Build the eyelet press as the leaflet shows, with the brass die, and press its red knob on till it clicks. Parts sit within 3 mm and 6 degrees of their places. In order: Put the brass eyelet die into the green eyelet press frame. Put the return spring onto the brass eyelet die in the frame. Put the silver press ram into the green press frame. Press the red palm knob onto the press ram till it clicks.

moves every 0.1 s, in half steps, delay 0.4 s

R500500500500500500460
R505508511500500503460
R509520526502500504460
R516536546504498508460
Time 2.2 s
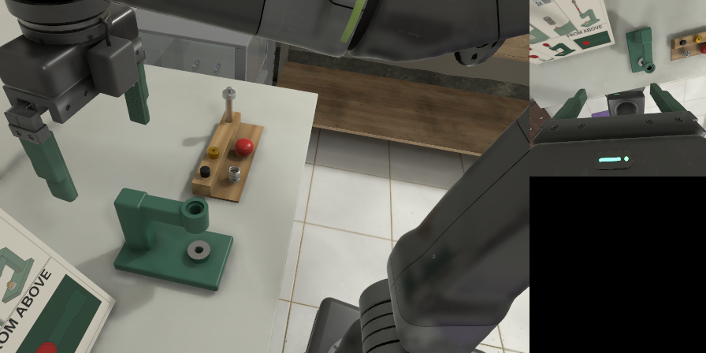C546 R468571321500600500534500594110e557513297

R522552562505496513464
R525560575506496516500
R525562579508498520500
R525564582508496523500
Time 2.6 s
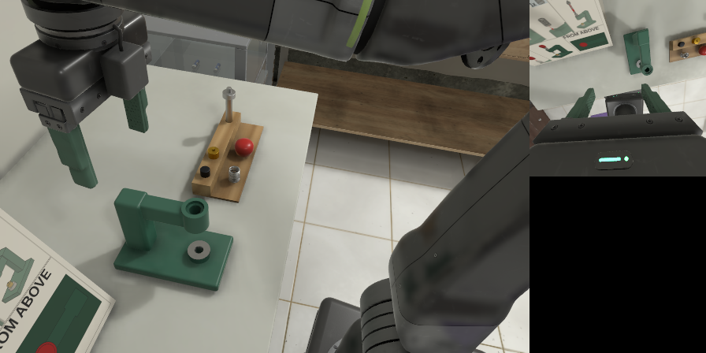C546 R469574325498600501534500594071e558513297

R525564582508496523500
R525564582510496524500
R524564581509496526500
R525564582509496526500
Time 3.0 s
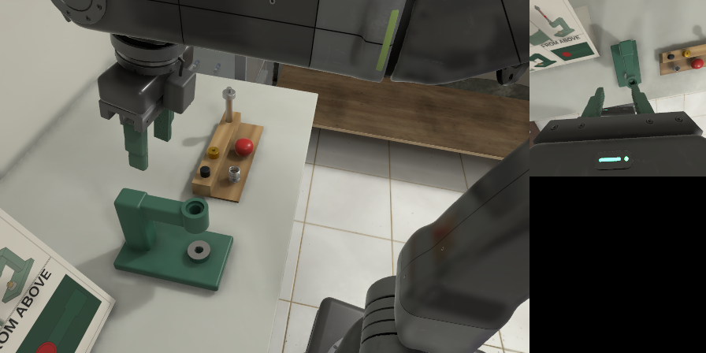C546 R474587341484599505532500595044e563513295

R525564582510496527500
R524564581510496527500
R524564581509496526500
R525562582507496525500
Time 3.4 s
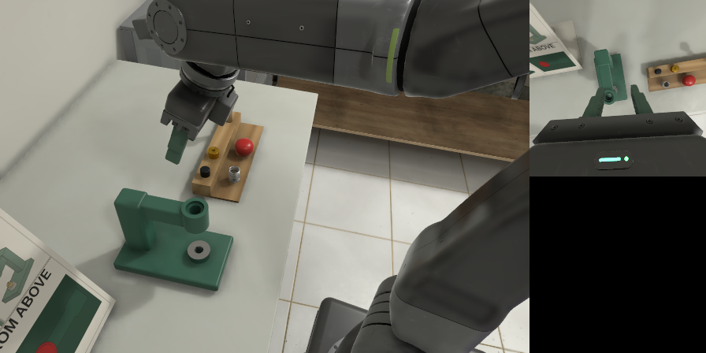C546 R480601359466594509528501596044e562513293

R525562582508496523500
R525562582508496523500
R526562580507496522500
R525560575506496519500
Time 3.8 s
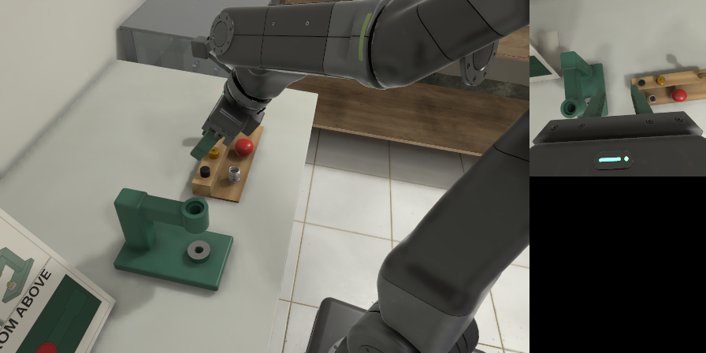C546 R485615377448584513525501597044e554513300

R525556569506496516500
R521544557505496513500
R514532539503498510500
R508516520
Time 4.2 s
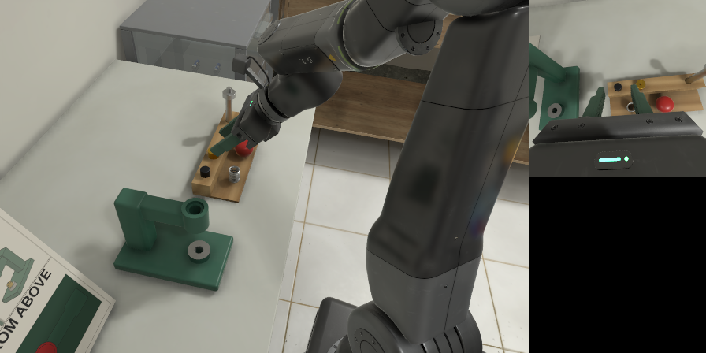C546 R491631397433573515522500598044e544518327

R503506507
hold
hold
hold
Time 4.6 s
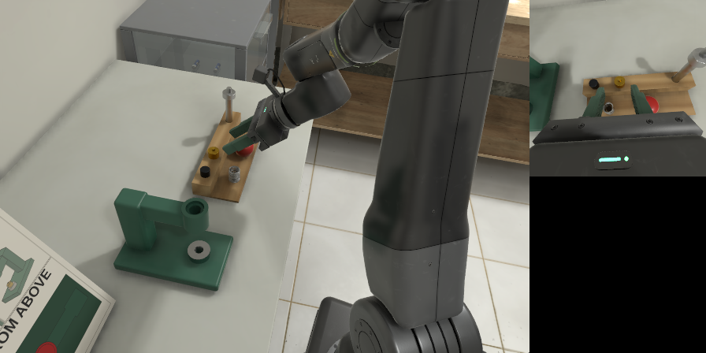C546 R494638406427567515520500598044e544523340

hold
R500498497
R501496496
hold
R500498497
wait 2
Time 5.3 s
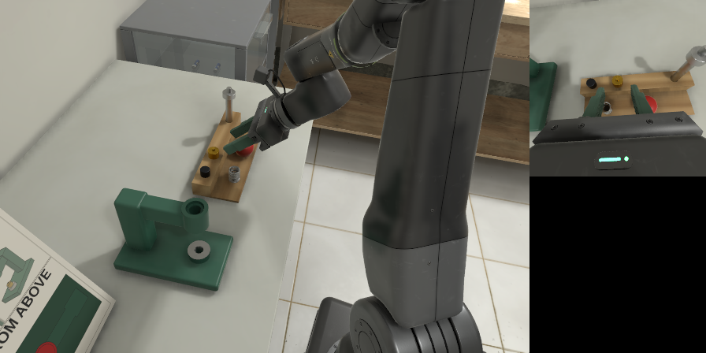C546 R494639406428567515520500598044e544523342

R484512501
R469526505
R461534507
R463534508
R469528505
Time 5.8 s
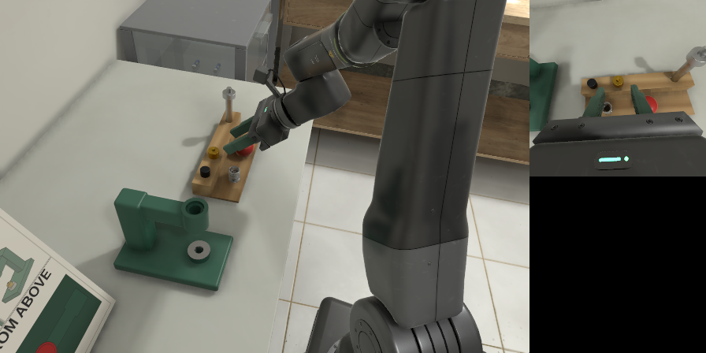C546 R494638406428567515520500598044e544523341

R476520503
R487510501
hold
hold
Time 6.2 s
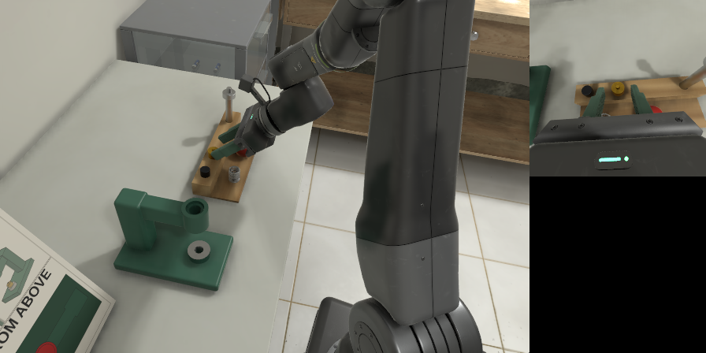C546 R487645408428567515520500598044e539527348

R501498498500500500472
hold
hold
hold
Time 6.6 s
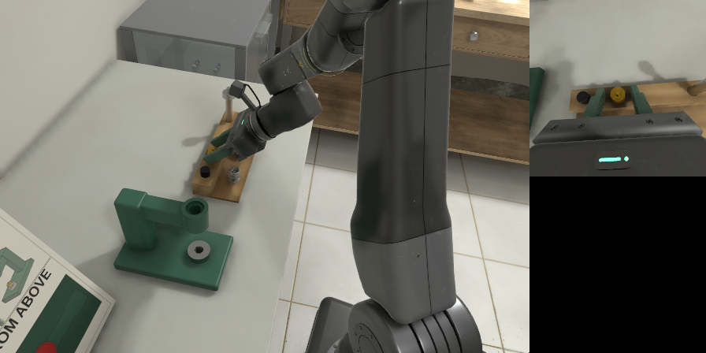C546 R483648409428567515520500598044e537529350

hold
hold
hold
R500498497502500501492
hold
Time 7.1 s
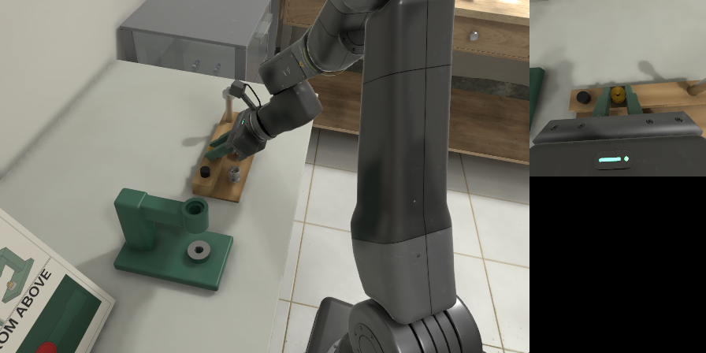C546 R483648409428567515520500598024e537529350

hold
R501498498
hold
hold
R500484497
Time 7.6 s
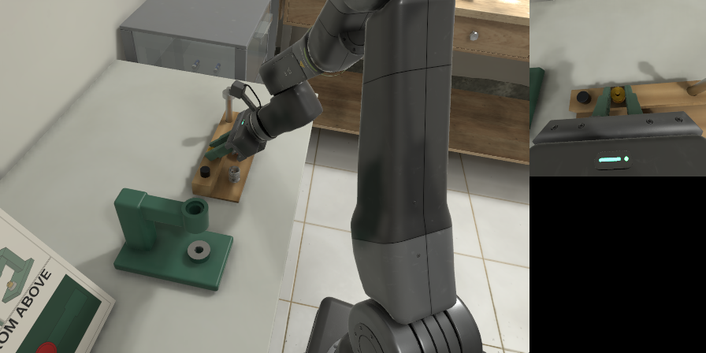C546 R483648408427567515520500598023e537529350

R501468496
R508454486500498500500
R517450473
R530454450500496500500
R539464427
R543474415500494500500
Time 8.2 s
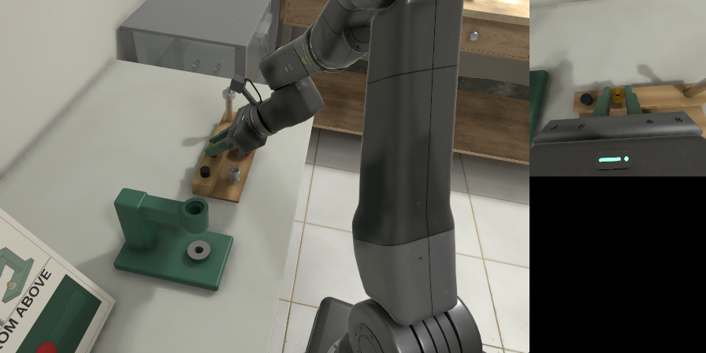C546 R484644408427567515520500598023e538527348

R541482411500494500500
R536490408500492500500
R531494404500492500500
R527496404500492500500
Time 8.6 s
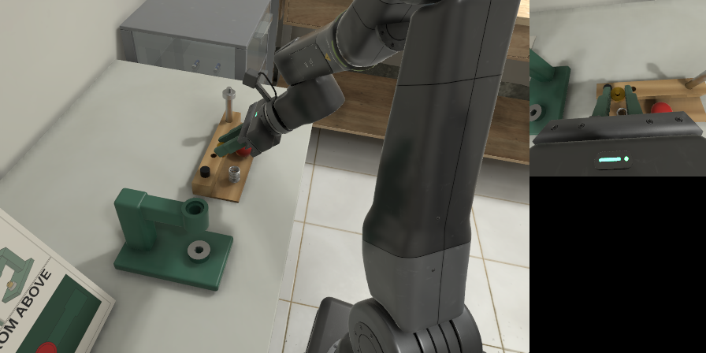C546 R491635396427567514518500598023e543520335

R524500401498494499500
R515504400498494499500
R504506402500494500500
R492508411499494502500
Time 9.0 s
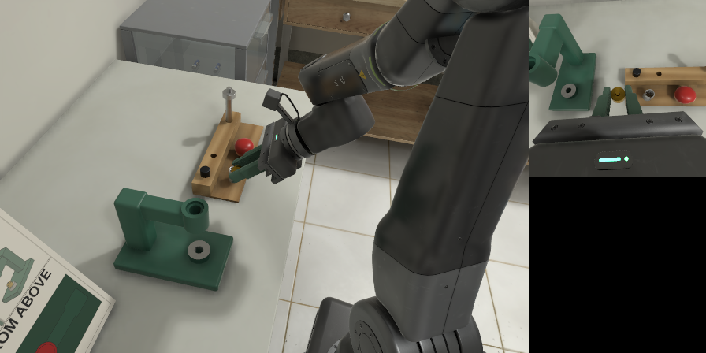C546 R499633376426567510513499599023e549516320

R482512426
R473512451500496500500
R473510476
R484506491
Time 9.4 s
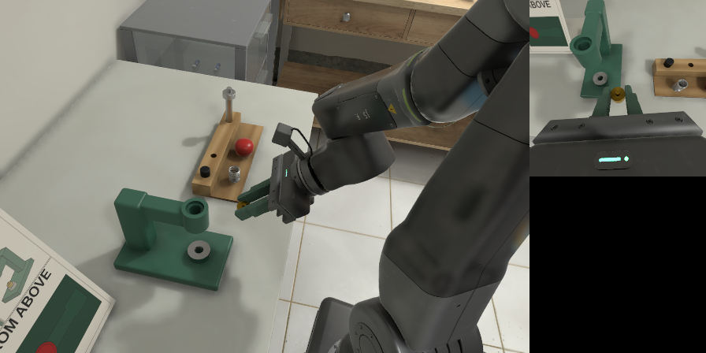C546 R501634355426567507509499600023e553513306

hold
hold
hold
hold
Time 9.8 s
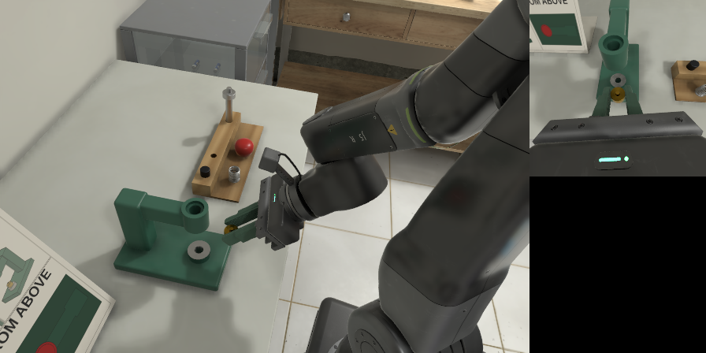C546 R496636346426567505506500600023e554513302

hold
R499500502
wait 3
R484506501
R466514503
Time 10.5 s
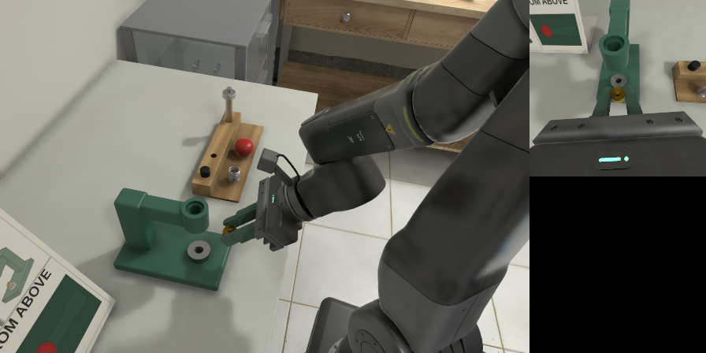C546 R496637346426567505506500600023e553513303

R450522504500500497500
R448524504
R454522502
R467520501
R483518500
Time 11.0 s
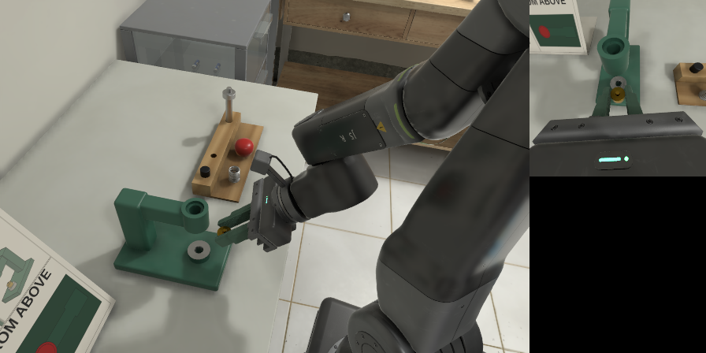C546 R492638346426567505507500600023e551513307

R494516501
R500516500
R501516498
R501516498
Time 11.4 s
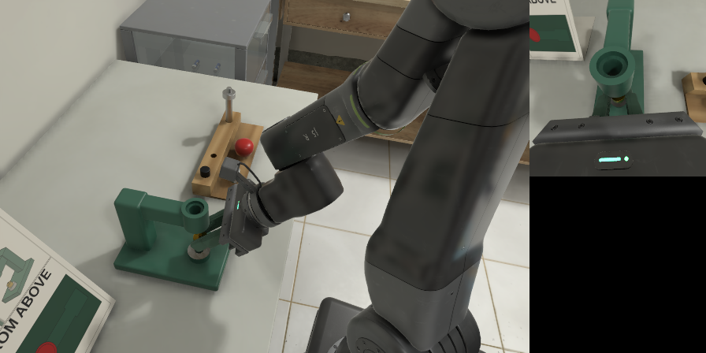C546 R483643347427568505506500600023e543515316

R500514500
R500508500
hold
hold
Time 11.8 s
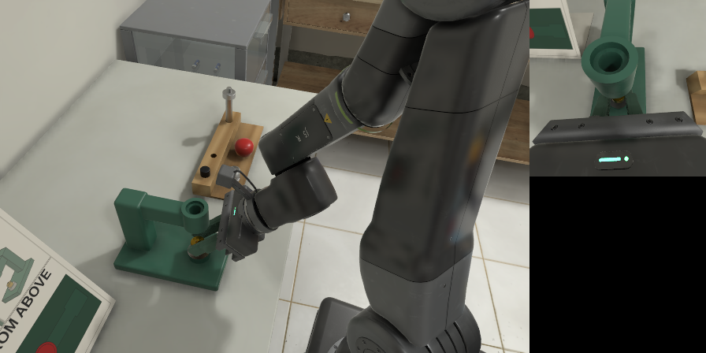C546 R482647347427568505507500600023e540517321

R500500500500500500500
hold
hold
hold
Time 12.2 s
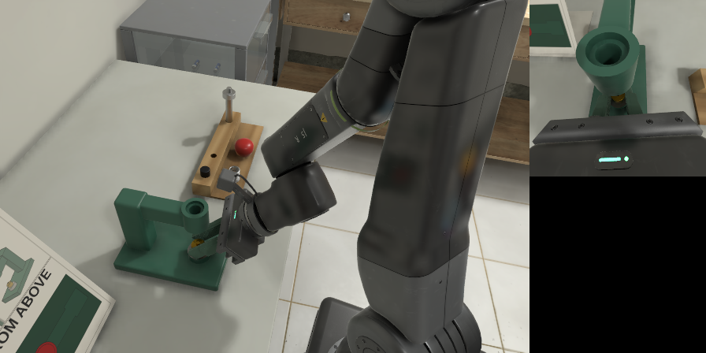C546 R482649347426567505506500600023e539518324

hold
hold
hold
hold
R500500500500500500521
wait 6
R507494497
R520486497501500498500
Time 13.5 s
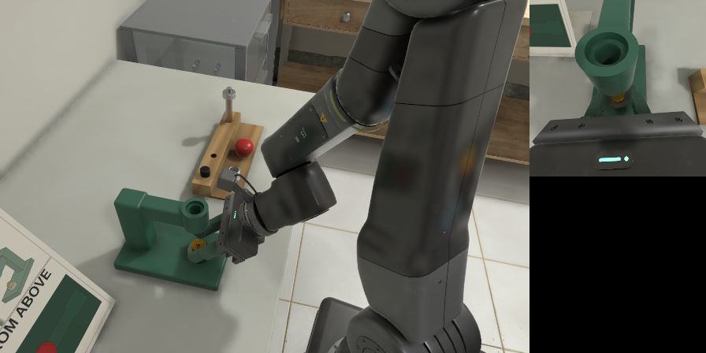C546 R482649347426567505506500600044e539518324

R536476501500500493500
R556468508499502487500
R570468523498504479500
R579472541498506472500
R570478560497506466500
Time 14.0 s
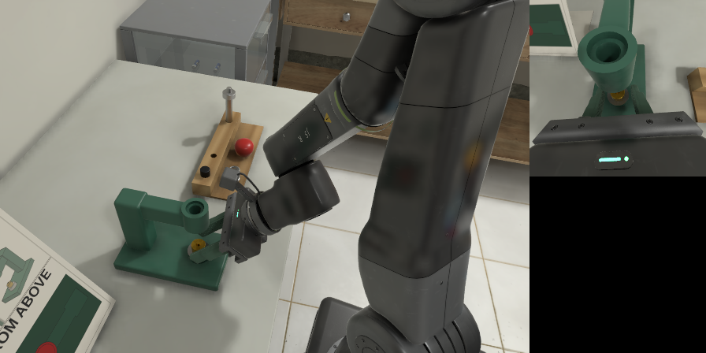C546 R484647347427568505506500600044e541517322

R559486569496506465500
R541492576496506465500
R526494580498506464500
R509498580497506466500
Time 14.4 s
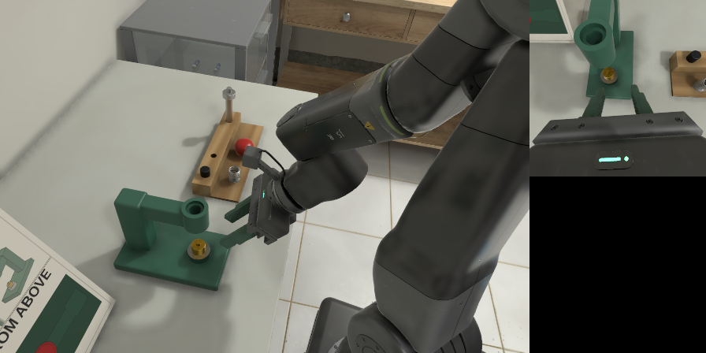C546 R500640354439579505509500600044e552513304

R496502581496506465500
R484506582496506465500
R472508581494506467500
R464512575495506469500
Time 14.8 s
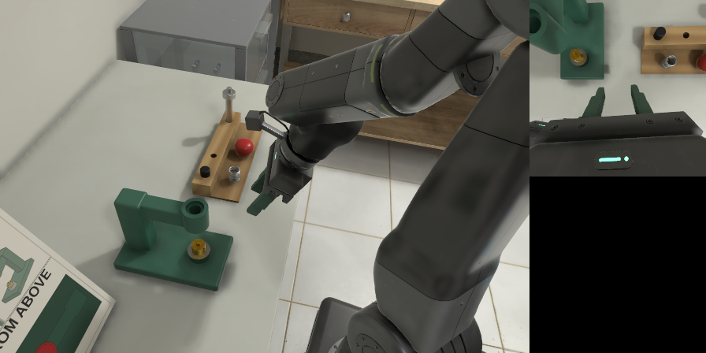C546 R508638368459591505513500599044e550514308

R460518567497506473500
R465522549498504479500
R477524528499502487500
R490518510499500494500
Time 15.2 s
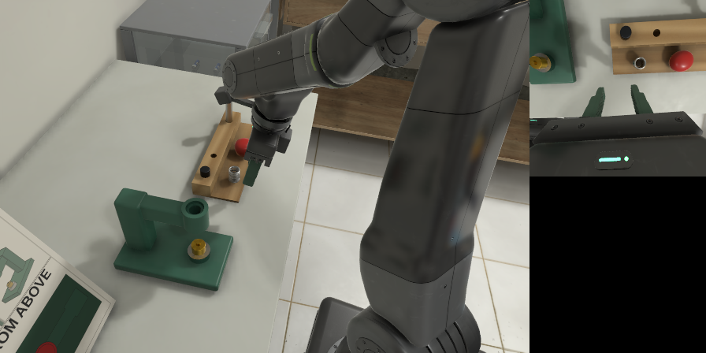C546 R505639386483599502517501599044e539517322

R499508502
R501500498
hold
hold
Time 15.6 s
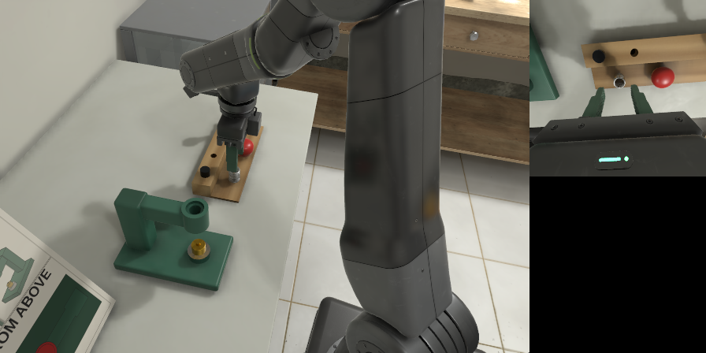C546 R497644397500600500520500598044e527524334

hold
hold
R501498496
hold
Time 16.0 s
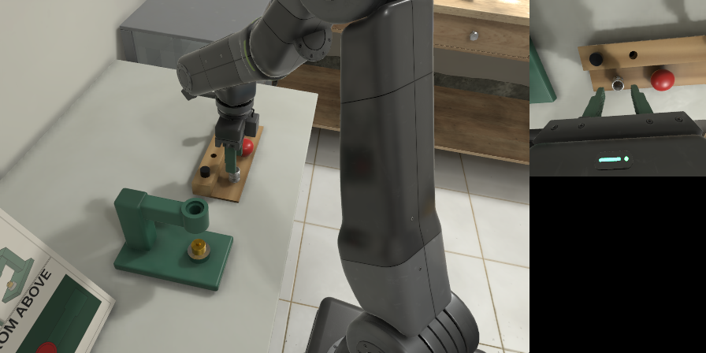C546 R497645398500600500520500598044e526525335

hold
R501500498
R503514500
R503528500
R500536500
R501538498
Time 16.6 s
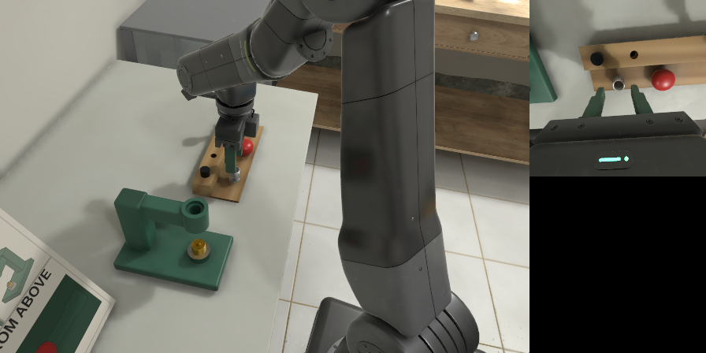C546 R497645398500600500520500598044e526524335

R501532498
R501522498
R501512498
hold
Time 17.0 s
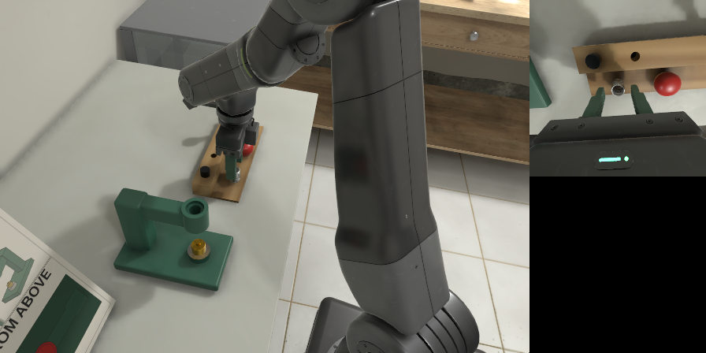C546 R497652398500600500520500598044e524526338

hold
R500498497502502501472
hold
R501498498500500500500
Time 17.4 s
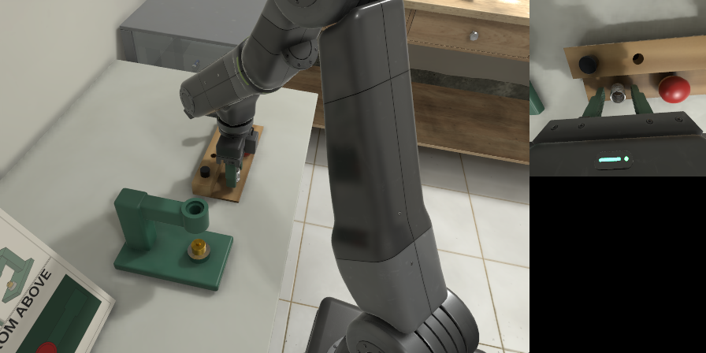C546 R497656398500600500520500598044e521528341

hold
hold
hold
hold
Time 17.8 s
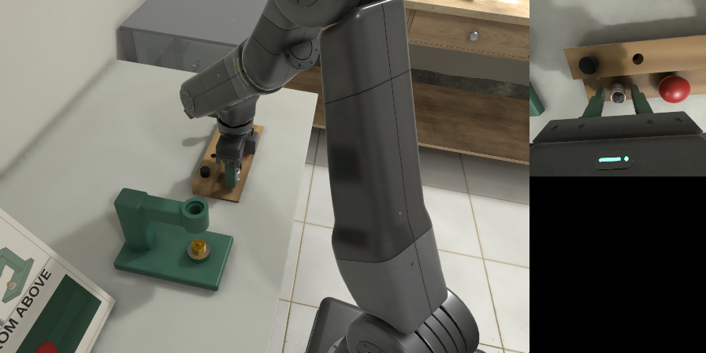C546 R497656398500600500521500598044e522528341

R500498497500500500492
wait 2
R501498498
R501496498
R501482498
R502464497
R503444490
R504428481
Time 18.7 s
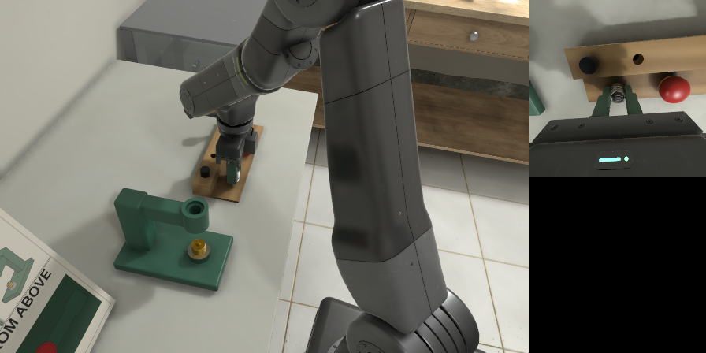C546 R497656398500600500520500598024e522528341

R506416467
R504412456
R502414445
R501418440
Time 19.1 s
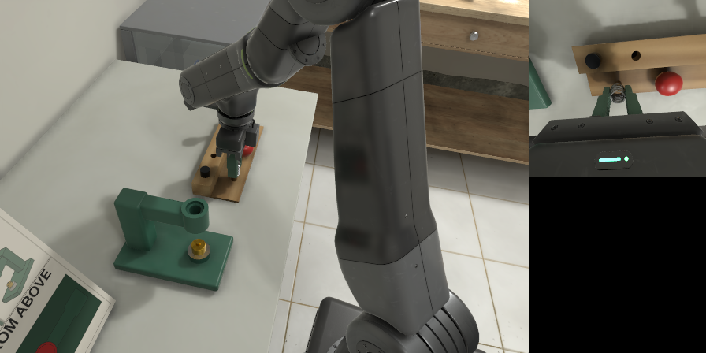C546 R497649397500600500520500598024e525525337

R496424433
R492430428
R485440421
R480450414
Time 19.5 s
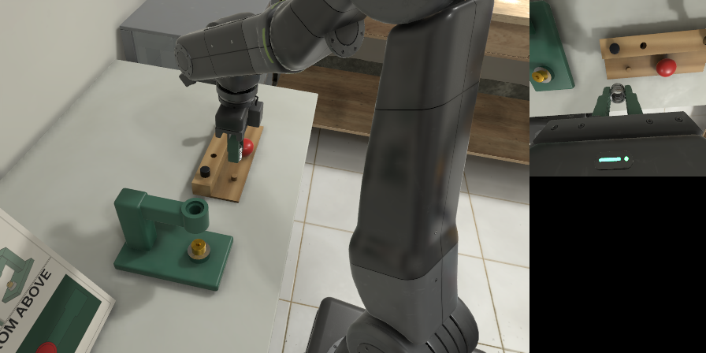C546 R498631389500600500520500598024e534518322

R472466411
R465482411
R458502418
R458516431
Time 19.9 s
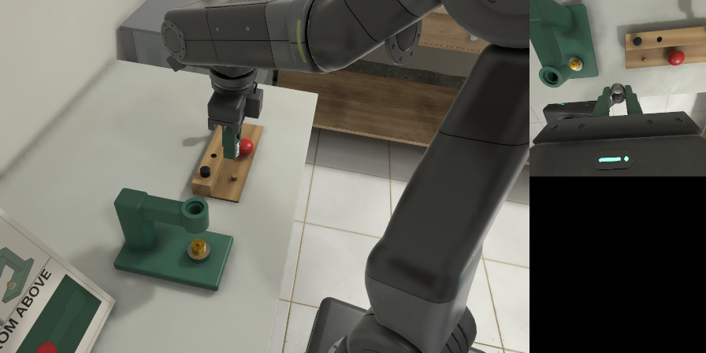C546 R496615373500600500520500598024e545514307

R466520451
R476518468
R486510485
R496504495
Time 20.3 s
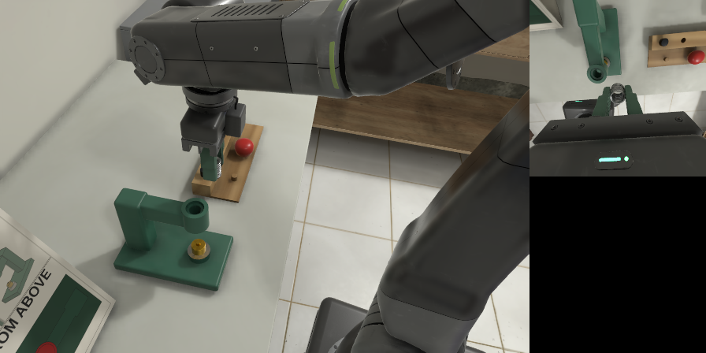C546 R490611354500600501520499598024e552513299

hold
hold
hold
hold
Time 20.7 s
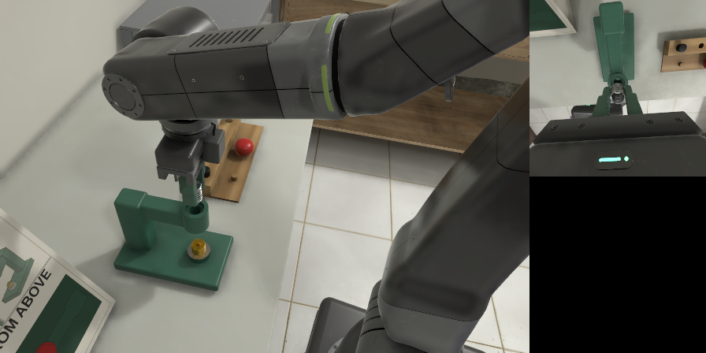C546 R484614347500600500520500598024e551513299

R499500502
hold
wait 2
R502512501
R500524500
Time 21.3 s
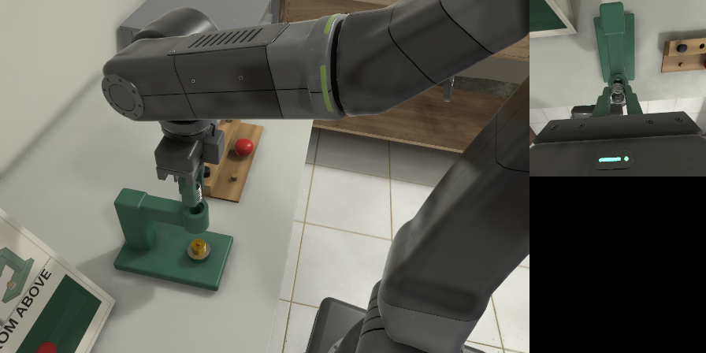C546 R484615347500600500520500598024e551513299

R501524498
R501518498
R500516500
R500516500
hold
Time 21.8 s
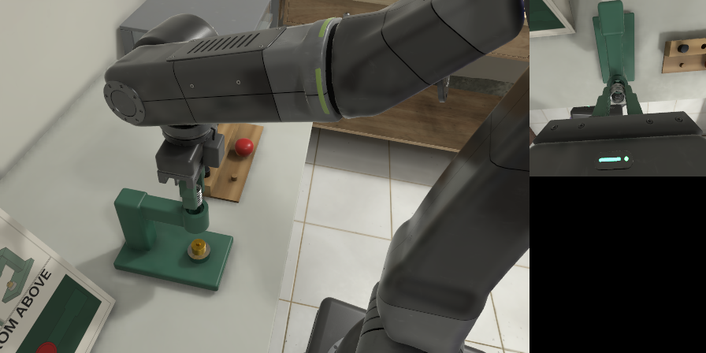C546 R484617347500600500520500598024e549513300

R501502498
hold
hold
R500500500
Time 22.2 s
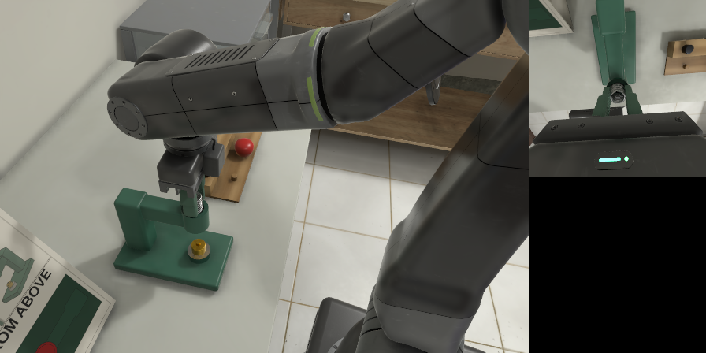C546 R484621347500600500520500598024e547513301

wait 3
R501500498500500500520
hold
hold
R500500500
hold
hold
R500490500500500500504
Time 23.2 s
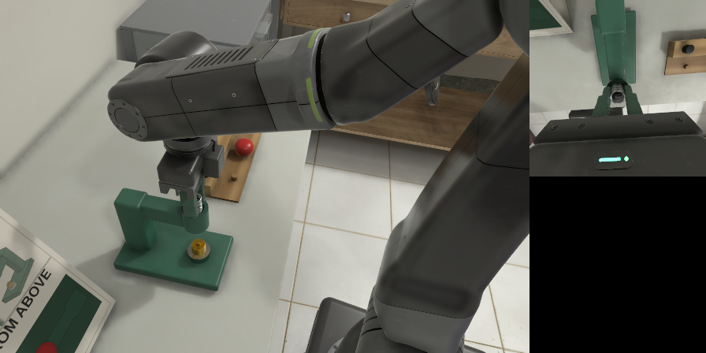C546 R484621347500600500520500598027e547513301

R501472498
R503452502
R504438512
R504436530
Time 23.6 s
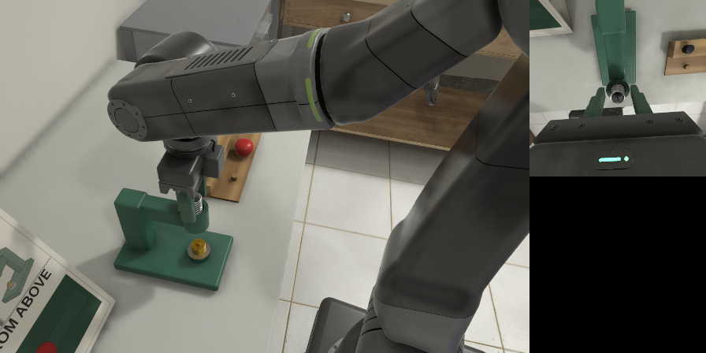C546 R484621347500600500520500598048e547513301

R504448557
R506464581
R509482597
R510496603
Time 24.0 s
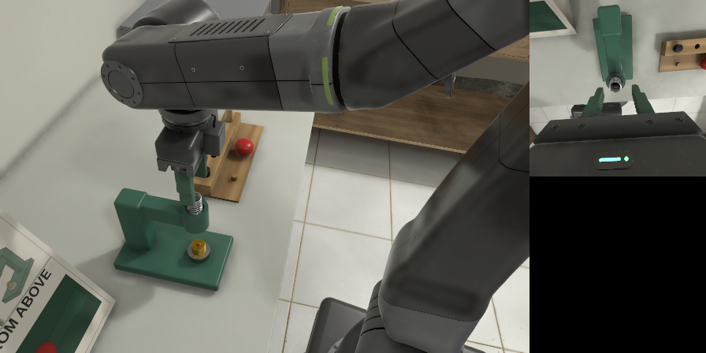C546 R484610349500600500520500598048e551513299

R510508603
R510514603
R510520603
R509522602
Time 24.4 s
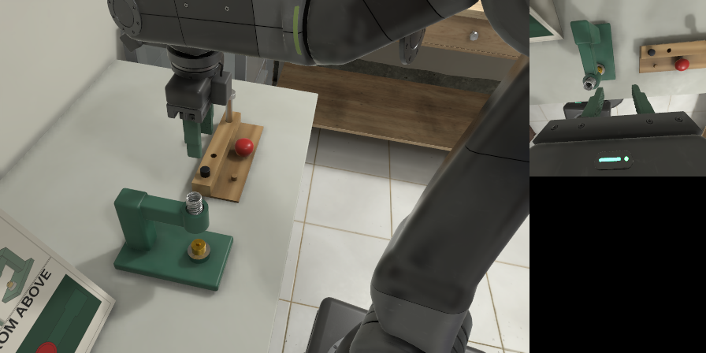C546 R486604367500600499520501598048e547513303

R510524600
R511526599
R511528599
R508528599
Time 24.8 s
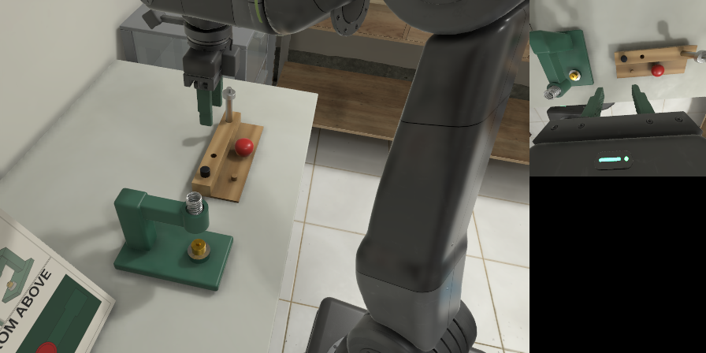C546 R488607390500600499520501598048e537516316

R509530597
R509530595
R509528587
R508524575
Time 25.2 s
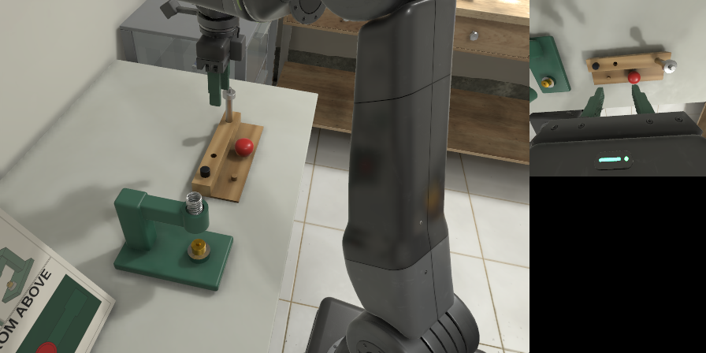C546 R489613412500600499520501598048e529522332

R508516555
R504508532
R502502514
hold
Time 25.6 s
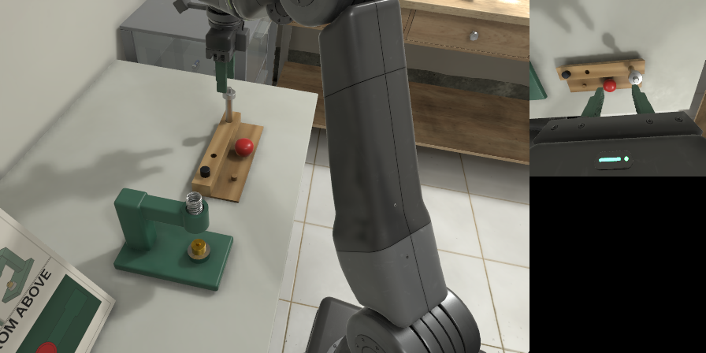C546 R491620433500600499520501598048e523532349

hold
hold
hold
R501498496
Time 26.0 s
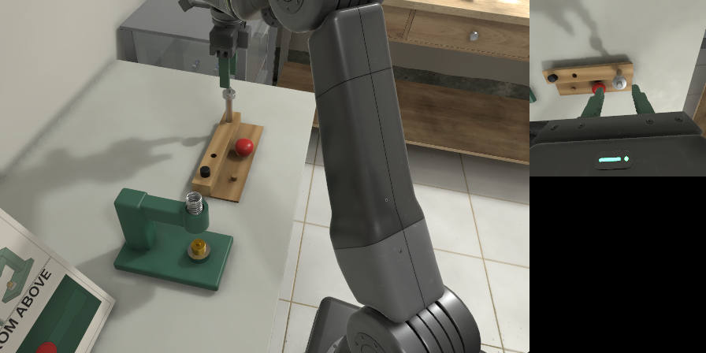C546 R492622439500600500520500598048e522537356

R502496494
R501496496
hold
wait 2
R503514502
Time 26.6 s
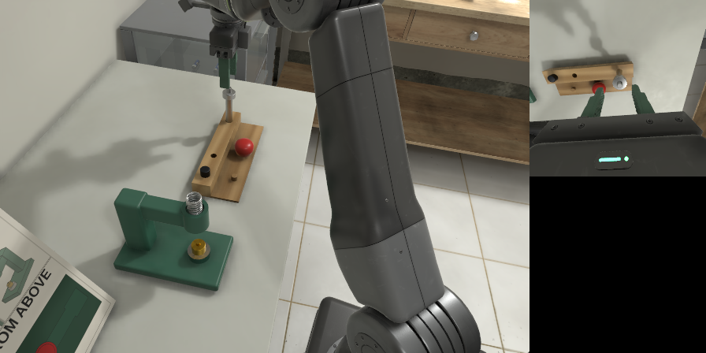C546 R492622439500600500520500598048e522537355

R505530503
R503542502
R501542498
R502534497
R501524498
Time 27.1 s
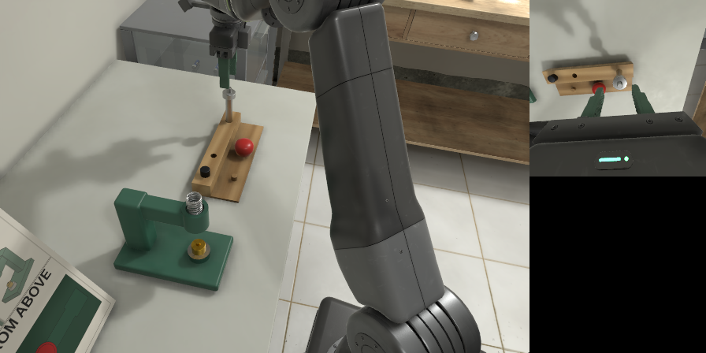C546 R492623439500600500520500598048e522537356

R501514498
hold
hold
R501496496502500501473
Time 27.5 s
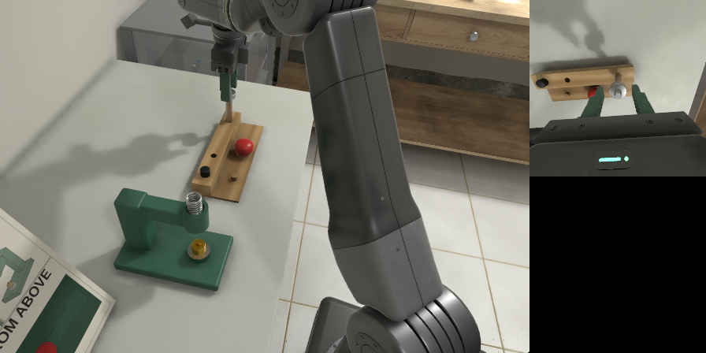C546 R492632440500600500520500598048e521539358

hold
R501498498
hold
hold
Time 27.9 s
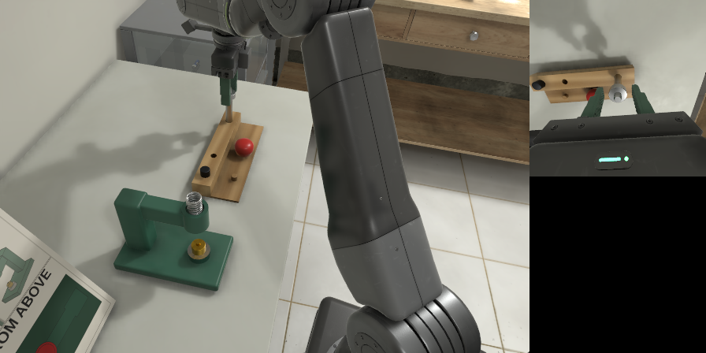C546 R492634440500600500520500598048e520540359

hold
R501498498501500498500
hold
hold
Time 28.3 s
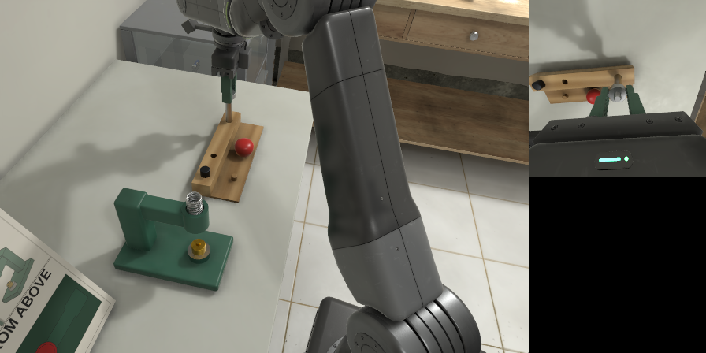C546 R492634440500600500520500598029e520539359

hold
hold
hold
hold
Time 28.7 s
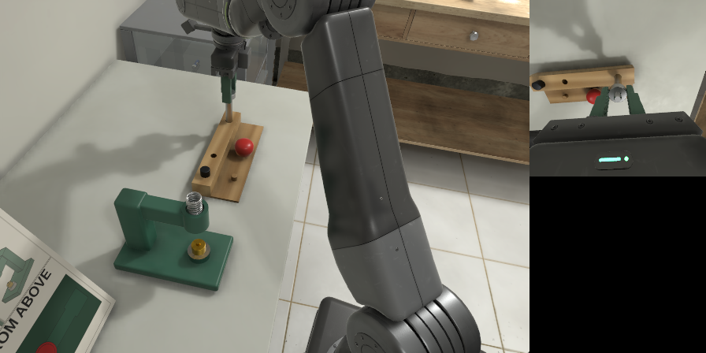C546 R492634440500600500520500598029e520540359

hold
R503486500
R503470500
R501458498
R501452496
R498438482
R497422463
R496418440
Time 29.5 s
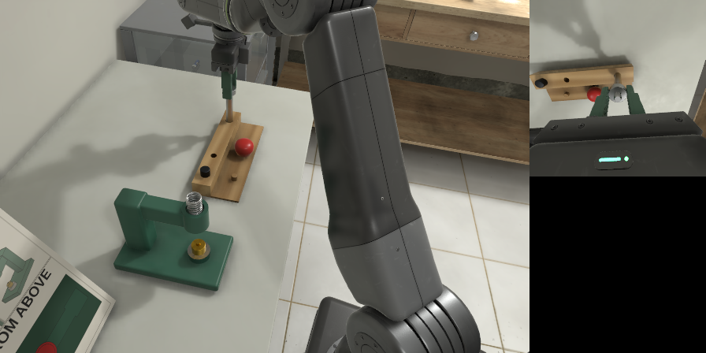C546 R492630440500600500520500598029e521539358

R496422423
R494426412
R492432408
R491438405
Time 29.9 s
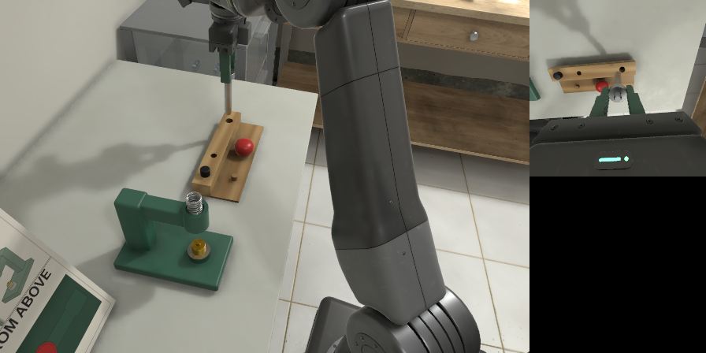C546 R492616435500600501520499598029e523534352

R494444402
R493448399
R491450398
R491454395
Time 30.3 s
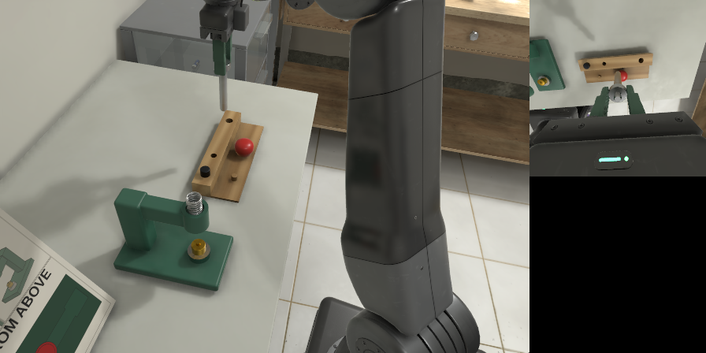C546 R490601416500600501520499598029e528524336

R491460393
R491464393
R491468393
R490476390
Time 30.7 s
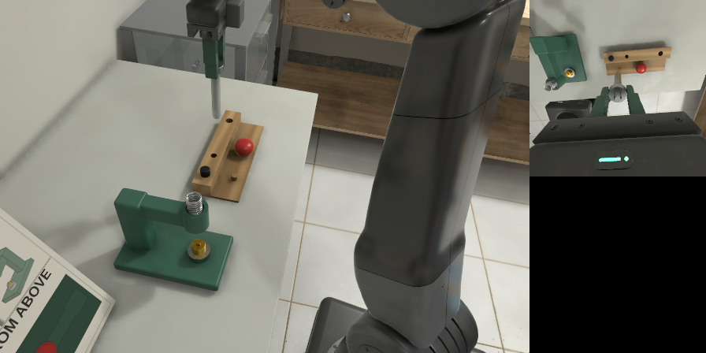C546 R488590395500600501520499598029e536517319

R490482390
R489492394
R491502405
R494514432
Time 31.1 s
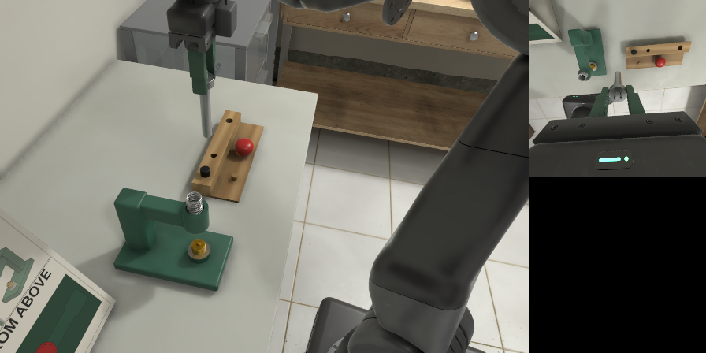C546 R486583372500600501520499598029e547513305

R496522460
R497516483
hold
hold
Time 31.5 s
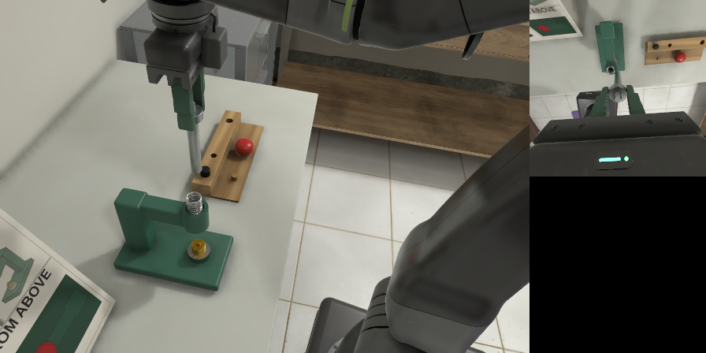C546 R485583350500600501520499598029e558513296

hold
hold
hold
R497500500
hold
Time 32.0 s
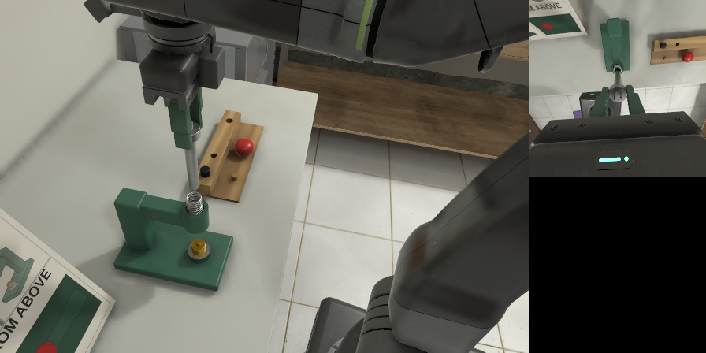C546 R484586347500600501520499598029e560513295

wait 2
R501510498
R501524498499500502500
R501532498
R502532501
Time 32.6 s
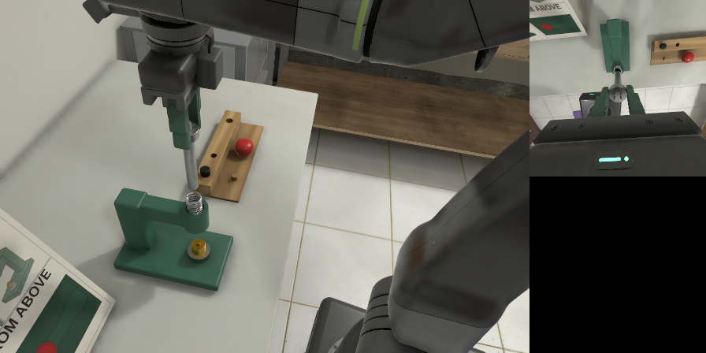C546 R484586347500600501520499598029e559513296

R500534500
R500534500
R501534498
R501536498
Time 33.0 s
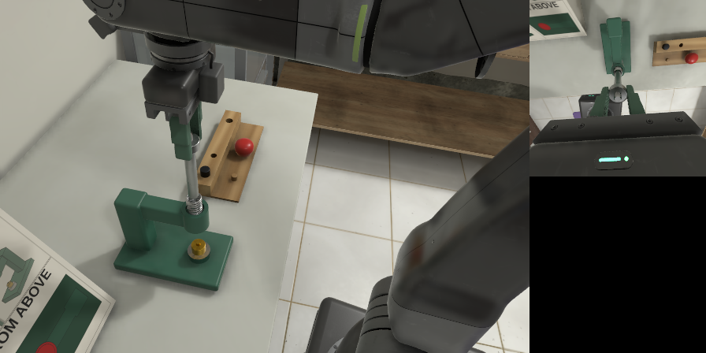C546 R484592347500600500520500598029e559513296

R501546498
R500556500
R500558500
R501552498
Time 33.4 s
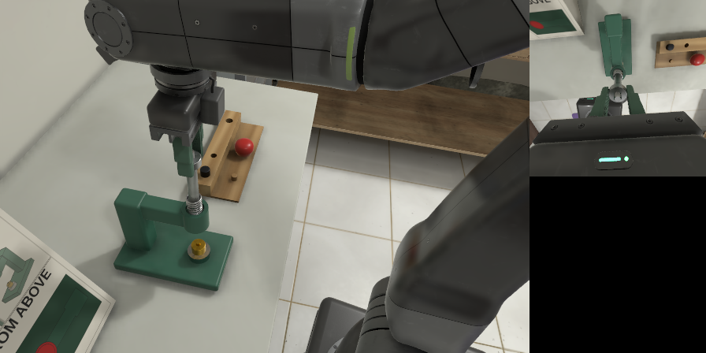C546 R484599347500600500520500598029e557513297

R501538498
R501524498
R500510500
hold
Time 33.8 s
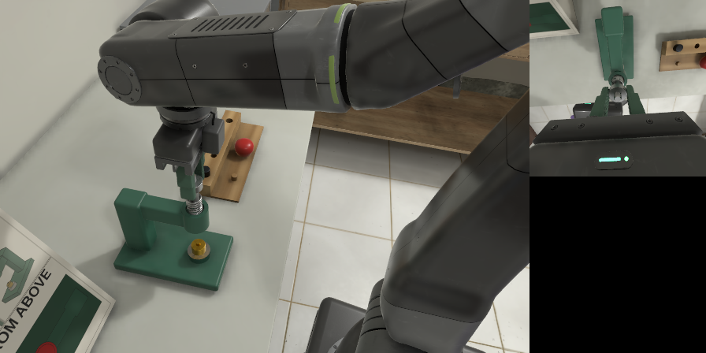C546 R484612347500600500520500598029e553513299

R503500500
hold
R501502498500500500519
hold
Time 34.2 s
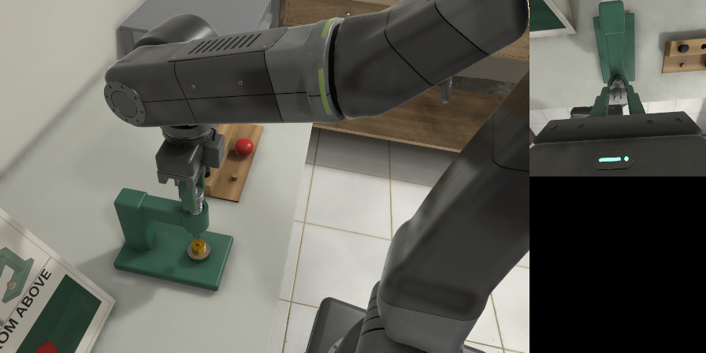C546 R484616347500600500520500598029e550513300

hold
R500500500
R500496500500500500514
R500484500
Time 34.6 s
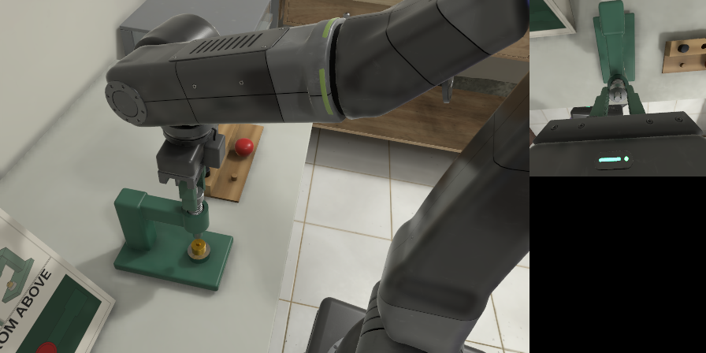C546 R484616347499600500520500598031e550513300

R502468501
R503448507
R504434518
R510438541
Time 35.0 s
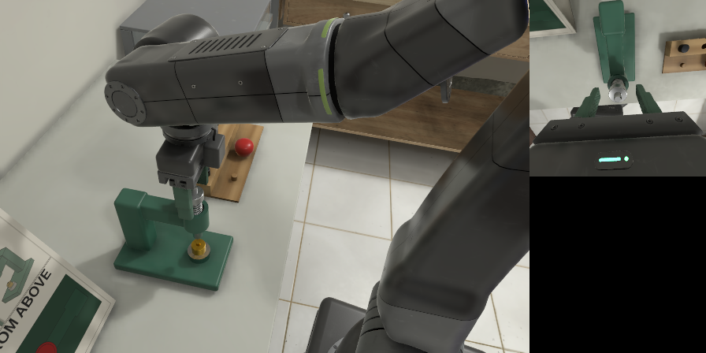C546 R484616347500600500520500598062e550513300

R518456564
R521482584
R523502595
R524520598501500498500
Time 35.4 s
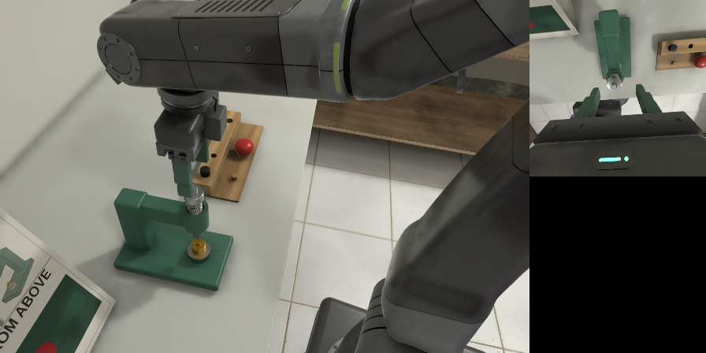C546 R485604350499600500520500598062e554513298

R524534593
R524544591
R522550589
R523556585
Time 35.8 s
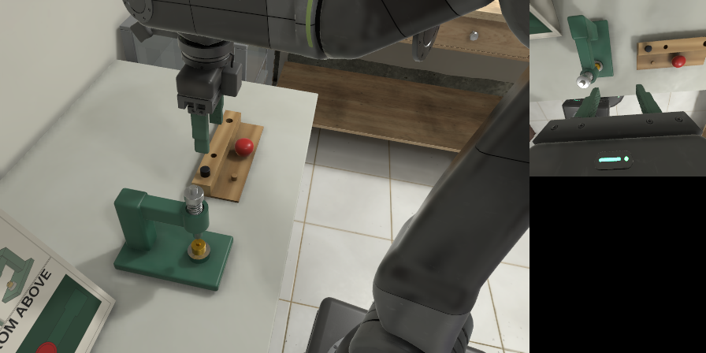C546 R489601368499600499520501598062e549513302

R521558581
R520562578
R519566577
R519570573
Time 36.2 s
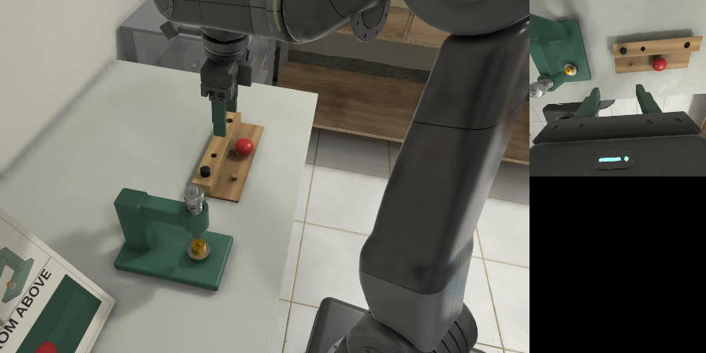C546 R494611388500600499520501598062e540515314

R517572569
R516572560
R512568548
R510554531
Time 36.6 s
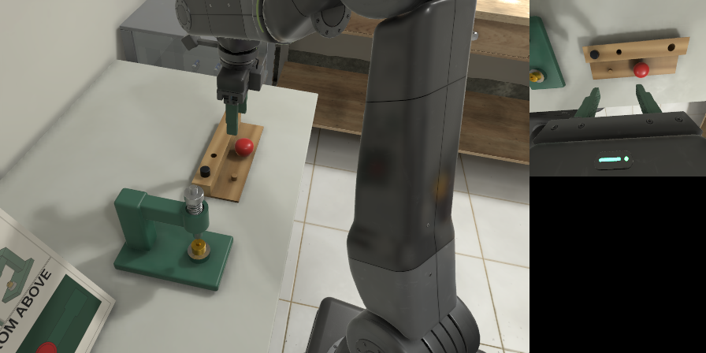C546 R498625406500600499520501598062e532521330

R504536515
R502516504
R501504498
hold
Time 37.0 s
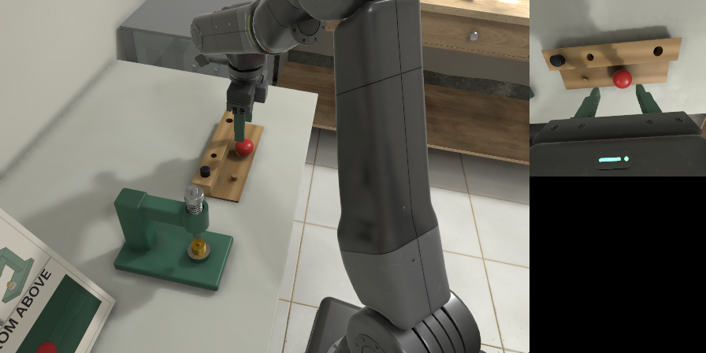C546 R501641418500600499520501598062e527529345

hold
hold
hold
R502496497
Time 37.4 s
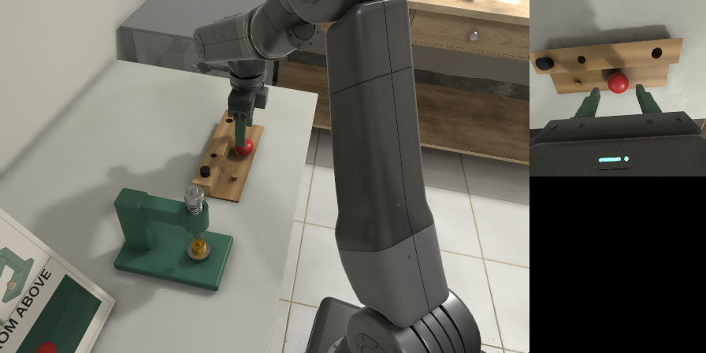C546 R502644420500600500520500598062e525531349

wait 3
R501516498
R503534500
R503542500
R501540498
R500536497
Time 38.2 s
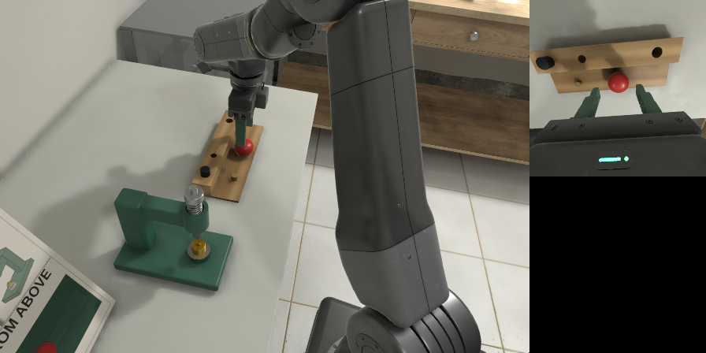C546 R502644420500600500520500598062e525531348

R500526497
R501512498
hold
hold
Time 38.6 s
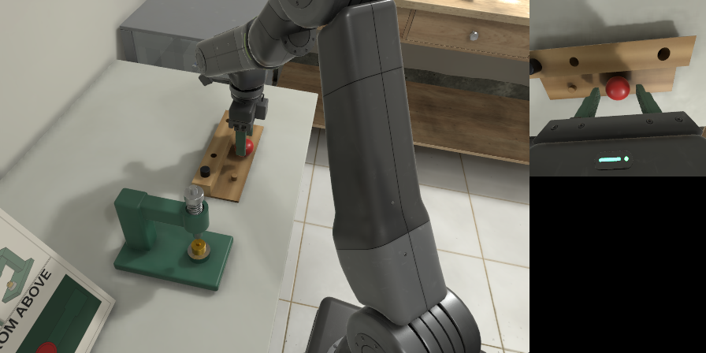C546 R502654420500600500520500598062e523535353

R500498497500500500469
hold
R501498498
hold
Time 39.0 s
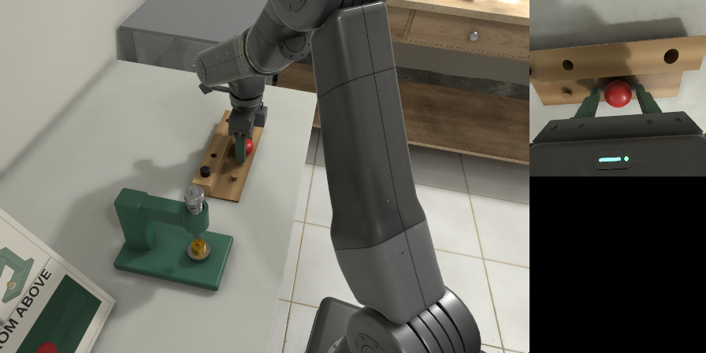C546 R502656420500600500520500598062e522536354

hold
hold
hold
hold
R501478488
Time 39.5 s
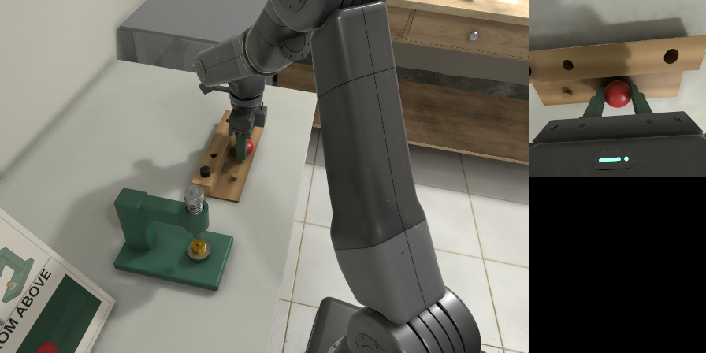C546 R502656420500600500520500598042e522536354

R503456478
R502432462
R502418450
R500410438
R499412433
R497414429
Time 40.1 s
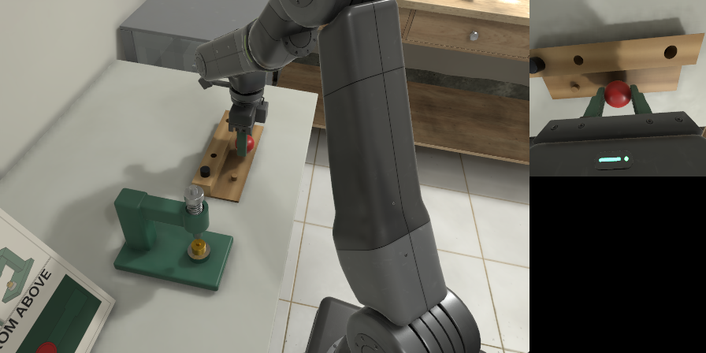C546 R502650417500600500520500598042e524533351

R493416427
R491418423
R488422420
R483428417
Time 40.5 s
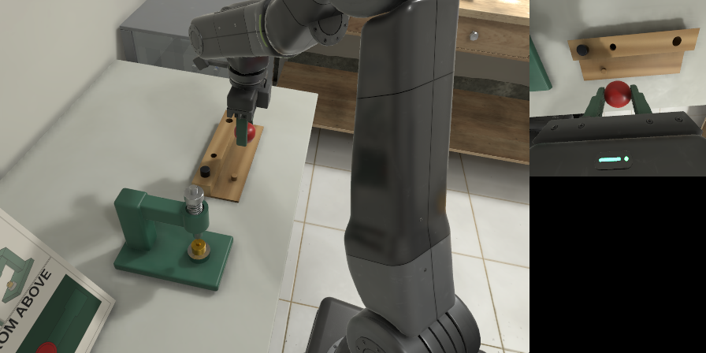C546 R502632404500600500520500598042e531523335

R480432414
R475438411
R472444409
R465456404
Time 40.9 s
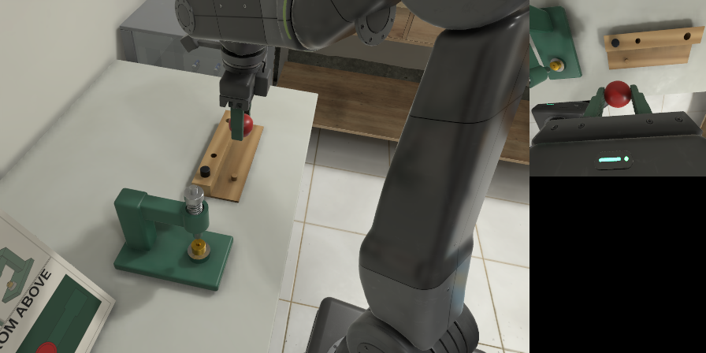C546 R500614387500600500520500598042e540516317

R461468403
R457486408
R458502418
R467518442
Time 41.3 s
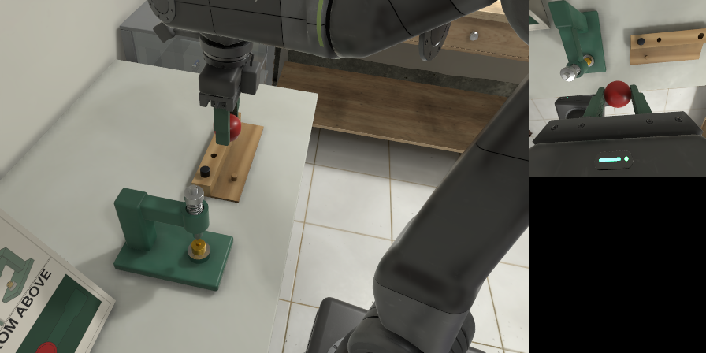C546 R494601368500600501520499598042e550513302

R479526468
R489520487
hold
hold
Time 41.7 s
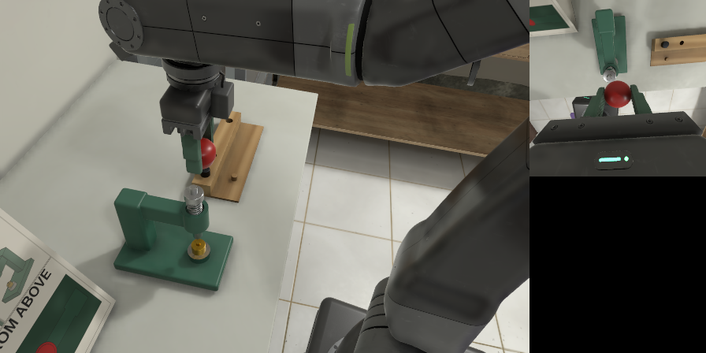C546 R486599349500600501520499598042e557513297

hold
hold
hold
R499500502
hold
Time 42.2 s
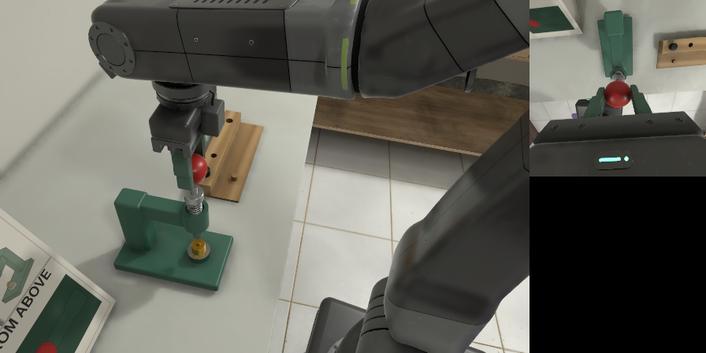C546 R484603347500600500520500598042e556513297

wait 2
R501512498
R503524500
R503526500
R501520498
R501518498
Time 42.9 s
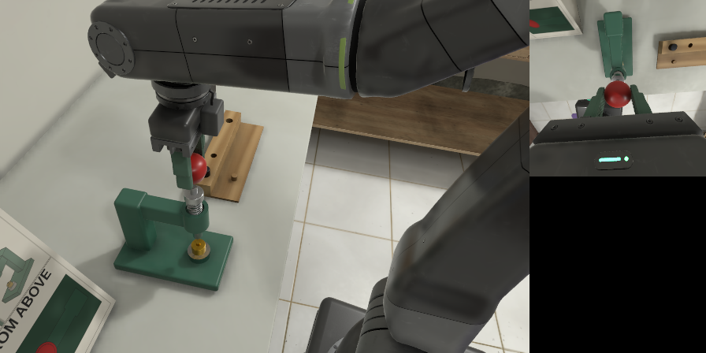C546 R484603347500600500520500598042e555513297

R500518500
R500518500
R500518500
R500516500
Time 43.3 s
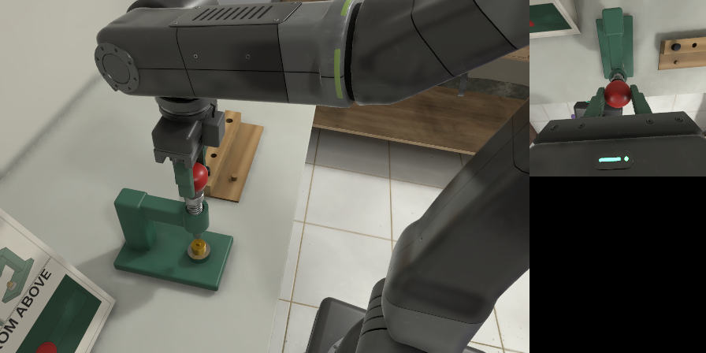C546 R484608347500600500520500598042e554513298

R501522498
R501528498
R501532498
R501534498
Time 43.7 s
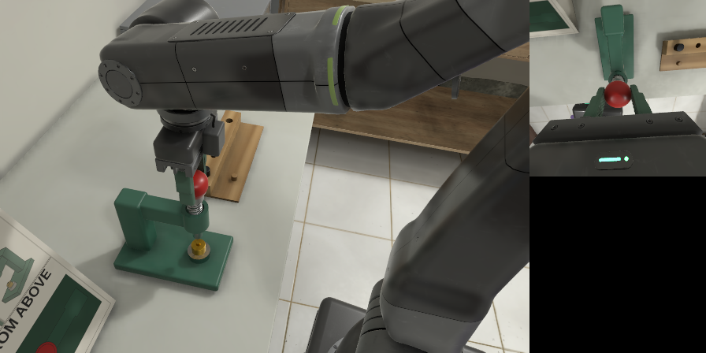C546 R484611347500600500520500598042e552513299

hold
hold
R501518498
R501504498500500497534
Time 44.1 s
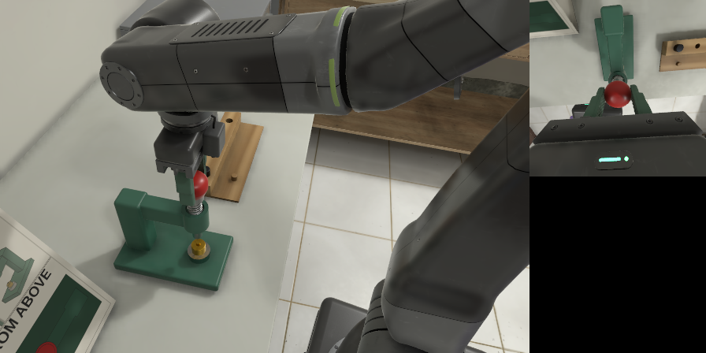C546 R484611347499600501520500598042e552513299

R501502498
hold
hold
hold
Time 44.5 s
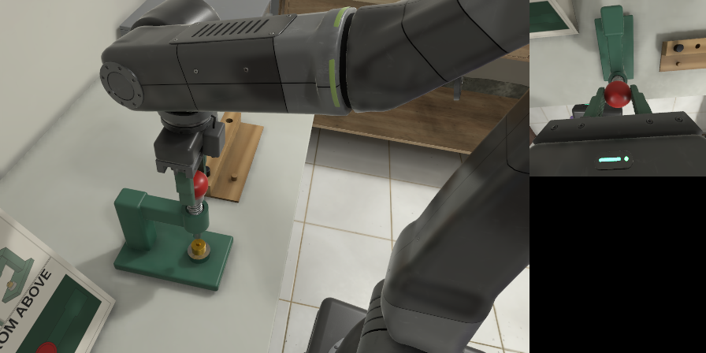C546 R484611347500600500520500598042e552513299

hold
R500496500
R500482500
R503466500
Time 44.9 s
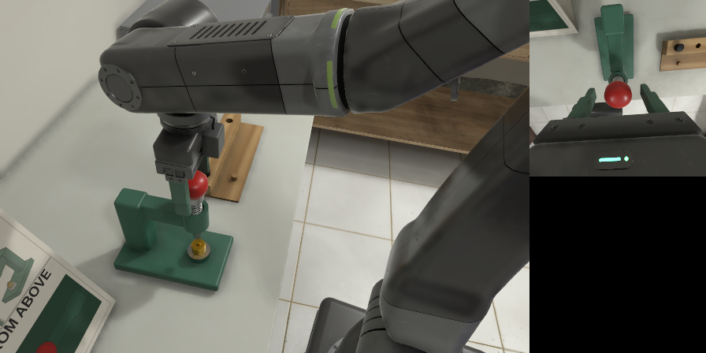C546 R484612347500600500520499598076e552513299

R507448497
R512438496
R529442494
R546452491
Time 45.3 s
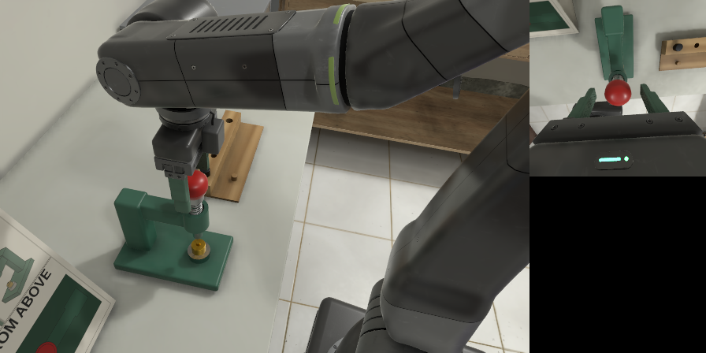C546 R484609347500600500520499598076e553513299

R558466487
R561480487
R549490490
R532496493
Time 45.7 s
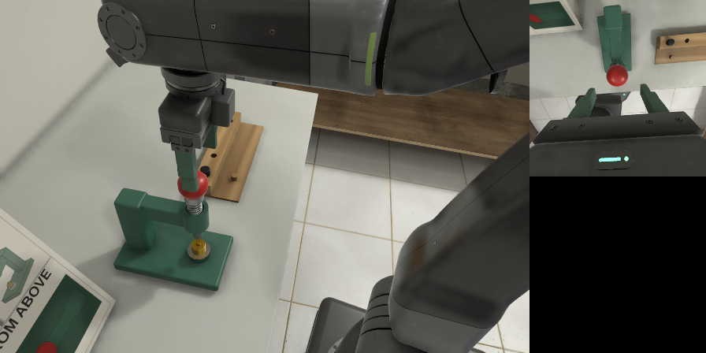C546 R489597346500600500520499598076e560513295

R515500496
hold
hold
hold
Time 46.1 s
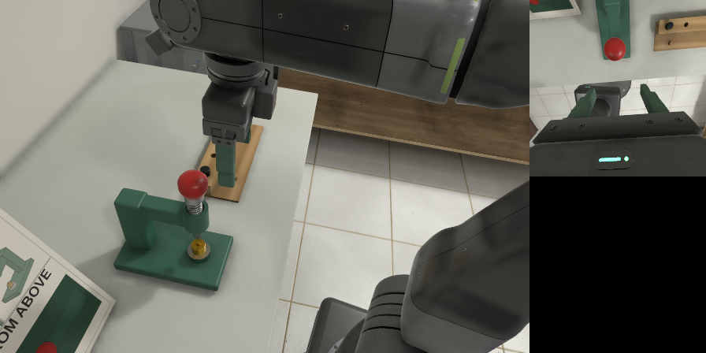C546 R500593344500600501520499598076e571514290

hold
hold
hold
hold
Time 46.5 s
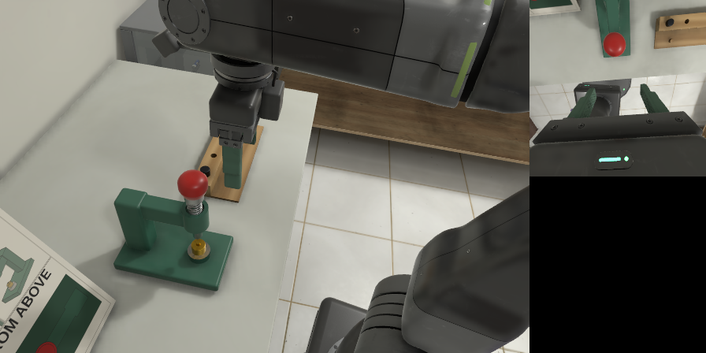C546 R501593343500600500520499598076e573514289

hold
hold
hold
hold
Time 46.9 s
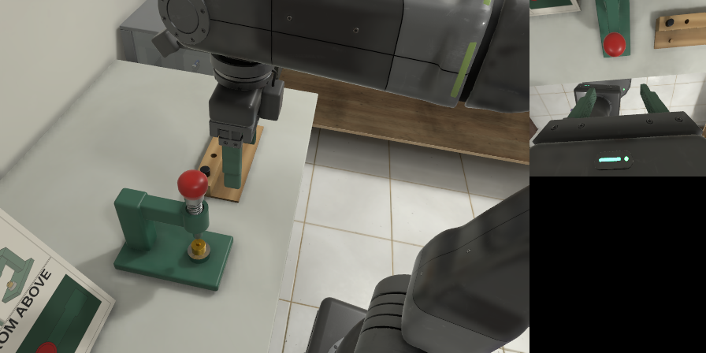C546 R501593343500600500520499598076e573514289

hold
hold
hold
hold
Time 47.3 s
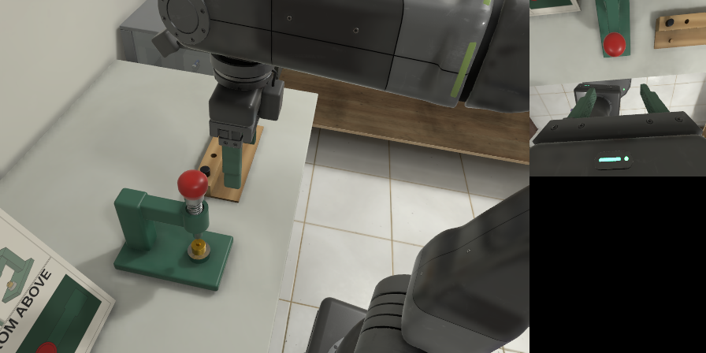C546 R501593343500600500520499598076e573514289

done
